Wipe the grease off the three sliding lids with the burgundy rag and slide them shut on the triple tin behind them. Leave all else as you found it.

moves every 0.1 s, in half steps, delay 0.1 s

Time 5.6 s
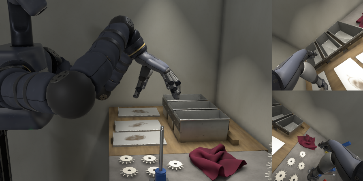C515 R517557458500600500600500507096t515488623i521606624m504606625r487607622l472604602e471538384 L525579572500600500400500493096t515512623i521394624m504394625r487393622l472396602e458592599

hold
L501492493500500494500e497496506
L502482483502500486500e495490514
L506472473502500477500e492484523
L508466464502500472500e494480524
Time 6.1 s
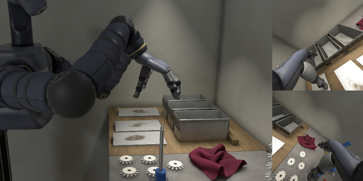C515 R517557459500600500600500507096t515488623i521606624m504606625r487607622l472604602e471538384 L526576569509600501401509493096t515512623i521394624m504394625r487393622l472396602e457590602

L508462459501500466500
L508460456503500464500
L509460454503500464500
L511460456503500464500
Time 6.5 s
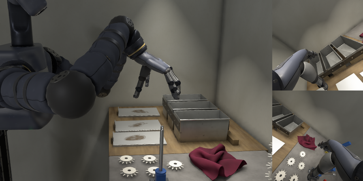C515 R517557458500600500600500507096t515488623i521606624m504606625r487607622l472604602e471538384 L529567560534594503406534493096t515512623i521394624m504394625r487393622l472396602e458590601

L510460457503500464500
L510462457503500464500
L511462456501500463500
L511462456503502464500e507522469
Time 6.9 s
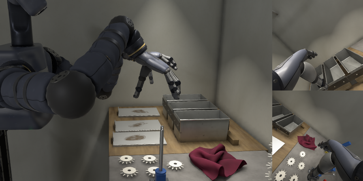C515 R517557459500600500600500507096t515488623i521606624m504606625r487607622l472604602e471538384 L532558551558582504419558494096t515512623i521394624m504394625r487393622l472396602e460592597

L511462456503502464500
L511464458503500464500
L508470464502500469500
L509474470502500474500
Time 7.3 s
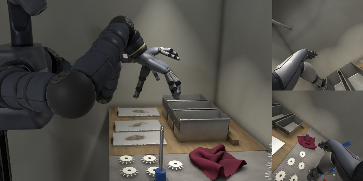C515 R517557458500600500600500507096t515488623i521606624m504606625r487607622l472604602e471537384 L534551542574567505434575495096t515512623i521394624m504394625r487393622l472396602e461595592

L505482480502500483500
L502492491
hold
hold
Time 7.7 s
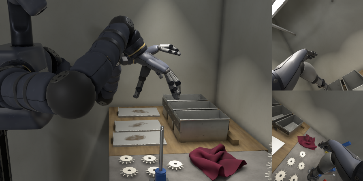C515 R517557458500600500600500507096t515488623i521606624m504606625r487607622l472604602e471537384 L536548539581559506441581496096t515512623i521394624m504394625r487393622l472396602e462596589

hold
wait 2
L500500500e499524472
Le495544444
Le493550428
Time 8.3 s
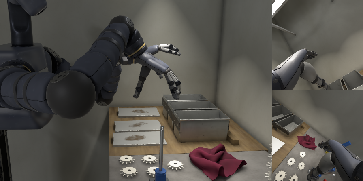C515 R517557459500600500600500507096t515488623i521606624m504606625r487607622l472604602e471538384 L536547539581559506441581496096t515512623i521394624m504394625r487393622l472396602e462598587

Le490544425
Le488540421
Le488536418
Le490524437
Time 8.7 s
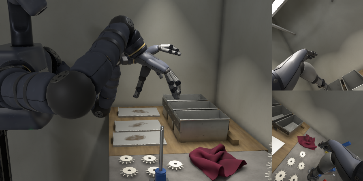C515 R517557458500600500600500507096t515488623i521606624m504606625r487607622l472604602e471538384 L536548539581559506441581496096t515512623i521394624m504394625r487393622l472396602e459609567

hold
hold
hold
R499498501
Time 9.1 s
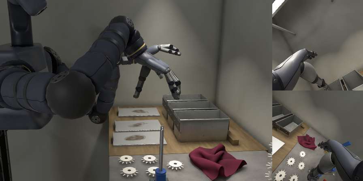C515 R517557458500600500600500507096t515488623i521606624m504606625r487607622l472604602e471537384 L536548539581559506441581496096t515512623i521394624m504394625r487393622l472396602e458610564

R500490500e500490500 L500490500e500492497
R500476500e500476500 L500476500e500478497
R500462500e500464500 L500460500e501462499
R497450500e501456501 L497450500e504452498
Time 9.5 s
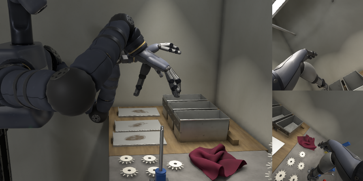C515 R517555458500600500600500507096t515488623i521606624m504606625r487607622l472604602e471535384 L536545539581559506441581496096t515512623i521394624m504394625r487393622l472396602e459608563

R499444501e501450501 L497444500e507448498
R500448500e501452501 L500448500e506452500
R500456500e500456500 L500458500e500456500
R500460500e499458499 L500460500e497460500
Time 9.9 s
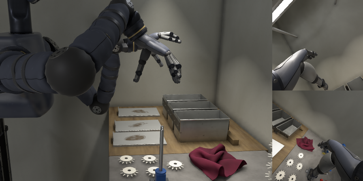C515 R517543458500600500600500507096t515488623i521606624m504606625r487607622l472604602e471523384 L536533539581559506441581496096t515512623i521394624m504394625r487393622l472396602e460595563

R500460500e499458499 L500458500e497458500
R500454500e500456500 L500454500e500456500
R500456500e500456500 L500458500e499458501
R500468500e499462499 L500468500e492466503
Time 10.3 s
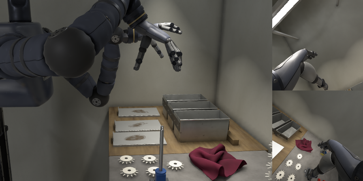C515 R517533458500600500600500507096t515488623i521606624m504606625r487607622l472604602e471513384 L536524539581559506441581496096t515512623i521394624m504394625r487393622l472396602e460586563

R500484500e497476497 L500484500e489480503
hold
hold
R500500500
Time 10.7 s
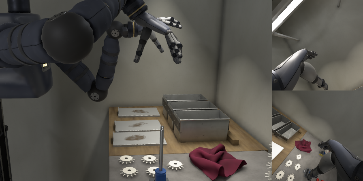C515 R517530458500600500600500507096t515488623i521606624m504606625r487607622l472604602e471510384 L536521539581559506441581496096t515512623i521394624m504394625r487393622l472396602e458583563

hold
hold
B498500505
B494500515
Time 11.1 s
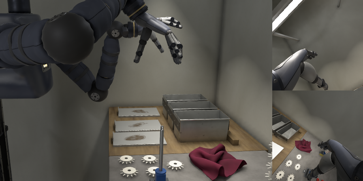C515 R517530459500600500600500507096t515488623i521606624m504606625r487607622l472604602e471510384 L536521539581559506441581496096t515512623i521394624m504394625r487393622l472396602e458583563

B487500530
R496498504 L495498506 B481499544
B477499556
B473498564
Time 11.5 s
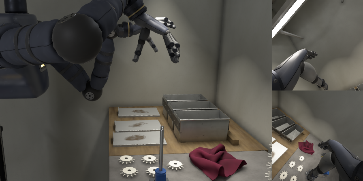C515 R516531468500600500599500515096t515488623i521606624m504606625r487607622l472604602e475510390 L528521549580559512441581492096t515512623i521394624m504394625r487393622l472396602e448583568

R499498501 B470498570
L499500499 B468498574
R499498499 B468498575
L497498500 B468498574
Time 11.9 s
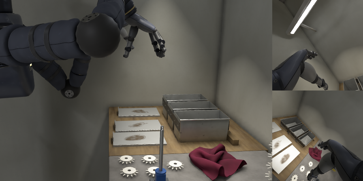C515 R506530492500600500594500534096t515488623i521606624m504606625r487607622l472604602e483510407 L501521575576559528445581480096t515512623i521394624m504394625r487393622l472396602e420583576

B470498570
B473498563
L503500497 B478499553
B482499541
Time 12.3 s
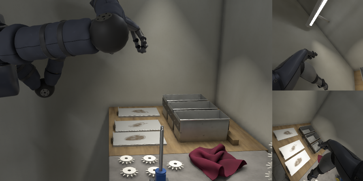C515 R490530516500600500583500555096t515488623i521606624m504606625r487607622l472604602e487510430 L466521595567559545451581468096t515512623i521394624m504394625r487393622l472396602e384583578

B488499528
R504502498 L506500497 B494499515
R503502497 L507500498
R506502497
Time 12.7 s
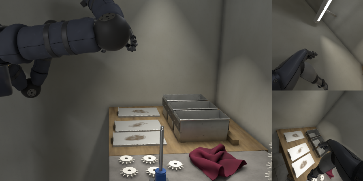C515 R484530522500600500579500561096t515488623i521606624m504606625r487607622l472604602e487510434 L454520599564559549453581464096t515512623i521394624m504394625r487393622l472396602e377583577

hold
hold
hold
R516514488500502500500 B500500500
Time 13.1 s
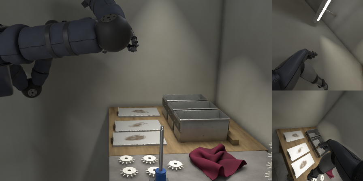C515 R485530522500600500579500561096t515488623i521606624m504606625r487607622l472604602e487510434 L456521599564559549453581464096t515512623i521394624m504394625r487393622l472396602e377583577

R541530476500504500500
R562544462500506500500
R572550455500508500500
R576556450500508500500
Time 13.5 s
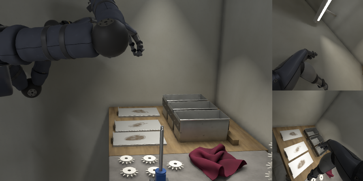C515 R492536517500600500581500559096t515488623i521606624m504606625r487607622l472604602e486514427 L455521600564559549453581464096t515512623i521394624m504394625r487393622l472396602e377583577

R577556451500508500500
R579556453500510500500
R579556453501510499500
R580558451501510499500
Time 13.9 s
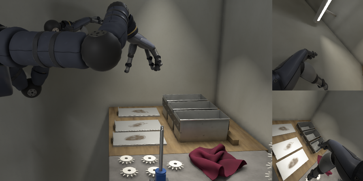C515 R508548507499600500585501553096t515488623i521606624m504606625r487607622l472604602e482521415 L455521599564559549453581464096t515512623i521394624m504394625r487393622l472396602e377583577

R579558450500508500500e483506465
R579556450499508499500
R577554451500510497500
R577558451501510499500
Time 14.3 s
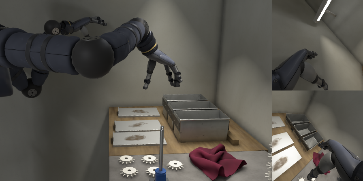C515 R528562495500600500588500547096t515488623i521606624m504606625r487607622l472604602e477524407 L455521599564559549453581464096t515512623i521394624m504394625r487393622l472396602e378583577

R580558451501508499500
R580556451500508500500
R577556451500510500500
R577556451499510499500
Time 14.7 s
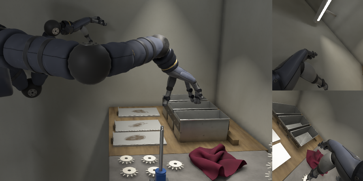C515 R544574484499600500591501541096t515488623i521606624m504606625r487607622l472604602e477527407 L455521599564559549453581464096t515512623i521394624m504394625r487393622l472396602e378583577

R579556453500508497500
R576554456501508499500
R569552457501508499500
R557542465500508500500
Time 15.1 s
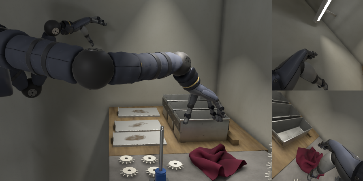C515 R561586474499600500594500535096t515488623i521606624m504606625r487607622l472604602e479531412 L455521599564559549453581464096t515512623i521394624m504394625r487393622l472396602e378583577

R543530474
R523514486
R507504495500502497500
Re501490499
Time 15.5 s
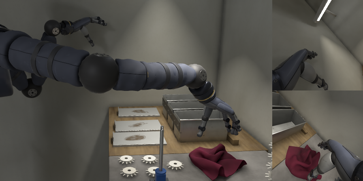C515 R569592469499600500594500533096t515488623i521606624m504606625r487607622l472604602e480533415 L455521599564559549453581464096t515512623i521394624m504394625r487393622l472396602e378583577

hold
hold
hold
R500522503t500504501i500496501m500496500r500496500l500497502
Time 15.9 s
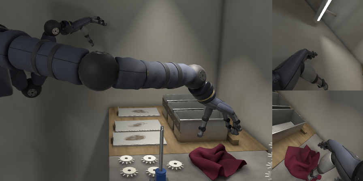C515 R568592469500600500595500532096t515488623i521606624m504606625r487607622l472604602e480531415 L455521599564559549453581464096t515512623i521394624m504394625r487393622l472396602e377583577

R500544506m500495500r500495500
R502560507i500495501m500495500r500495500l500497502
R503562508t500507500i500494500m500495500r500495500l500496502
R502564507t500506500m500495500r500495500
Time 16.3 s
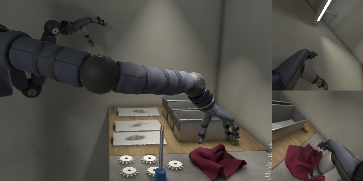C515 R569599470500600500595500532095t515492624i521601625m504602625r488602622l472601604e481534417 L455521599564559549453581464096t515512623i521394624m504394625r487393622l472396602e377583577

R502560507t500506500i500496500m500495500r500495500l500497502
R502552504t500505500i500495500m500495500r500495500
R500542506t500506500i500495500m500495500r500495500l500498501
R500524503t500506500i500495500m500495500r500495500l501495502
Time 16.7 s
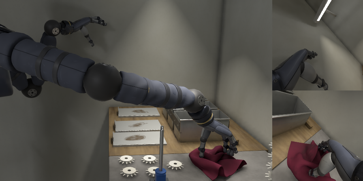C515 R569612471500600500595500532081t515499624i521595625m504596625r488596622l472597606e482540421 L455521599564559549453581464096t515512623i521394624m504394625r487393622l472396602e377583577

Rt500506500i500495500m500495500r500495500l500495502
Rt500506500i500495500m500495500r500495500
Rt500506500i500495500m500495500r500495500l500496501
Rt500505500i500495500m500495500r500495500l500493501
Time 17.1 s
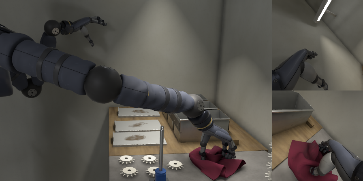C515 R569615471501600500595499532068t515506624i521589625m504590625r488590622l472592608e482541423 L455521599564559549453581464096t515512623i521394624m504394625r487393622l472396602e377583577

Rt500505500i500495500m500495500r500495500
Rt500505500i500495500m500495500r500495500l500494500
Ri500495500m500495500r500495500l500495500
Rt500504500i500495500m500495500r500495500l500495500
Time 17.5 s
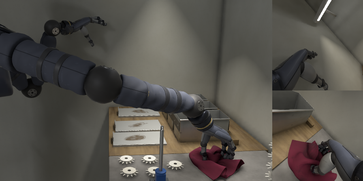C515 R569615471501600500595499532056t515513624i521583625m504584625r488583622l472583609e482541423 L455521599564559549453581464096t515512623i521394624m504394625r487393622l472396602e377583577

R500498500t500504500i500495500m500495500r500495500l500495500
Rt500504500i500495500m500495500r500495500l500495500
Rt500504500i500495500m500495500r500495500l500495500
Rt500504500i500495500m500495500r500495500l500495500
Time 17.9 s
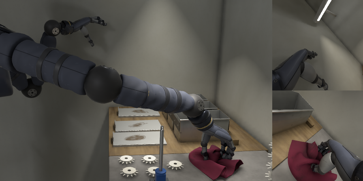C515 R569615471500600500595500532048t515516624i521578625m504579625r488578622l472578609e482541423 L455521599564559549453581464096t515512623i521394624m504394625r487393622l472396602e377583577

Rt500504500i500495500m500495500r500495500l500495500
Rt500504500i500495500m500495500r500495500l500495500
Rt500504500i500495500m500495500r500495500l500495500
Rt500504500i500495500m500495500r500495500l500495500
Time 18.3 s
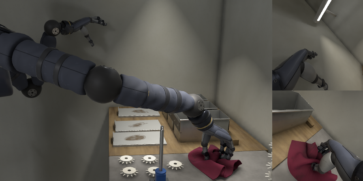C515 R569615471500600500595500532038t515520624i521572625m504573625r488571622l472571609e482541423 L455521599564559549453581464096t515512623i521394624m504394625r487393622l472396602e377583577

Rt500505500i500495500m500495500r500495500l500495500
Rt500505500i500494500m500495500r500495500l500495500
Rt500505500i500494500m500495500r500495500l500495500
Rt500506500i500494500m500495500r500495500l500495500
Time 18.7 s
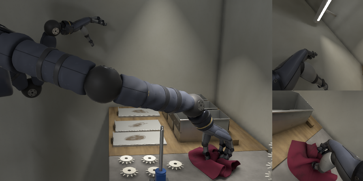C515 R569615471500600500595500532030t515523625i521568626m504569625r488566622l472566609e482541423 L455521599564559549453581464096t515512623i521394624m504394625r487393622l472396602e377583577

R499498499t500506500i500493500m500495500r500495500l501495500
Rt500507500i500493500m500494500r500495500l501495500
Rt500508499i500492499m500494499r500494500l500495500
Rt500509499i500491499m500494499r500494500l500495500
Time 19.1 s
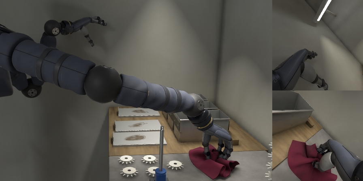C515 R569615471500600500595500532022t515526625i521562627m504564626r488560622l473560609e482541422 L455521599564559549453581464096t515512623i521394624m504394625r487393622l472396602e377583577

Rt500504499i500491499m500494499r500494500l500495500
Ri500494499m500494500r500494499l500495500
Ri500497499m500494500r500493499l500494500
Rm500493499r500494499
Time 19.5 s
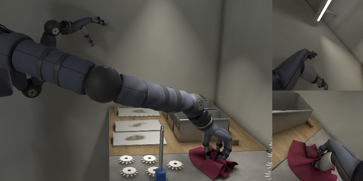C515 R569615471500600500595500532018t515525626i521557627m504559626r487554622l472553609e482541422 L455521599564559549453581464096t515512623i521394624m504394625r487393622l472396602e377583577

Ri500498499m500493499r500494500
Rm500492499
Rm500492499
Rt500517496i499492497m500495497r500499499
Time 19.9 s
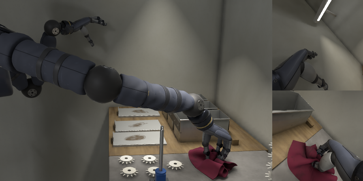C515 R569614471500600500595500532017t515524626i521557626m504555627r487549623l472549609e482541422 L455521599564559549453581464096t515512623i521394624m504394625r487393622l472396602e377583577

Rt502532490i499484494m501492495
Rt504543483i498478491m501489493r500499499
Rt505543481i498479490
Rm501487493
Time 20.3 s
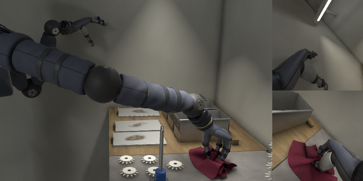C515 R569615471500600500595500532011t515528625i522554626m503554626r487549622l472549609e482541422 L455521599564559549453581464096t515512623i521394624m504394625r487393622l472396602e377583577

Rt504541481i496479490
Rt504541481m503487493
Ri496478490m503487494
Rt504542481m502486494
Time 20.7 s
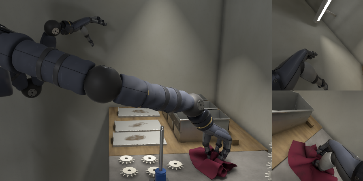C515 R569615471500600500595500532009t516529625i523554626m503554626r487548622l472549609e482541422 L455521599564559549453581464096t515512623i521394624m504394625r487393622l472396602e377583577

hold
Ri497476490
Ri497476489m504486493
Rt505543480
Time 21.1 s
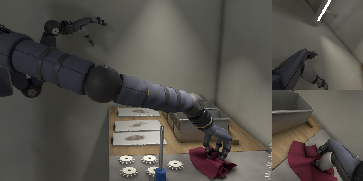C515 R569614471501600500595499532009t515530625i521554626m501553626r487548622l472549609e482541422 L455521599564559549453581464096t515512623i521394624m504394625r487393622l472396602e377583577

Ri497476489m504485493
Rt505544480i497476489
R500486500
R500460503
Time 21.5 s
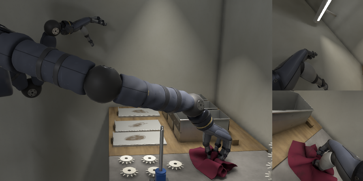C515 R569614471501600500595499532008t517530625i523553627m508553627r487547622l472549609e482541422 L455521599564559549453581464096t515512623i521394624m504394625r487393622l472396602e377583577

R500430503
R500406500
R490394502
R476394508e493458469
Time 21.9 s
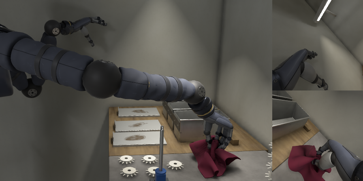C515 R569601471501600500595499532008t518529626i522553627m509553627r487547622l472549609e481536418 L455521599564559549453581464096t515512623i521394624m504394625r487393622l472396602e377583577

R451414518501496499500e487460458
R425442526504490496500
R405470532504488496500
R397488535505488494500
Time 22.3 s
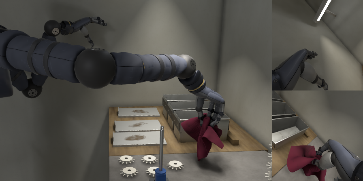C515 R560583475503600501594497535008t518530626i522553627m509553627r487547621l472549609e478529409 L455521600564559549453581464096t515512623i521394624m504394625r487393622l472396602e378584577

R394500538505490494500
R396502543505490494500
R402500551505488494500
R409502563505488494500
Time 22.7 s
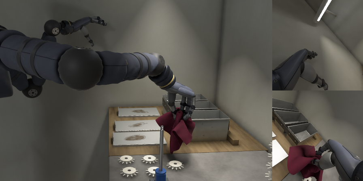C515 R535582484509599506590490543008t519530626i522554627m509553628r487547621l472549609e472528400 L455521599564559549453581464096t515512623i521394624m504394625r487393622l472396602e378584577

R425500578505488494500
R442500593505488494500e529514546
R456502601505488494500e537516564
R465502606504490496500
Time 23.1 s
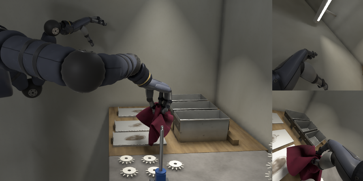C515 R522582499513599510586484549008t520530626i522554627m509553628r487547621l472549609e475530404 L455521599564559549453581464096t515512623i521394624m504394625r487393622l472396602e378583577

R470500606505490494500
R470498606505490491500
R470500606504488493500
R470500606505488494500
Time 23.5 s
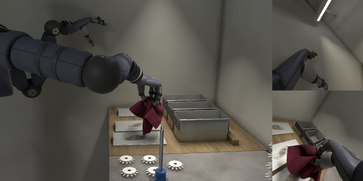C515 R515582522516598514581479554008t520531626i522554627m509553628r487547621l472549609e483535421 L455521599564559549453581464096t515512623i521394624m504394625r487393622l472396602e377583577

R470500606507490493500e516518588
R469500605505490491500
R470498606505490491500
R469500605504490493500
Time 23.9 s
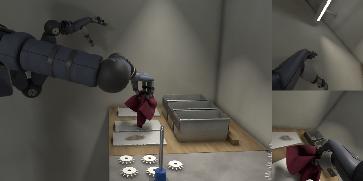C515 R510582545519596519575473560007t521531625i522555627m509553628r487547621l472549609e486539440 L455521599564559549453581464096t515512623i521394624m504394625r487393622l472396602e377583577

R469500605505490494500e495512591
R472500605507490493500e490510591
R472500605505490491500e484508591
R469500605505490491500t499542480e478508591
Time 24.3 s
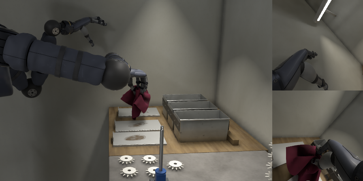C515 R503582571523594524569467565007t521531625i522555627m509553628r487547621l472549609e485543465 L455521599564559549453581464096t515512623i521394624m504394625r487393622l472396602e377583577

R469508602507488493500e472512586
R473526595507488493500e468518579
R479548576504490493500
R487570550504496496500
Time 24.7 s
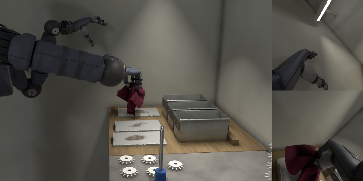C515 R498584590525592529562462568007t522532625i522555627m509553628r487547621l472549609e480545479 L455521600564559549453581464096t515512623i521394624m504394625r487393622l472396602e377583577

R494584524
R497592506
R501584499e478538507
R500572497e482528508
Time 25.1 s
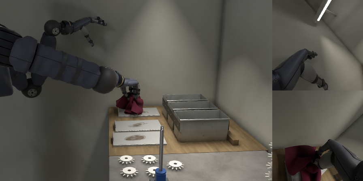C515 R496601598526592530561460569007t522532625i522555627m509553628r487547621l472549609e473554486 L455521600564559549453581464096t515512623i521394624m504394625r487393622l472396602e377583577

R500548497e487520502
R499524499e493512502
Ri496473488e496506502
hold
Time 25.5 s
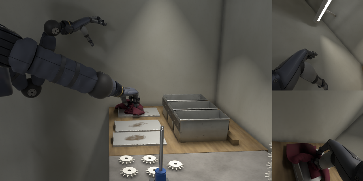C515 R496610598527591531560459569007t522533625i522556627m509553628r487547621l472549609e471558487 L455520599564559549453581464096t515512623i521394624m504394625r487393622l472396602e377583577

hold
hold
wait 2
R501510499
R507508504
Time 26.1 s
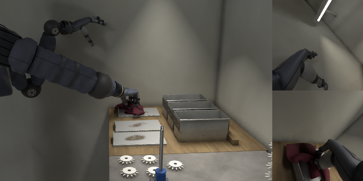C515 R496610598527591531560459569007t523533625i523556627m509553628r487547621l472549609e471558487 L455521599564559549453581464096t515512623i521394624m504394625r487393622l472396602e377583577

R516508512
R532508518
R549508518
R563508512
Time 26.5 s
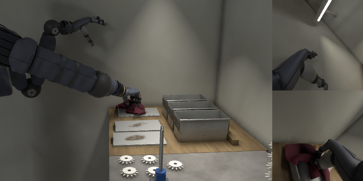C515 R500610601526591531560459569007t523533625i523556627m509553628r487547621l472549609e469556491 L455520599564559549453581464096t515512623i521394624m504394625r487393622l472396602e377583577

R569508501
R561508493
R548508487
R526506481
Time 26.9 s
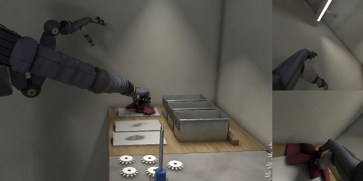C515 R511610601526591531560460569007t523533625i523556627m509553628r487547621l472549609e469554493 L455520599564559549453581464096t515512623i521394624m504394625r487393622l472396602e377583577

R503506476
R478508477
R455508481
R440508486
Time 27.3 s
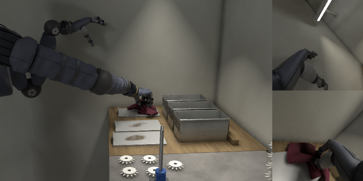C515 R512610597526591531560459569007t523533625i523556627m509553628r487547621l472549609e471555489 L455521599564559549453581464096t515512623i521394624m504394625r487393622l472396602e377583577

R436508493
R443508502
R458508510
R479508516
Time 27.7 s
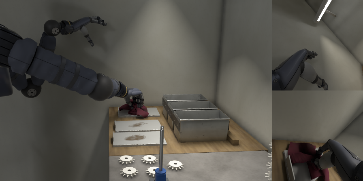C515 R499610596527591531560459568007t523533625i523556627m509553628r487547621l472549609e470559486 L455520599564559549453581464096t515512623i521394624m504394625r487393622l472396602e377583577

R501508520
R525508520
R549508518
R563508512
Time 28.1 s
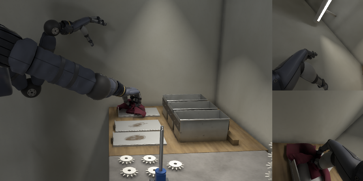C515 R500610600526591531560459569007t523533625i523556627m509553628r487547621l472549609e468558491 L455520599564559549453581464096t515512623i521394624m504394625r487393622l472396602e377583577

R568508503
R561508493
R549506485
R526508481
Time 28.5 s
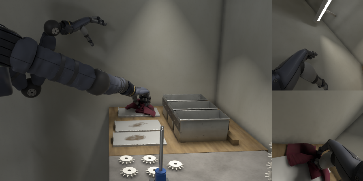C515 R511610601526591531560460569007t523533625i523556627m509553628r487547621l472549609e468556493 L455520599564559549453581464096t515512623i521394624m504394625r487393622l472396602e377583577

R502508477
R476508476
R455508478
R441508487
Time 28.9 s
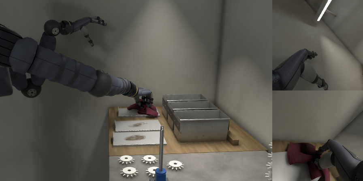C515 R512610597526591531560459569007t523533625i523556627m509553628r487547621l472549609e470557488 L455521599564559549453581464096t515512623i521394624m504394625r487393622l472396602e377583577

R436508496
R442508504
R458508510
R474508511
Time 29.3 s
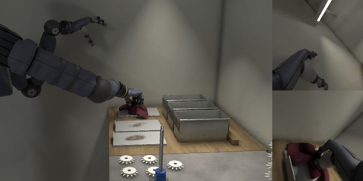C515 R499610596527591531560459568007t523533625i523556627m509553628r487547621l472549609e469561485 L455521599564559549453581464096t515512623i521394624m504394625r487393622l472396602e377583577

hold
hold
hold
hold
hold
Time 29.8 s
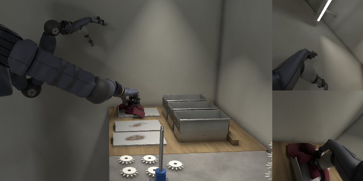C515 R496610598527591531560459569007t523533625i523556627m509553628r487547621l472549609e469562486 L455521599564559549453581464096t515512623i521394624m504394625r487393622l472396602e377583577

R500480500
R498458496
R499442480496500502500
R497438459494502503500
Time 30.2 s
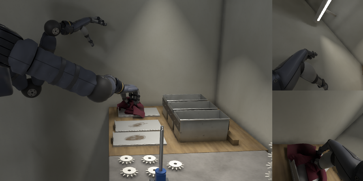C515 R496605597526592530561460569007t523532625i523556627m509553628r487547621l472549609e470560485 L455521600564559549453581464096t515512623i521394624m504394625r487393622l472396602e377583577

R499452434489504512500e540468450
R499474415484506518500
R499490407480506519500
R496498404480506519500
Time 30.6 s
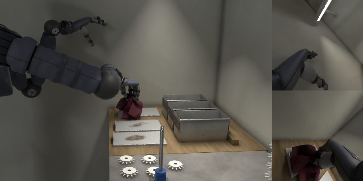C515 R495597582519596521566472570007t522532625i523555627m509553628r487547621l472549609e478555475 L455521599564559549453581464096t515512623i521394624m504394625r487393622l472396602e377583577

R496498404480506519500
R496502404480508519500e521480438
R496510410480508519500
R498522419481506518500
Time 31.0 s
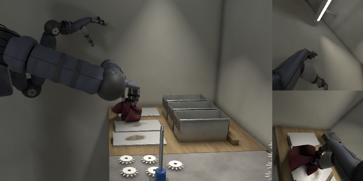C515 R494597561506600507572490569007t522531626i523554627m509552628r487547621l472549609e482551462 L455521599564559549453581464096t515512623i521394624m504394625r487393622l472396602e377583577

R499544442486504512500
R500560465
R498564485
R500554494
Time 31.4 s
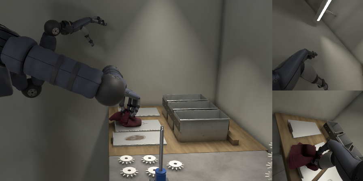C515 R493608550500600500574500567007t522530626i523554627m509552627r487547621l472549609e482554452 L455521599564559549453581464096t515512623i521394624m504394625r487393622l472396602e377583577

R497532500
R499518499
hold
hold
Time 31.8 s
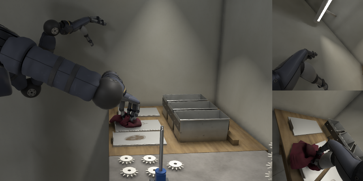C515 R493610550500600500574500567007t522530626i523553627m509552627r487547621l472549609e482556453 L455520599564559549453581464096t515512623i521394624m504394625r487393622l472396602e377583577

R499518499
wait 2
R500514500
R501512501
R512512511
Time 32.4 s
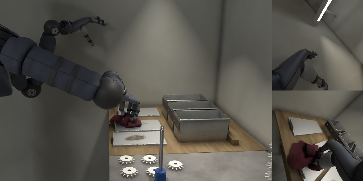C515 R493610550500600500574500567007t522530626i523553627m509552627r487547621l472549609e482555453 L455520599564559549453581464096t515512623i521394624m504394625r487393622l472396602e377583577

R524510522
R543510524
R562510519
R573508510
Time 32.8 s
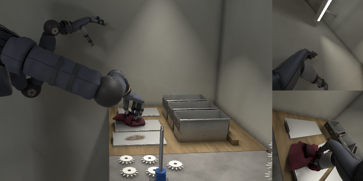C515 R499610554500600500574500568007t522530626i523553627m509552627r487547621l472549609e482555456 L455520599564559549453581464096t515512623i521394624m504394625r487393622l472396602e377583577

R572510501
R558508491
R540508483
R513508477
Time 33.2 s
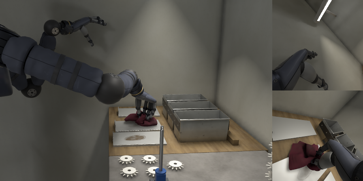C515 R512610554499600500574501568007t522530626i523554627m509552627r487547621l472549609e482553458 L455520599564559549453581464096t515512623i521394624m504394625r487393622l472396602e377583577

R486510474
R459510473
R440508477
R429508486
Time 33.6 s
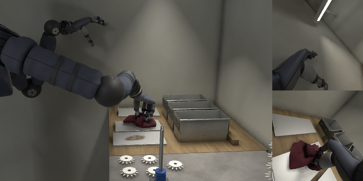C515 R506610549500600500574500567007t522530626i523554627m509552627r487547621l472549609e482554451 L455521599564559549453581464096t515512623i521394624m504394625r487393622l472396602e377583577

R429510497
R442510507
R461508513
R487510520
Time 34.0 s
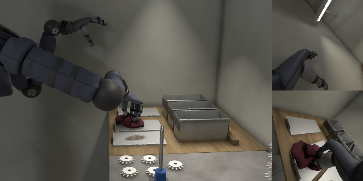C515 R495610549500600500574500567007t522530626i523554627m509552627r487547621l472549609e481556451 L455520599564559549453581464096t515512623i521394624m504394625r487393622l472396602e377583577

R514510523
R541508524
R562508521
R573508513
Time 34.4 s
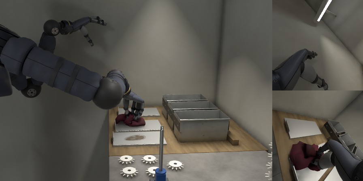C515 R499610554500600500574500568007t522530626i523553627m509552627r487547621l472549609e481557456 L455520599564559549453581464096t515512623i521394624m504394625r487393622l472396602e377583577

R572508501
R558508491
R540508483
R513508477
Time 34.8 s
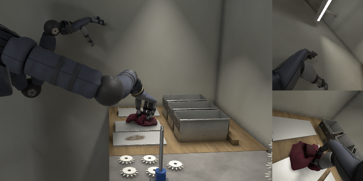C515 R513610554500600500574500568007t522530626i523554627m509552627r487547621l472549609e482554457 L455521599564559549453581464096t515512623i521394624m504394625r487393622l472396602e377583577

R486508474
R459508473
R440508477
R429508486
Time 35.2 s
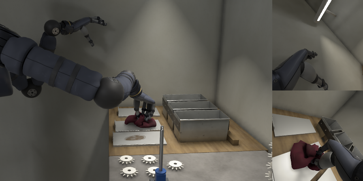C515 R506610549500600500574500567007t522530626i523554627m509552627r487547621l472549609e482556451 L455521599564559549453581464096t515512623i521394624m504394625r487393622l472396602e377583577

R429508497
R442510507
R458510513
R476508511
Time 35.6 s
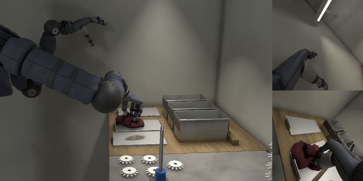C515 R495610549500600500574500567007t522530626i523554627m509552627r487547621l472549609e480558451 L455521599564559549453581464096t515512623i521394624m504394625r487393622l472396602e377583577

hold
R497508500
hold
R500496500
R500476500
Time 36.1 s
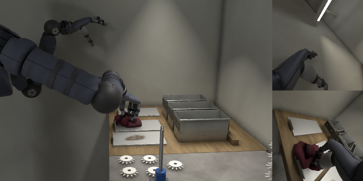C515 R493610550500600500574500567007t522530626i523554627m509552627r487547621l472549609e480559452 L455521599564559549453581464096t515512623i521394624m504394625r487393622l472396602e377583577

R498456496
R497442470499502501500
R496442439499506501500
R494460413500510500500
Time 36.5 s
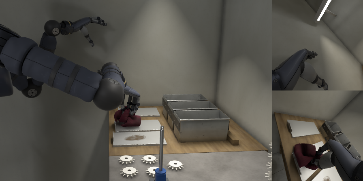C515 R493600546499600499575501567007t522530626i523554627m509552627r487547621l472549609e482556450 L455521600564559549453581464096t515512623i521394624m504394625r487393622l472396602e377583577

R491484397500512500500
R491502394499512501500e492480403
R493516401499512501500e486480409
R495542425499510501500e481494429
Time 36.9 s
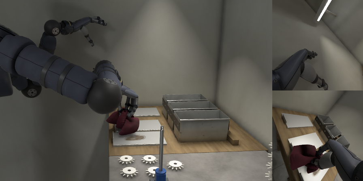C515 R491597525500600500580501560007t521530626i523554627m509552627r487547621l472549609e481552432 L455521599564559549453581464096t515512623i521394624m504394625r487393622l472396602e377583577

R498562452e481508455
R499566477e486516479
R500558494e491518495
R500536500
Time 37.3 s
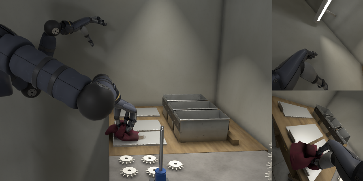C515 R491610516500600500582501557007t521530626i523553627m509552627r487547621l472549609e477553421 L455521599564559549453581464096t515512623i521394624m504394625r487393622l472396602e377583577

hold
hold
R500518500
hold
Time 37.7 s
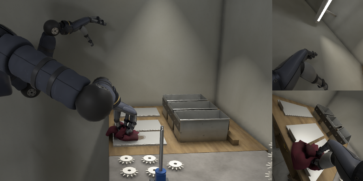C515 R491610516500600500582500557007t521530626i523553627m509552627r487547621l472549609e477553421 L455520599564559549453581464096t515512623i521394624m504394625r487393622l472396602e377583577

R499516499
R499512499
R501510501
R512510511
R523508519
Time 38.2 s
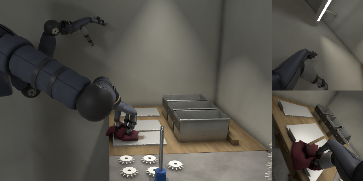C515 R491610517499600500582501557007t521530626i523553627m509552627r487547621l472549609e477553422 L455520599564559549453581464096t515512623i521394624m504394625r487393622l472396602e377583577

R543508521
R560508517
R570508510
R568508500
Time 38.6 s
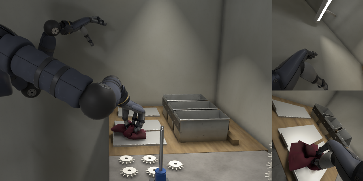C515 R502610520499600499582501558007t521530626i523553627m509552627r487547621l472549609e479553425 L455521599564559549453581464096t515512623i521394624m504394625r487393622l472396602e377583577

R555506491
R538506483
R512508478
R486508474
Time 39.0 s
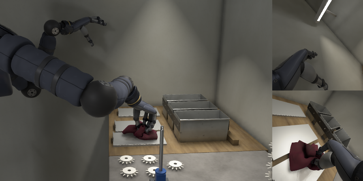C515 R510610518499600500582501558007t521530626i523553627m509552627r487547621l472549609e479551425 L455521599564559549453581464096t515512623i521394624m504394625r487393622l472396602e377583577

R461508475
R440508480
R430508490
R431508499
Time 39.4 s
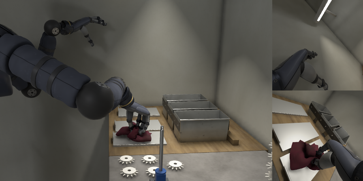C515 R499610514500600500582500557007t521530626i523554627m509552627r487547621l472549609e477552419 L455520599564559549453581464096t515512623i521394624m504394625r487393622l472396602e377583577

R444508508
R461508516
R488508522
R514508523
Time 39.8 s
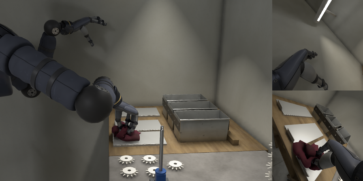C515 R492610516500600499582501557007t521530626i523553627m509552627r487547621l472549609e477554421 L455520599564559549453581464096t515512623i521394624m504394625r487393622l472396602e377583577

R539508522
R559508519
R570506510
R568508500
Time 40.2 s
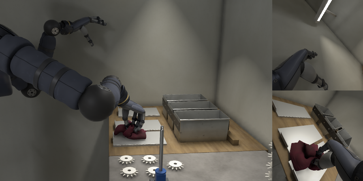C515 R500610520499600499582501558007t521530626i523553627m509552627r487547621l472549609e478554425 L455520599564559549453581464096t515512623i521394624m504394625r487393622l472396602e377583577

R555508491
R538506483
R512506478
R486508474
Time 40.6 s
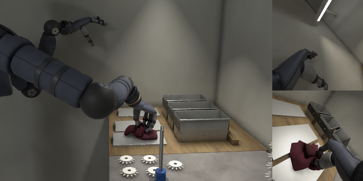C515 R510610517499600500582501557007t521530626i523554627m509552627r487547621l472549609e478552423 L455521599564559549453581464096t515512623i521394624m504394625r487393622l472396602e377583577

R459508476
R441508481
R430508490
R432508497
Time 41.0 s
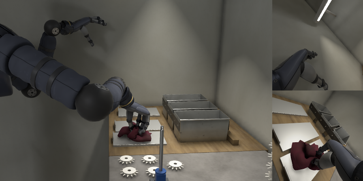C515 R501610514500600500582500557007t521530626i523554627m509552627r487547621l472549609e477552420 L455521599564559549453581464096t515512623i521394624m504394625r487393622l472396602e377583577

R444508508
R460508514
R476508511
hold
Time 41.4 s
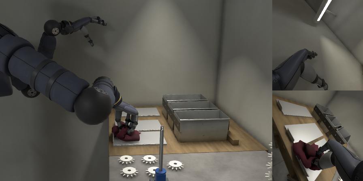C515 R491610516500600500582500557007t521530626i523553627m509552627r487547621l472549609e476555420 L455521599564559549453581464096t515512623i521394624m504394625r487393622l472396602e377583577

hold
hold
R499476501
R497450500
R500424500
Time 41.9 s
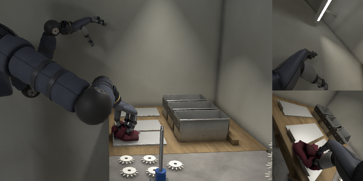C515 R491606516499600499582501557007t521530626i523554627m509552627r487547621l472549609e476554421 L455521599564559549453581464096t515512623i521394624m504394625r487393622l472396602e377583577

R504406496
R522404482500502500500
R542416466500504500500
R563446449500506500500
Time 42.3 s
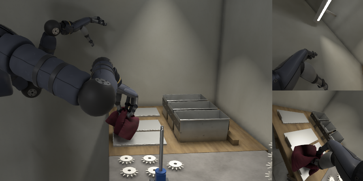C515 R494588513500600499582501557007t521530626i523554627m509552627r487547621l472549609e478545417 L455521600564559549453581464096t515512623i521394624m504394625r487393622l472396602e377583577

R578474439500508500500
R586492436499510501500e484462447
R589498438501510501500
R592500444500510500500
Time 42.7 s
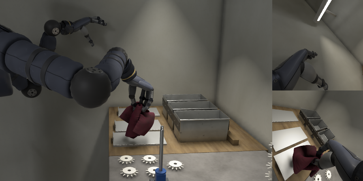C515 R510583500499600499586501552007t520530626i523554627m509552627r487547621l472549609e475538407 L455521599564559549453581464096t515512623i521394624m504394625r487393622l472396602e377583577

R594500448500510500500
R597500453500510500500
R600500456500510500500
R600500459500510500500
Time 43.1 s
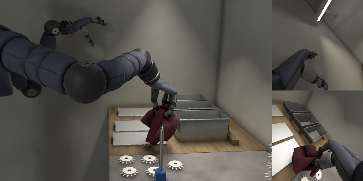C515 R528582490499600500589501546008t520530626i523554627m509552627r487547621l472549609e474536405 L455521599564559549453581464096t515512623i521394624m504394625r487393622l472396602e377583577

R600500459500510497500
R600500459500510497500
R597500459500510500500
R597504459500510500500
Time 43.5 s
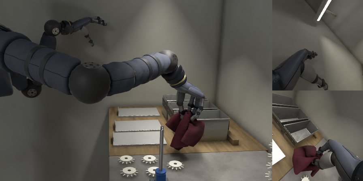C515 R552583480499600500592501539008t519530626i523554627m509552627r487547621l472549609e477538411 L455521599564559549453581464096t515512623i521394624m504394625r487393622l472396602e377583577

R595512462500510497500e522502544
R578534468500508497500
R559552478499506499500
R535570486
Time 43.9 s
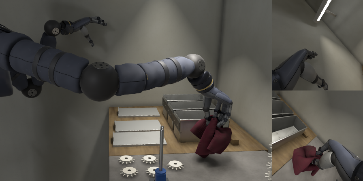C515 R570588472499600500594501534008t519530626i523553627m509553628r487547621l472549609e481540421 L455521599564559549453581464096t515512623i521394624m504394625r487393622l472396602e377583577

R517576494
R504580498
R500578500
R499568501
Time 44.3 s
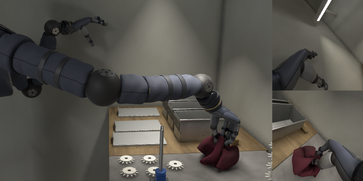C515 R574604471499600500594501533008t519530626i523553627m509553628r487547621l472549609e481546426 L455521599564559549453581464096t515512623i521394624m504394625r487393622l472396602e377583577

R500552500
R499528501
hold
hold
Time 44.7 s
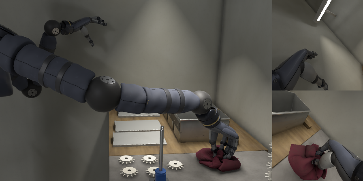C515 R574613471499600500594501533008t519530626i523554627m509553628r487547621l472549609e481549428 L455521599564559549453581464096t515512623i521394624m504394625r487393622l472396602e377583577

hold
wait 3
Rt501542481i496476489r500501500
Rt499526491i497491497m495497497r499512503l496510503
Rt497492500i499521502m496520501r498530504l496531502
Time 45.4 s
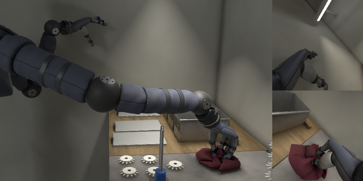C515 R574613471499600500594501533008t519530626i522554627m509553627r487547621l472549609e481549428 L455521599564559549453581464096t515512623i521394624m504394625r487393622l472396602e377583577

Rt497468499i499537500m499542499r500545501l499542498
Rt497462498i500542497m499543497l503536494
Rt498466497i499534495r502520497
Rt500487498i500515496m498511498r501511497l503509496
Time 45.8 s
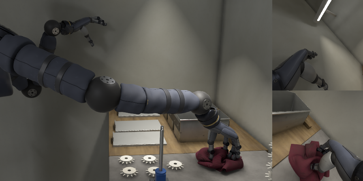C515 R574613471499600500594501533064t515507626i521584629m506588628r486588624l469589609e481549428 L455521599564559549453581464096t515512623i521394624m504394625r487393622l472396602e377583577

Rt500498500m499501500l501507497
Ri500499500
Rt500502500m500499500
hold
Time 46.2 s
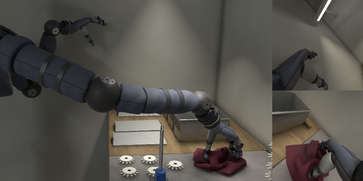C515 R574613471499600500594501533089t515494625i521599625m504599626r487599621l472598606e481549428 L455521599564559549453581464096t515512623i521394624m504394625r487393622l472396602e377583577

R500498500
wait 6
R500498500
hold
R500496500
R500484500
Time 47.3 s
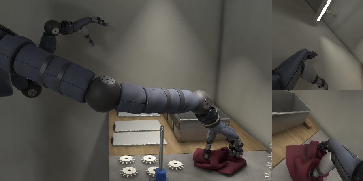C515 R574613471499600500594501533088t515495624i521599625m504598625r487599621l472599605e481549428 L455521599564559549453581464096t515512623i521394624m504394625r487393622l472396602e377583577

R500468500
R500448500
R499436499
R499430499
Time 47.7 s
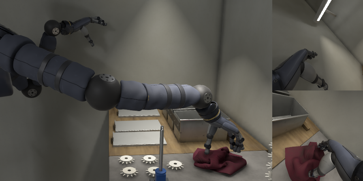C515 R574606471499600500594501533088t515495624i521599625m504598625r487599621l472599605e481547426 L455521599564559549453581464096t515512623i521394624m504394625r487393622l472396602e377583577

R500430500
R499432501
R500438500e502474491
R500462500e503478494
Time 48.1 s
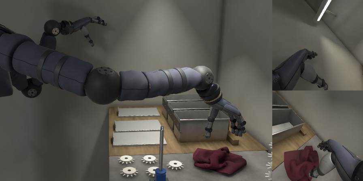C515 R574592471499600500594501533088t515495624i521599625m504598625r487599621l472599605e482542423 L455521599564559549453581464096t515512623i521394624m504394625r487393622l472396602e377583577

Re501492499
hold
hold
hold
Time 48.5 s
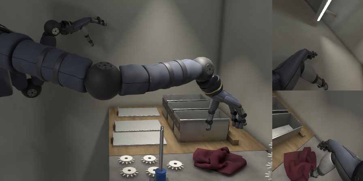C515 R574587471499600500594501533088t515495624i521599625m504598625r487599621l472599605e482539422 L455521599564559549453581464096t515512623i521394624m504394625r487393622l472396602e377583577

Re496516504
Re496528510
Re495534514
Re494534516
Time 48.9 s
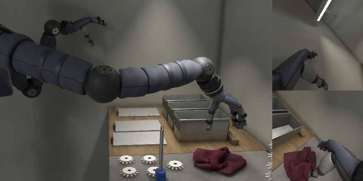C515 R574587471499600500594501533088t515495624i521599625m504598625r487599621l472599605e482544424 L455521599564559549453581464096t515512623i521394624m504394625r487393622l472396602e377583577

Re494534519
Re492536523
Re494536527
R500500500500500500500e494534530
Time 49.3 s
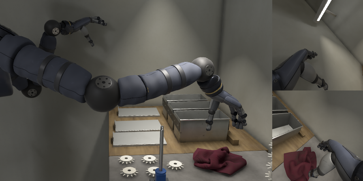C515 R574587471499600500594501533088t515495624i521599625m504598625r487599621l472599605e480552429 L455521599564559549453581464096t515512623i521394624m504394625r487393622l472396602e377583577

Re494532533
Re494530536
Re493528540
R499498501e493526543
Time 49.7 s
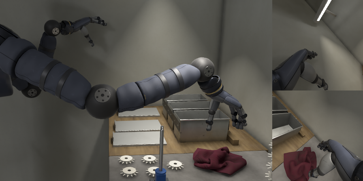C515 R574587471499600500594501533088t515495624i521599625m504598625r487599621l472599605e479557434 L455521599564559549453581464096t515512623i521394624m504394625r487393622l472396602e377583577

Re495522544
Re493518546
Re494514548
Re495512547
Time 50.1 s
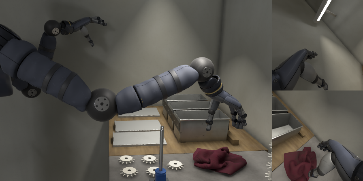C515 R574587471499600500594501533088t515495624i521599625m504598625r487599621l472599605e478561444 L455521599564559549453581464096t515512623i521394624m504394625r487393622l472396602e377583577

hold
R500500500
hold
hold
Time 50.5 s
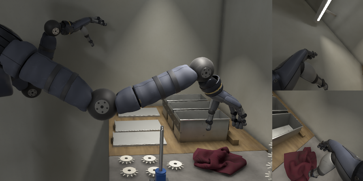C515 R574587471499600500594501533088t515495624i521599625m504598625r487599621l472599605e478563450 L455521600564559549453581464096t515512623i521394624m504394625r487393622l472396602e377583577

hold
R475504512501502496500t500507500i500493500m500494500r500493500l500495502
R447510525502504491500t500513500i500487500m500488500r500487500l500490504
R421518533504504490500t500513500i500487500m500488500r500487500
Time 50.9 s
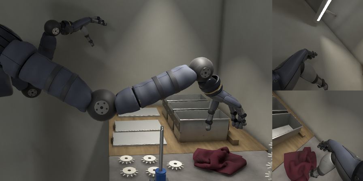C515 R572587472500600500595499532086t515497624i521597625m504597625r487598621l472598606e476565449 L455521599564559549453581464096t515512623i521394624m504394625r487393622l472396602e377583577

R408518538502506489500t500512500i500487500m500488500r500487500l500490502e425584502
R400520544502506489500t500512500i500487500m500488500r500488500l500486501e417582508
R399520545504508487500t500511500i500488500m500488500r500488500l500488500
R399522545504508487500t500510500i500488500m500488500r500488500l500490500
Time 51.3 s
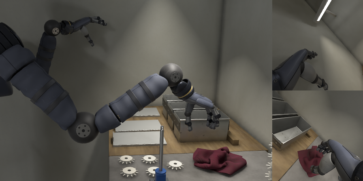C515 R552591481511599502595489528049t515514624i521578625m504580625r487579621l472580610e456587450 L455521599564559549453581464096t515512623i521394624m504394625r487393622l472396602e377583577

R399522545504506487500t500509500i500496500m500495500r500495500l500497500
R397522544504506487500t500502500i500496500m500495500r500495500l500496500
R397522544502506489500t500503500m500496500l500496500e413538482
R399520545501506487500m500499500e426528462
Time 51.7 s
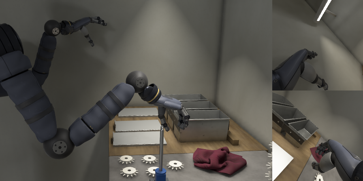C515 R530596491521598504595478522032t515523624i521570625m504571625r487570621l472574610e436598449 L455521599564559549453581464096t515512623i521394624m504394625r487393622l472396602e377583577

R400522544502506486500t501514497i500493499m500496499e432520459
R400524544504508487500t500503500i500499500m500498500e439514457
R399522545504506487500t501513497i500493499m500495499e450508457
R399522545504506487500t500495501i501503500m500501500e457504464
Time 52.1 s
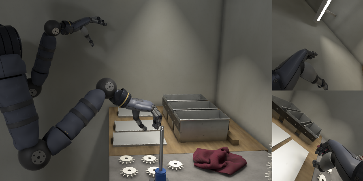C515 R512600499531595504594469517020t515531623i520565625m504567625r487568621l472571610e426601442 L455521599564559549453581464096t515512623i521394624m504394625r487393622l472396602e377583577

R400522544504506487500i501503501e452504478
R404520542504506487500e457504488
R410520539502506489500e469502493
R426518533502506491500e484500496
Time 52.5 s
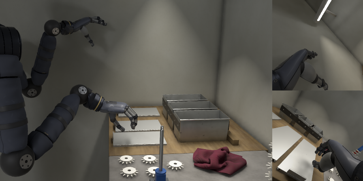C515 R489604510542591505590458511026t515527624i521568626m504568625r487568621l472571610e414602436 L455521599564559549453581464096t515512623i521394624m504394625r487393622l472396602e377583577

R444514525503504494500e496500499
R471508514e501500499
hold
R500500500500500500500
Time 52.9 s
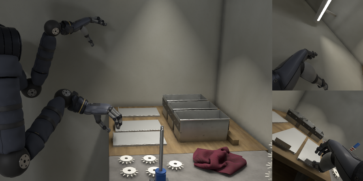C515 R479607514545589505589454509027t515526624i521568626m504568625r487568621l472571610e413602436 L455521599564559549453581464096t515512623i521394624m504394625r487393622l472396602e377583577

hold
hold
R501512499
R500524497
R501530496
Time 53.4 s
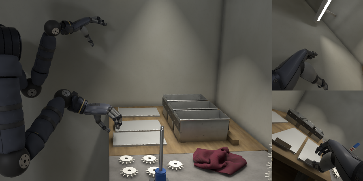C515 R479607514545589505589454509027t515526624i521568626m504568625r487568621l472571610e413602436 L455521599564559549453581464096t515512623i521394624m504394625r487393622l472396602e377583577

R500530497
R500528497
R500522497
R501514499499500501500
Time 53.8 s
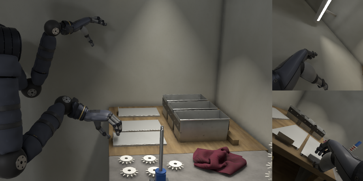C515 R479614514545589505589454509027t515526624i521568626m504568625r487568621l472571610e412602434 L455521599564559549453581464096t515512623i521394624m504394625r487393622l472396602e377583577

hold
R500502500
Rt499498501
Rt499502501i500494500m500496501r500496500l500495500
Rt500503500m500496500
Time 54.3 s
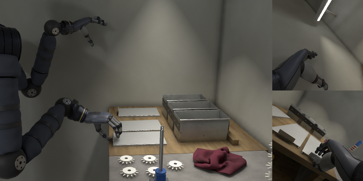C515 R479615514545589504589455509026t515527624i521568626m504568625r487568621l472571610e412602433 L455521599564559549453581464096t515512623i521394624m504394625r487393622l472396602e377583577

Rt500504500i500493499m500495500r500495500l500494500
Rt500504500i500493500m500494500r500495500l500494500
Ri500494500m500495500r500495500l500494500
Rt500503500i500495500m500495500r500495500l500494500
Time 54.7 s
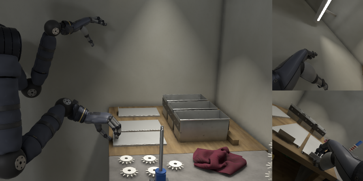C515 R479616513545589504589455509012t515532624i522559626m504561626r487561621l472562610e412602433 L455521599564559549453581464096t515512623i521394624m504394625r487393622l472396602e377583577

Rt500504500i499493500m500494500r500495500l501494500
Rt500504500i500494500m500495500r500495500l501494500
Rt500504500i500494499m500494500r500495500l500494499
Rt500505500i500498499m500495500r500495500
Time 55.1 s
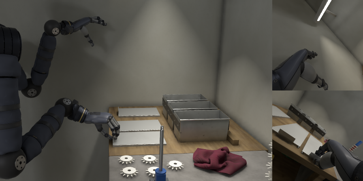C515 R479616513545589504589455509004t515535624i521553626m504555626r487556622l473556610e412602433 L455521599564559549453581464096t515512623i521394624m504394625r487393622l472396602e377583577

Rt500507498i499494498m500498499r500492500l500494500
Rt502521491i498487495m500496497r501497499
Rt504532483i498480491m501493495r501494498
Rt504534482i498479490r502493497
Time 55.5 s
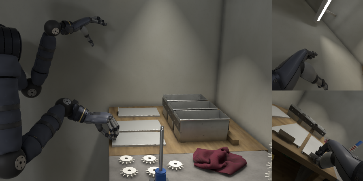C515 R479616514545589504589455509000t515537624i520552626m504552625r487552622l472549610e412602433 L455521599564559549453581464096t515512623i521394624m504394625r487393622l472396602e377583577

R500496500t504533483i498477490m501492496r501495498
R500480500r501495498
R500460500500498497500e513500504
R503440503497492497500t504534482i497480490m500494497e524500503
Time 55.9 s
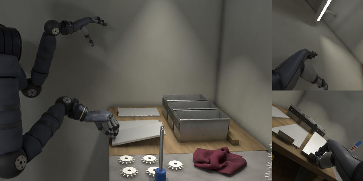C515 R479613513545589504589455509000t516538624i522550625m505550624r488550622l472549610e412602434 L455521599564559549453581464096t515512623i521394624m504394625r487393622l472396602e377583577

R507428504497486497500e534498504
R516424506497484497500
R522428509496484496500
R523438510497486497500
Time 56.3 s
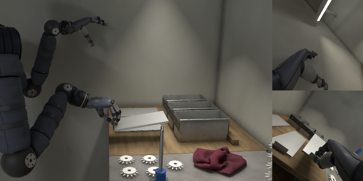C515 R481598515546589507587454519000t516538624i521551626m504550624r488550621l472549610e418601435 L455521599564559549453581464096t515512623i521394624m504394625r487393622l472396602e377583577

R519454506497492497500
R510474504499496499500
hold
Rm500495498r501496498
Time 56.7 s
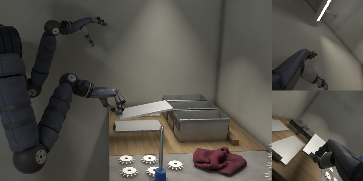C515 R485590516546588508585454524000t516538624i521551626m504550624r488550621l472549610e425601439 L455521599564559549453581464096t515512623i521394624m504394625r487393622l472396602e377583577

hold
R500500500
R507502501497502503500
R514506502493502507500
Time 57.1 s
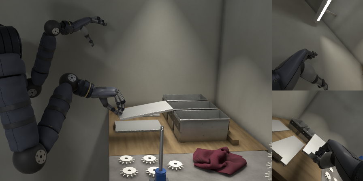C515 R485590516546589507585454524000t516538624i521551626m504550624r488550621l472549610e425601439 L455521599564559549453581464096t515512623i521394624m504394625r487393622l472396602e377583577

R520506505491504510500
R521506506491504513500
R520504505492504512500
R520504502493502507500
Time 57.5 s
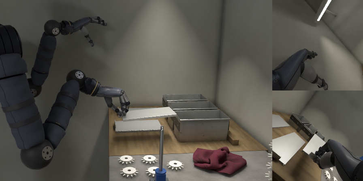C515 R489592517537593500590464525000t516538624i521551626m504550624r488550621l472549610e429600446 L455521599564559549453581464096t515512623i521394624m504394625r487393622l472396602e377583577

R526502502t503534482m501496498
R528500502
R520500502501504499500
R510500501501508499500e509498508
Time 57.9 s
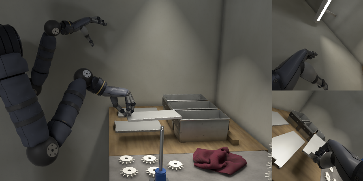C515 R494593517536593498591466525000t516538624i521551626m505551624r488550621l472549610e432600447 L455521599564559549453581464096t515512623i521394624m504394625r487393622l472396602e377583577

R504500501500508500500e506498511
R501498501500506500500
R501500499504504501500
R503500497510500504500
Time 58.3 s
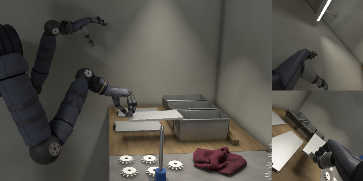C515 R495593517535594497592466519000t516538624i521551626m505551624r488550622l472549610e433599449 L455521600564559549453581464096t515512623i521394624m504394625r487393622l472396602e377583577

R503500497513498507500
R501498496514500508500m500496499r501495497
R500498497509500505500
R500500500
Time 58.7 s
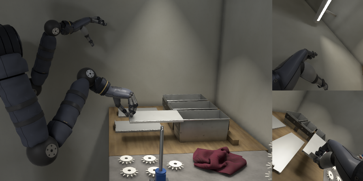C515 R495593517531595506594469517000t516538624i521551626m505551624r488550621l472549610e431600448 L455521599564559549453581464096t515512623i521394624m504394625r487393622l472396602e377583577

hold
hold
R513500501
R527500503501500501500
R534500504
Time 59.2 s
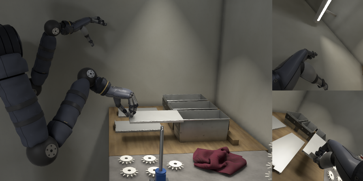C515 R497593517530595506594469517000t516538624i521551626m504551624r488550621l472549610e433599449 L455521599564559549453581464096t515512623i521394624m504394625r487393622l472396602e377583577

R534500504
R537500504
R543498504m500497499
R555498505
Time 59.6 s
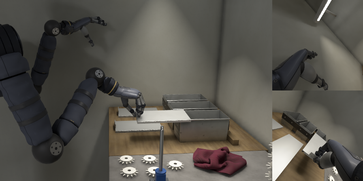C515 R504593518530595506594470517000t516538624i521551626m504551624r488550621l472549610e436598450 L455521599564559549453581464096t515512623i521394624m504394625r487393622l472396602e377583577

R568500506500500500500
R574500508e544478511
R577500508
R577500508
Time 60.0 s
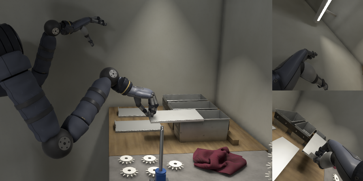C515 R517593519530595506594470517000t516538624i521551626m504551624r488550621l472549610e443595452 L455521599564559549453581464096t515512623i521394624m504394625r487393622l472396602e377583577

R574500508
R571502508
R567502507m500498500
R553502505
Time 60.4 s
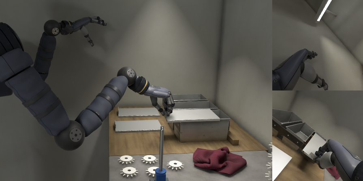C515 R533593521530595506594470517000t516538624i521551626m504551624r488550621l472549610e452590456 L455521599564559549453581464096t515512623i521394624m504394625r487393622l472396602e377583577

R537502504
R524504503t503532483i497477489m500496499
R518504501
hold
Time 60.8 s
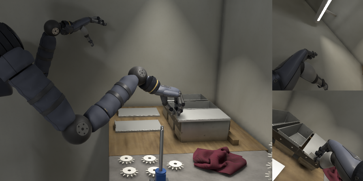C515 R542592522530595506594470517000t516540623i522552626m504552625r488551621l472549610e456586459 L455521599564559549453581464096t515512623i521394624m504394625r487393622l472396602e377583577

R503506500
hold
hold
R503506500t502530484
R506506500
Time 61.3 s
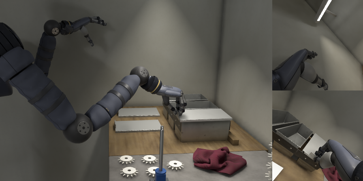C515 R543592522530595506594470517000t516540623i522552626m504552625r488551621l472549610e457586459 L455521599564559549453581464096t515512623i521394624m504394625r487393622l472396602e377583577

hold
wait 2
R501502501
hold
hold
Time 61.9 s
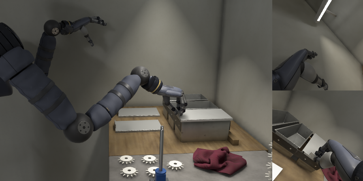C515 R544592522530595506594470517000t516540623i522552626m504552625r488551622l472549610e457586459 L455521599564559549453581464096t515512623i521394624m504394625r487393622l472396602e377583577

hold
Rt501519492i498486494m500497499r500496498
R500504500t500503499i500497499m500499500r500499500
Rt500499500i500501500m500501500r500501500l500501500
Rt500498500i500502500m500503500r500503500l500503500
R500506500t500497500i500505501m500504500r500504500l500504500
Rt500494500i500508500m500509500r500508500l500508500
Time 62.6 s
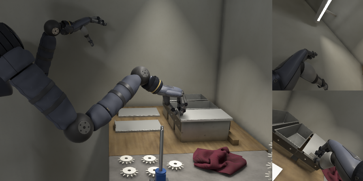C515 R544592522530595506594470517001t516537623i522553626m504552625r488552622l472550609e457586459 L455521599564559549453581464096t515512623i521394624m504394625r487393622l472396602e377583577

Rt499485500i500515500m500515500r500513500l499516500
Rt499488501i500514500m501515500
Rt499494501i499508499m500511500r500509500l499511500
Rm500503501r500504500l501507500
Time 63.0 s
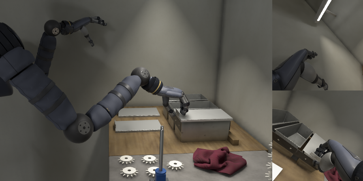C515 R544593522530595506594470517029t515524624i522569627m504568625r488566622l472565610e457586459 L455521599564559549453581464096t515512623i521394624m504394625r487393622l472396602e377583577

R499498499t500502500i500499499m500499500
Rm500498500
hold
hold
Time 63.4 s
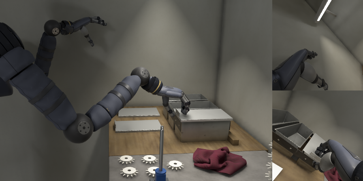C515 R544593522530595506594470517027t515526624i521568626m504568625r488568622l473571610e457586459 L455521599564559549453581464096t515512623i521394624m504394625r487393622l472396602e377583577

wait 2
R500492500
R500476500
R492462503
R469460513500500497500
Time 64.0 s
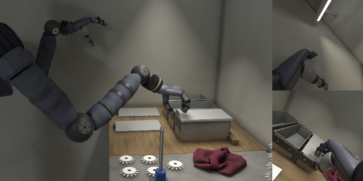C515 R544588522530595506594470517027t515526624i521568626m504568625r488568622l473571610e458585460 L455521599564559549453581464096t515512623i521394624m504394625r487393622l472396602e377583577

R444470522500500494500
R421486530500502494500
R408500535500502494500
R407516536500502494500e460526502
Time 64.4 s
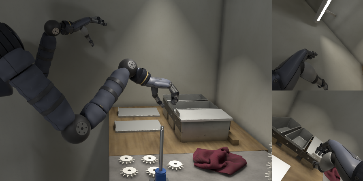C515 R529585528534594506592466516027t515526624i521568626m504568625r488568622l473571610e451589463 L455521599564559549453581464096t515512623i521394624m504394625r487393622l472396602e377583577

R411528535500504494500e473520488
R412536533501504496500e475516485
R414540532501502496500e477514487
R414542535501502496500e478512491
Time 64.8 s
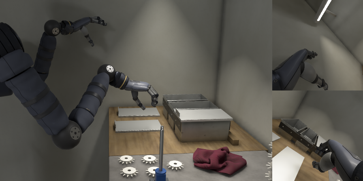C515 R512590534538592506591462514027t515526624i521568626m504568625r488568622l473571610e447592461 L455521599564559549453581464096t515512623i521394624m504394625r487393622l472396602e377583577

R414542535500502494500e484510496
R412544533500502494500e473514505
R416544532500502494500e459518512
R421540530501502496500e454518517
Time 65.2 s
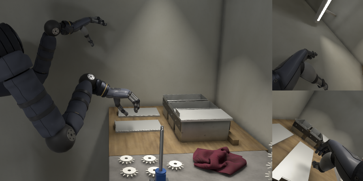C515 R494600542542591505590458512027t515526624i521568626m504568625r488568622l473571610e442595460 L455521599564559549453581464096t515512623i521394624m504394625r487393622l472396602e377583577

R428534529501502496500e458514516
R441528522
R461520516500500497500
R482510508
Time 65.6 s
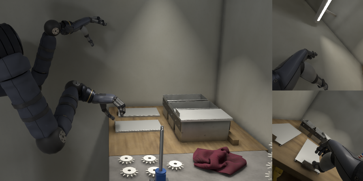C515 R479607548545589505588454511027t515526624i521568626m504568625r488568622l473571610e432598464 L455521599564559549453581464096t515512623i521394624m504394625r487393622l472396602e377583577

hold
R500500500
hold
R500504500
R499516499
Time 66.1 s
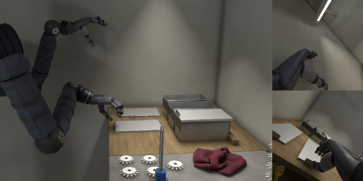C515 R479607548545589505588454511027t515526624i521568626m504568625r488568622l473571610e432598465 L455521599564559549453581464096t515512623i521394624m504394625r487393622l472396602e377583577

R500526497
R500528497501500501500
R500526497
R500526497
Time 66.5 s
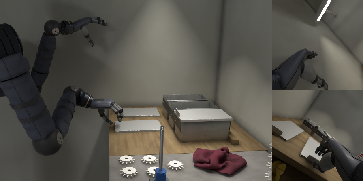C515 R478613548545589506589455511027t515526624i521568626m504568625r488568622l473571610e430599463 L455521599564559549453581464096t515512623i521394624m504394625r487393622l472396602e377583577

R499522499
R499510499
hold
Rt500497501
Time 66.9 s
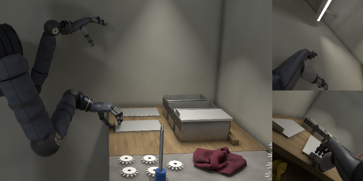C515 R478615547545589506589455511025t515528624i521568626m504568625r488568622l473571610e430599462 L455521599564559549453581464096t515512623i521394624m504394625r487393622l472396602e377583577

hold
Rt500502501i500494500m500495500r500495500l500495500
Rt500503500
Rt500504500i500494500m500495500r500495500l500495500
Rt500504500i500494500m500495500r500495500l500494500
Ri500494500m500495500r500495500l500494500
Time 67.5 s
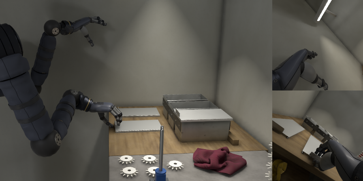C515 R478616547545589506589455511017t515531624i521563626m504564625r488564622l473566610e430599462 L455521599564559549453581464096t515512623i521394624m504394625r487393622l472396602e377583577

Rt500503500i500494500m500495500r500495500l500494500
Rt500504500i500494500m500495500r500495500l500494500
Rt500504500i500494500m500495500r500495500l500494500
Rt500504500i500494499m500495500r500494500l500494500
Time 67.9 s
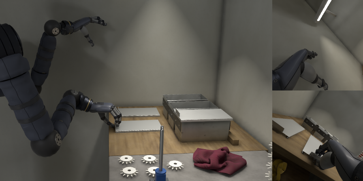C515 R478616547545589506589455511005t515536624i521555626m504557625r488557622l472558610e430599462 L455521599564559549453581464096t515512623i521394624m504394625r487393622l472396602e377583577

R500500500t500504500i499497499m500495500r500495500
Rt500505498i499496498m500500499r500495499l500495499
Rt502519493i499490496m500497498
Rt504531485i499483493m500494496r501495498
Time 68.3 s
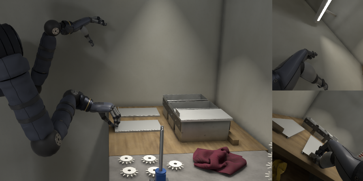C515 R478616547545589506589455511001t515537625i521553625m504554625r487553622l472552609e430599462 L455521599564559549453581464096t515512623i521394624m504394625r487393622l472396602e377583577

Rt505535482i498480491m501492496r501494497
R500492500i497479490m501491495l500499500
R500476500m501491496
R501456501499498499500t504533483
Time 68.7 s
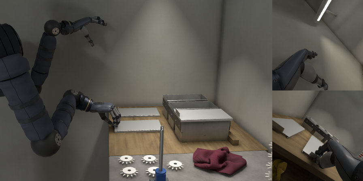C515 R478615547544589506589455511000t516539624i522552626m505552624r487552622l472550609e430599462 L455521599564559549453581464096t515512623i521394624m504394625r487393622l472396602e377583577

R503436500497492497500m500493497e523492505
R506424500496486496500e534488501
R513422501494484497500
R517430502496486499500
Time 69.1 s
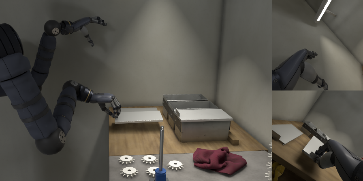C515 R479601547545589507587454518000t516539624i522552626m504552624r487551621l472549609e436597463 L455521599564559549453581464096t515512623i521394624m504394625r487393622l472396602e377583577

R516444501497490497500
R511460500497494497500
R506480500499496499500
hold
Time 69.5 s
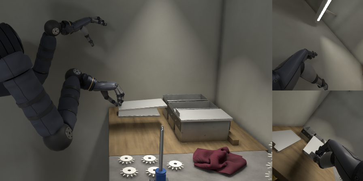C515 R482590548546589508585454525000t516539624i522552626m504552624r487551621l472549609e439595465 L455521599564559549453581464096t515512623i521394624m504394625r487393622l472396602e377583577

hold
R511504502496502499500
R524508503492502500500
R530506506492502500500
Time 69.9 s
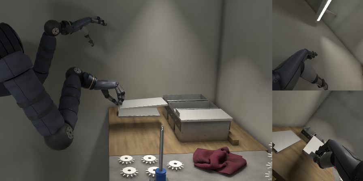C515 R483591548546589507585454526000t516539624i522552626m504552624r487551621l472549609e440595465 L455521599564559549453581464096t515512623i521394624m504394625r487393622l472396602e377583577

R528506504494500500500t503533483i497478490
R527504503497500500500
R527502503
R519500503500504500500e513492507
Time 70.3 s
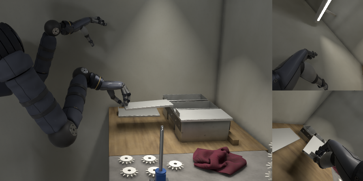C515 R490592549545589502586456528000t516539624i522552626m504552624r487551621l472549609e442593467 L455521599564559549453581464096t515512623i521394624m504394625r487393622l472396602e377583577

R509498502501508499500
R504498501501508499500
R501500499500506500500
R501500499504504501500
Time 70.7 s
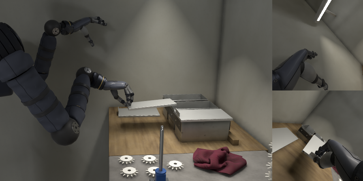C515 R492592549545589500587456524000t516539624i522552626m504552624r487551621l472549609e444592469 L455521599564559549453581464096t515512623i521394624m504394625r487393622l472396602e377583577

R503500497510500504500
R503500497513498507500e504502487
R501498496513498509500
R503498497509500505500e508498491
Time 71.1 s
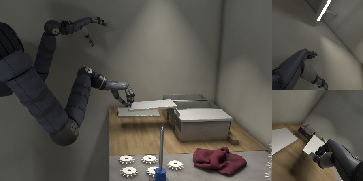C515 R493593549542591505588458520000t516539624i522552626m504552624r487551621l472549609e444593467 L455521599564559549453581464096t515512623i521394624m504394625r487393622l472396602e377583577

hold
hold
hold
R497498500500500506500
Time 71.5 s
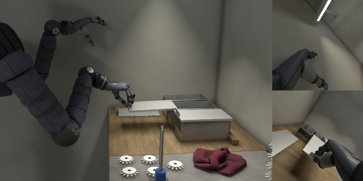C515 R493593549540591509589459519000t516539624i522552626m504552624r487551621l472549609e445593466 L455521599564559549453581464096t515512623i521394624m504394625r487393622l472396602e377583577

R497498500500500508500
R499498499500500506500
hold
hold
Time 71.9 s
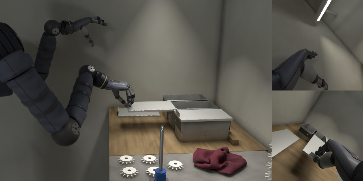C515 R493593549536593509591463519000t516539624i522552626m504552624r487551621l472549609e444592467 L455521599564559549453581464096t515512623i521394624m504394625r487393622l472396602e377583577

R500500500t502534482i497479489m500494497
R501500501
R513498501
R526498502499502501500e525486499
R533500503e539478496
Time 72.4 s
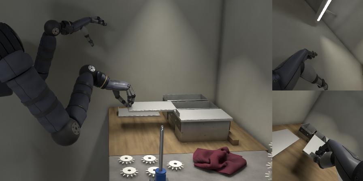C515 R494592549536593509591463519000t515539624i521552626m504552624r487551621l472549609e445592467 L455521599564559549453581464096t515512623i521394624m504394625r487393622l472396602e377583577

R536502503e532480497
R538502503e521486501
R543500504
R554498506
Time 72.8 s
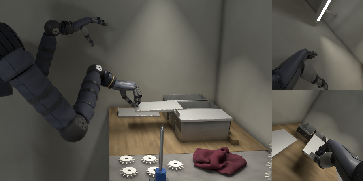C515 R501593549535593508592464518000t515539624i521552626m504552624r487551621l472549609e451588467 L455521599564559549453581464096t515512623i521394624m504394625r487393622l472396602e377583577

R567498510
R575500510
R577500508
R574500508
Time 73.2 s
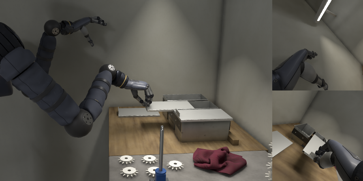C515 R515593551535593508592464518000t515539624i521552626m504552624r487551621l472549609e456584469 L455521599564559549453581464096t515512623i521394624m504394625r487393622l472396602e377583577

R574500508
R571500508
R567500507e527470514
R551500506
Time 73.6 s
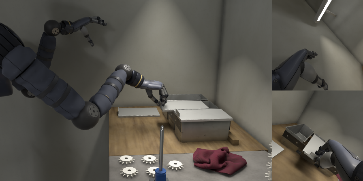C515 R531593553535593508592464518000t515539624i521552626m504552624r487551621l472549609e461579472 L455521599564559549453581464096t515512623i521394624m504394625r487393622l472396602e377583577

R537500504
R524500503
R517500502
R510500501
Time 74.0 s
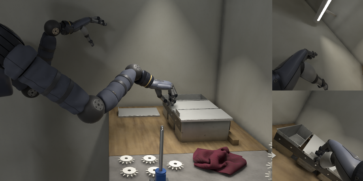C515 R539593554535593508592464518000t515539624i521552626m504552624r487551621l472549609e465575474 L455521599564559549453581464096t515512623i521394624m504394625r487393622l472396602e377583577

hold
Rm501495498
hold
Rt502526488i498484493m501496499r501497499
Rt500509497i499494498m500499500r500499500
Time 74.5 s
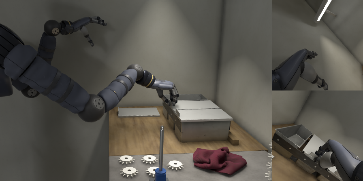C515 R540593554535593508592464518000t515539624i521551626m504552624r487551621l472549609e465574475 L455521599564559549453581464096t515512623i521394624m504394625r487393622l472396602e377583577

Rt500499500i499501500m499501500r500501500l500501500
Rt499498500i497502500m499503500r500503500l500503500
Rt499498500i500504500m499504500r500504500l500504500
Rt499497499i500505500m500505500r500505500l499505500
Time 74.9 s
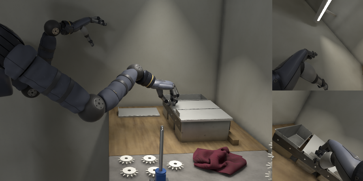C515 R541593554535593508592464518002t516536624i522553626m504553624r487553621l472551609e465574475 L455521599564559549453581464096t515512623i521394624m504394625r487393622l472396602e377583577

R500500500t499489500i499516501m500512501r500514500l499514500
Rt500488500i499513500m500512501l500515500
Rt500492500i499509499
Rt500498500r500504500l501507500
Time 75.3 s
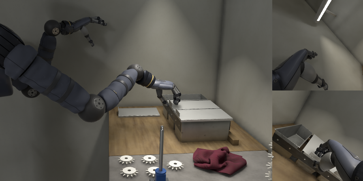C515 R541593554535593508592464518025t515526624i521567626m503565625r487566621l471565609e465574475 L455521599564559549453581464096t515512623i521394624m504394625r487393622l472396602e377583577

Rm501501500l501504500
Rr500501500
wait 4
R500496500
R500480500
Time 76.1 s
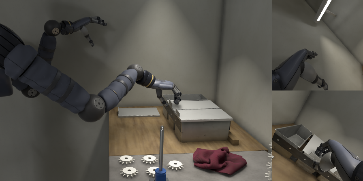C515 R541592554535593508592464518027t515525624i521568625m504567625r487568621l472570609e465574475 L455521599564559549453581464096t515512623i521394624m504394625r487393622l472396602e377583577

R496462502
R475458515500500497500
R452466532
R430480547500498497500
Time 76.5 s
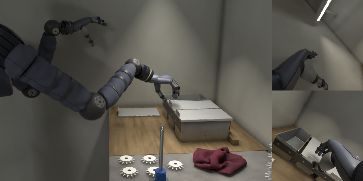C515 R537586556536593508591463518027t515525624i521568625m504567625r487568621l472570609e465573476 L455521599564559549453581464096t515512623i521394624m504394625r487393622l472396602e377583577

R419494556501498496500
R413510559501498496500e468512535
R413520559501500496500e465510535
R416528556500500497500
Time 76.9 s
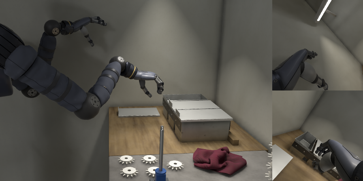C515 R520585568539592509590460519027t515525624i521568625m504567625r487568621l472570609e460575483 L455521599564559549453581464096t515512623i521394624m504394625r487393622l472396602e377583577

R417538554500498497500
R419544553500498497500e467506530
R420544554501498496500e486492527
R422542553501498496500e496480531
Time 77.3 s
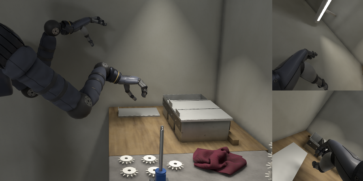C515 R501594581541590510588457520027t515525624i521568625m504567625r487568621l472570609e451576492 L455521599564559549453581464096t515512623i521394624m504394625r487393622l472396602e377583577

R422544553500498497500e495474538
R424542550500498497500e490470543
R428538545500500497500e485468546
R441530538e481472542
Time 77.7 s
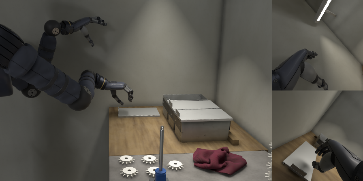C515 R485604592544589510587455520027t515525624i521568625m504567625r487568621l472570609e449570501 L455521599564559549453581464096t515512623i521394624m504394625r487393622l472396602e377583577

R456522530501498499500e480480533
R477512517e489488517
hold
hold
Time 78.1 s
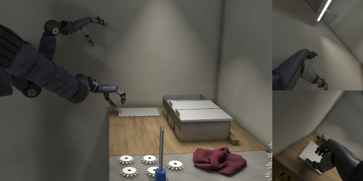C515 R479607596545589511586454521027t515525624i521568625m504567625r487568621l472570609e446568505 L455521600564559549453581464096t515512623i521394624m504394625r487393622l472396602e377583577

R499514499499500501500e500496503
R497528500e500494503
R497534500e502492507
R497532500e502490504
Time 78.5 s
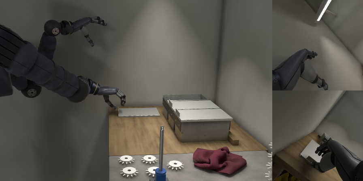C515 R479611596545589510586454521027t515525624i521568625m504567625r487568621l472570609e446566506 L455521599564559549453581464096t515512623i521394624m504394625r487393622l472396602e377583577

R500530500500498503500
R500524500
R499516499
hold
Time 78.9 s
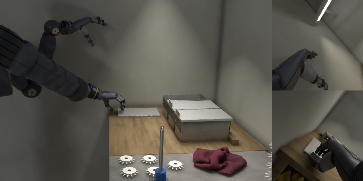C515 R478615596543589511587455522024t514528624i521568625m504567625r487568621l472570609e446566507 L455520599564559549453581464096t515512623i521394624m504394625r487393622l472396602e377583577

hold
Rt501495501
Rt501499501i500497500m500496500r500496500l500496500
Rt501501501i500496500r500495500l500495500
Ri500496500m500496500r500495500
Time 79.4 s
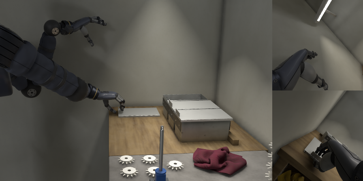C515 R478616596543590511587455522021t514530623i521567625m504566625r487566622l472569609e446566507 L455521599564559549453581464096t515512623i521394624m504394625r487393622l472396602e377583577

Rt501501501i500496500m500496500r500495500l500495500
Rt500501501i500496500m500496500r500495500l500496500
Rt500501501i500496500m500496500r500495500l500496500
Rt500502500i500495500m500496500r500495500l500496500
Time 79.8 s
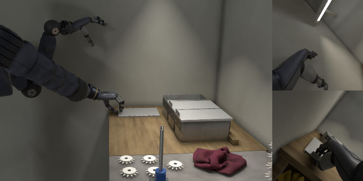C515 R478616597543590511587455522012t515534624i521562625m504561625r487560622l472563609e446566507 L455521599564559549453581464096t515512623i521394624m504394625r487393622l472396602e377583577

Rt500503500i500495500m500496500r500495500l500496500
Rt500503500i500495500m500496500r500495500l500496500
Ri500495500m500495500r500495500l500496500
Rt500503500i500500499r500496500l500495500
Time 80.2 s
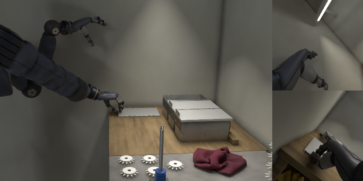C515 R478616597544589511587455522004t515537624i521556626m504556625r487553622l472557609e445566507 L455521599564559549453581464096t515512623i521394624m504394625r487393622l472396602e377583577

Rt500503500m500495500l500495500
Rt500501500i500497500m500499500r500497500l500495500
Rt501513495i500490498m500496498r501497499
Rt503525488i499483494m500493496r501495498
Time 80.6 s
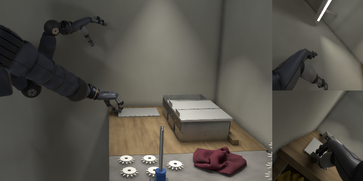C515 R478616597544589511587455522003t515538624i521556626m504555626r487552622l472552609e446566507 L455521599564559549453581464096t515512623i521394624m504394625r487393622l472396602e377583577

Rt505533482i498480490m500490494r501494497
R499502499t504531483
R499488499t504531484i497480491r501494497e511490500
R497470497t502530484m501493498e524480498
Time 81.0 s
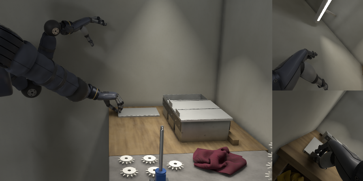C515 R478616596543590511587456522000t517541623i525554625m504553623r487551622l472551609e446566507 L455521599564559549453581464096t515512623i521394624m504394625r487393622l472396602e377583577

R498450490499496499500e538478489
R498438479497492497500i495479490e549482477
R503434464496492496500
R505438453497494497500
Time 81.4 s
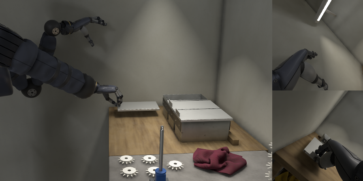C515 R478604592544589511585455526000t517541623i522554626m504552624r487550622l472551609e456562502 L455521599564559549453581464096t515512623i521394624m504394625r487393622l472396602e377583577

R506444452497494497500
R505450453497494497500
R504458460497496497500
R503468470499498499500
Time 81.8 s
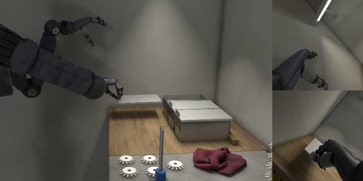C515 R479594583545589511584454530000t517541623i522555626m504552624r488550621l472551609e464561495 L455521599564559549453581464096t515512623i521394624m504394625r487393622l472396602e377583577

R502484483
hold
R500500500
Re503492503
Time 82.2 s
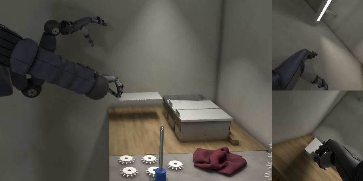C515 R479591580545589511583454531000t517541623i522555626m504552624r488550621l472551609e467560491 L455521599564559549453581464096t515512623i521394624m504394625r487393622l472396602e377583577

Rt501530484i497478489m500495498
hold
R500500500499500499500
R506502503494498497500
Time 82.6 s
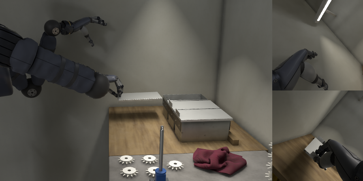C515 R479591580545589511583454531000t517541623i522554626m504552624r488550621l472551609e467559492 L455521599564559549453581464096t515512623i521394624m504394625r487393622l472396602e377583577

R510502504491498498500
R514504505490500496500
R514504505488500495500
R516504504491498495500
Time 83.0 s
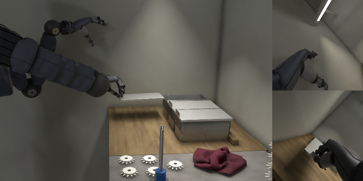C515 R482592581547588504582455535000t517541623i522554626m504552624r488550621l472551609e467557494 L455521599564559549453581464096t515512623i521394624m504394625r487393622l472396602e377583577

R519504503494498497500t500530484i497478489m501495498
R523502502
R524500503499502499500
R520500502501504499500
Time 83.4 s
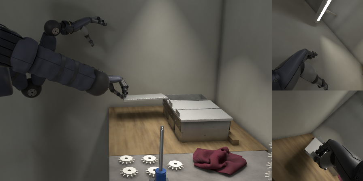C515 R487593581548588502581455537000t516541623i521554626m504552624r488550622l472551609e467556494 L455521599564559549453581464096t515512623i521394624m504394625r487393622l472396602e377583577

R509500502501506499500
R503500500500508500500
R500498500500508500500
R501498499506504503500
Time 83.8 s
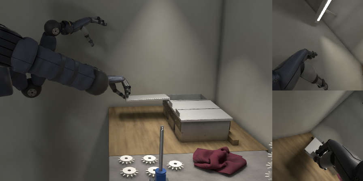C515 R488593582548588500583455533000t516541623i521554626m504552624r488550622l472551609e466557495 L455521599564559549453581464096t515512623i521394624m504394625r487393622l472396602e377583577

R503500497510500504500
R504500496513498507500
R504500496513498507500
R501500499509500505500
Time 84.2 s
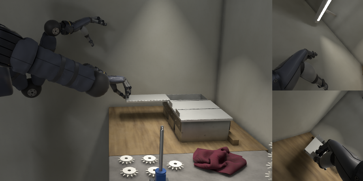C515 R489593581544589506585456529000t516541623i521554626m504552624r488550622l472551609e467558493 L455521599564559549453581464096t515512623i521394624m504394625r487393622l472396602e377583577

Rt499530484i498477488m500496498r501494497
hold
hold
R513498501
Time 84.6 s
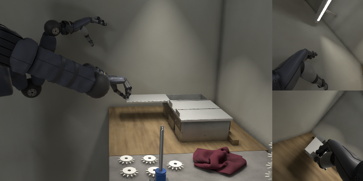C515 R489593582543590509586457528000t515541623i520554625m504553624r487550622l472551609e467558492 L455521600564559549453581464096t515512623i521394624m504394625r487393622l472396602e377583577

R526498502
R533498503e511486497
R534498504
R538498505
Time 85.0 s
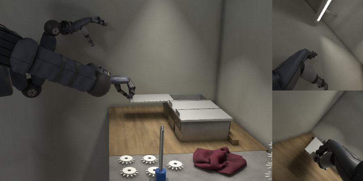C515 R495593582543590508586457528000t515541623i520554625m504553624r487550622l472551609e469556491 L455521599564559549453581464096t515512623i521394624m504394625r487393622l472396602e377583577

R544498505500500500500
R557500506
R567500507
R574500508
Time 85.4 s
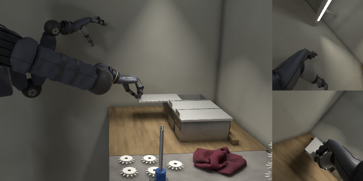C515 R507593584542590508586457528000t515541623i520554625m504553624r487550622l472551609e470554491 L455521599564559549453581464096t515512623i521394624m504394625r487393622l472396602e377583577

R574498508
R574498508m501496499
R573498510e498478517
R571500508e494476521
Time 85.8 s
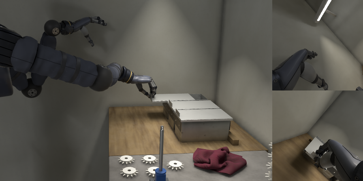C515 R521593585542590508586457528000t515541623i520554625m504553624r487550622l472551609e470552493 L455521599564559549453581464096t515512623i521394624m504394625r487393622l472396602e377583577

R564498507
R548500506t500529485m500497500
R534500504
R523500502
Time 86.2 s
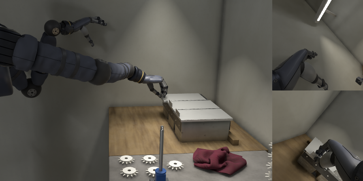C515 R533593587542590508586457528000t515541623i520554625m505553625r487550622l472551609e468548498 L455521599564559549453581464096t515512623i521394624m504394625r487393622l472396602e377583577

R518500501
hold
hold
hold
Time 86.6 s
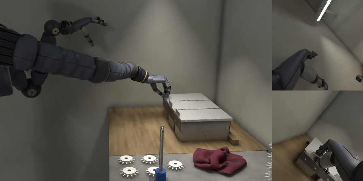C515 R536593587543590508586457528000t515540624i521554626m505553625r487550622l472551609e467547500 L455521599564559549453581464096t515512623i521394624m504394625r487393622l472396602e377583577

Rt499516494i500488495m500499500r501497499
Rt499500500i500499500m500499500r500499500
Rt500499500i500501500m500502500r500502500l500502500
R500500500t500498500i499503500m500503500r500503500l500503500
Rt500497499i499503499m500504499r500504500l500505500
Rt499492500i500509500m500508500r500508499l500512500
Rt499482500i500515500m500513500r500519500l500520500
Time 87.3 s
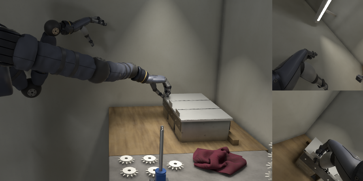C515 R536593587543590508586457528004t516537624i520557626m505555624r487553622l472554609e467547500 L455521599564559549453581464096t515512623i521394624m504394625r487393622l472396602e377583577

Rt500477501i501522500m500523501r500522500l501520501
Rt500479501i500520500r500523500l500522500
Rm500516501l501515500
Ri500506500r500509500
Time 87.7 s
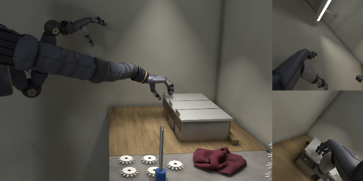C515 R536593587543590508586457528047t515516624i521578626m505576625r487576622l472577610e467547500 L455521599564559549453581464096t515512623i521394624m504394625r487393622l472396602e377583577

Rl500504500
Rl500501500
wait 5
R500488500
R500470500
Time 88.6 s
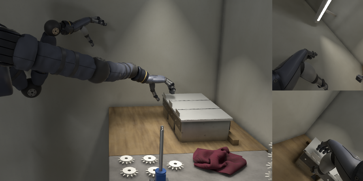C515 R536593587543590508586457528059t515510625i521584626m505584626r487584622l472587609e467547500 L455521599564559549453581464096t515512623i521394624m504394625r487393622l472396602e377583577

R489452498
R466440496
R442438493
R425444490e524490471
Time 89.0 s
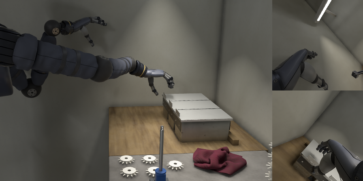C515 R533584587543590509586457528059t515510625i521584626m505584626r487584622l472587609e470545497 L455521600564559549453581464096t515512623i521394624m504394625r487393622l472396602e377583577

R422452491e518490481
R432460492e511492488
R453472495
R479488497
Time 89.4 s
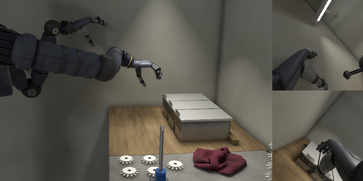C515 R518573585543590509585456528059t515510625i521584626m505584626r487584622l472587609e474543492 L455521599564559549453581464096t515512623i521394624m504394625r487393622l472396602e377583577

R496498499
hold
hold
hold
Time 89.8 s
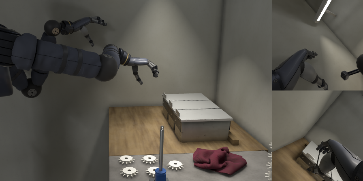C515 R516572584543590508586457528059t515510625i521584626m505584626r487584622l472587609e474543492 L455521599564559549453581464096t515512623i521394624m504394625r487393622l472396602e377583577

hold
hold
hold
hold
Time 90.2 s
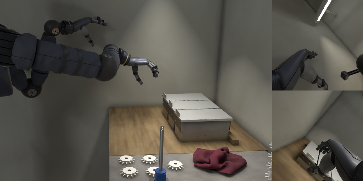C515 R515572584543590508586457528059t515510625i521584626m505584626r487584622l472587609e474543492 L455521599564559549453581464096t515512623i521394624m504394625r487393622l472396602e377583577

hold
hold
hold
hold
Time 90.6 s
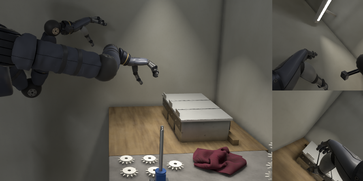C515 R515572584543590508586457528059t515510625i521584626m505584626r487584622l472587609e474543492 L455521599564559549453581464096t515512623i521394624m504394625r487393622l472396602e377583577

done
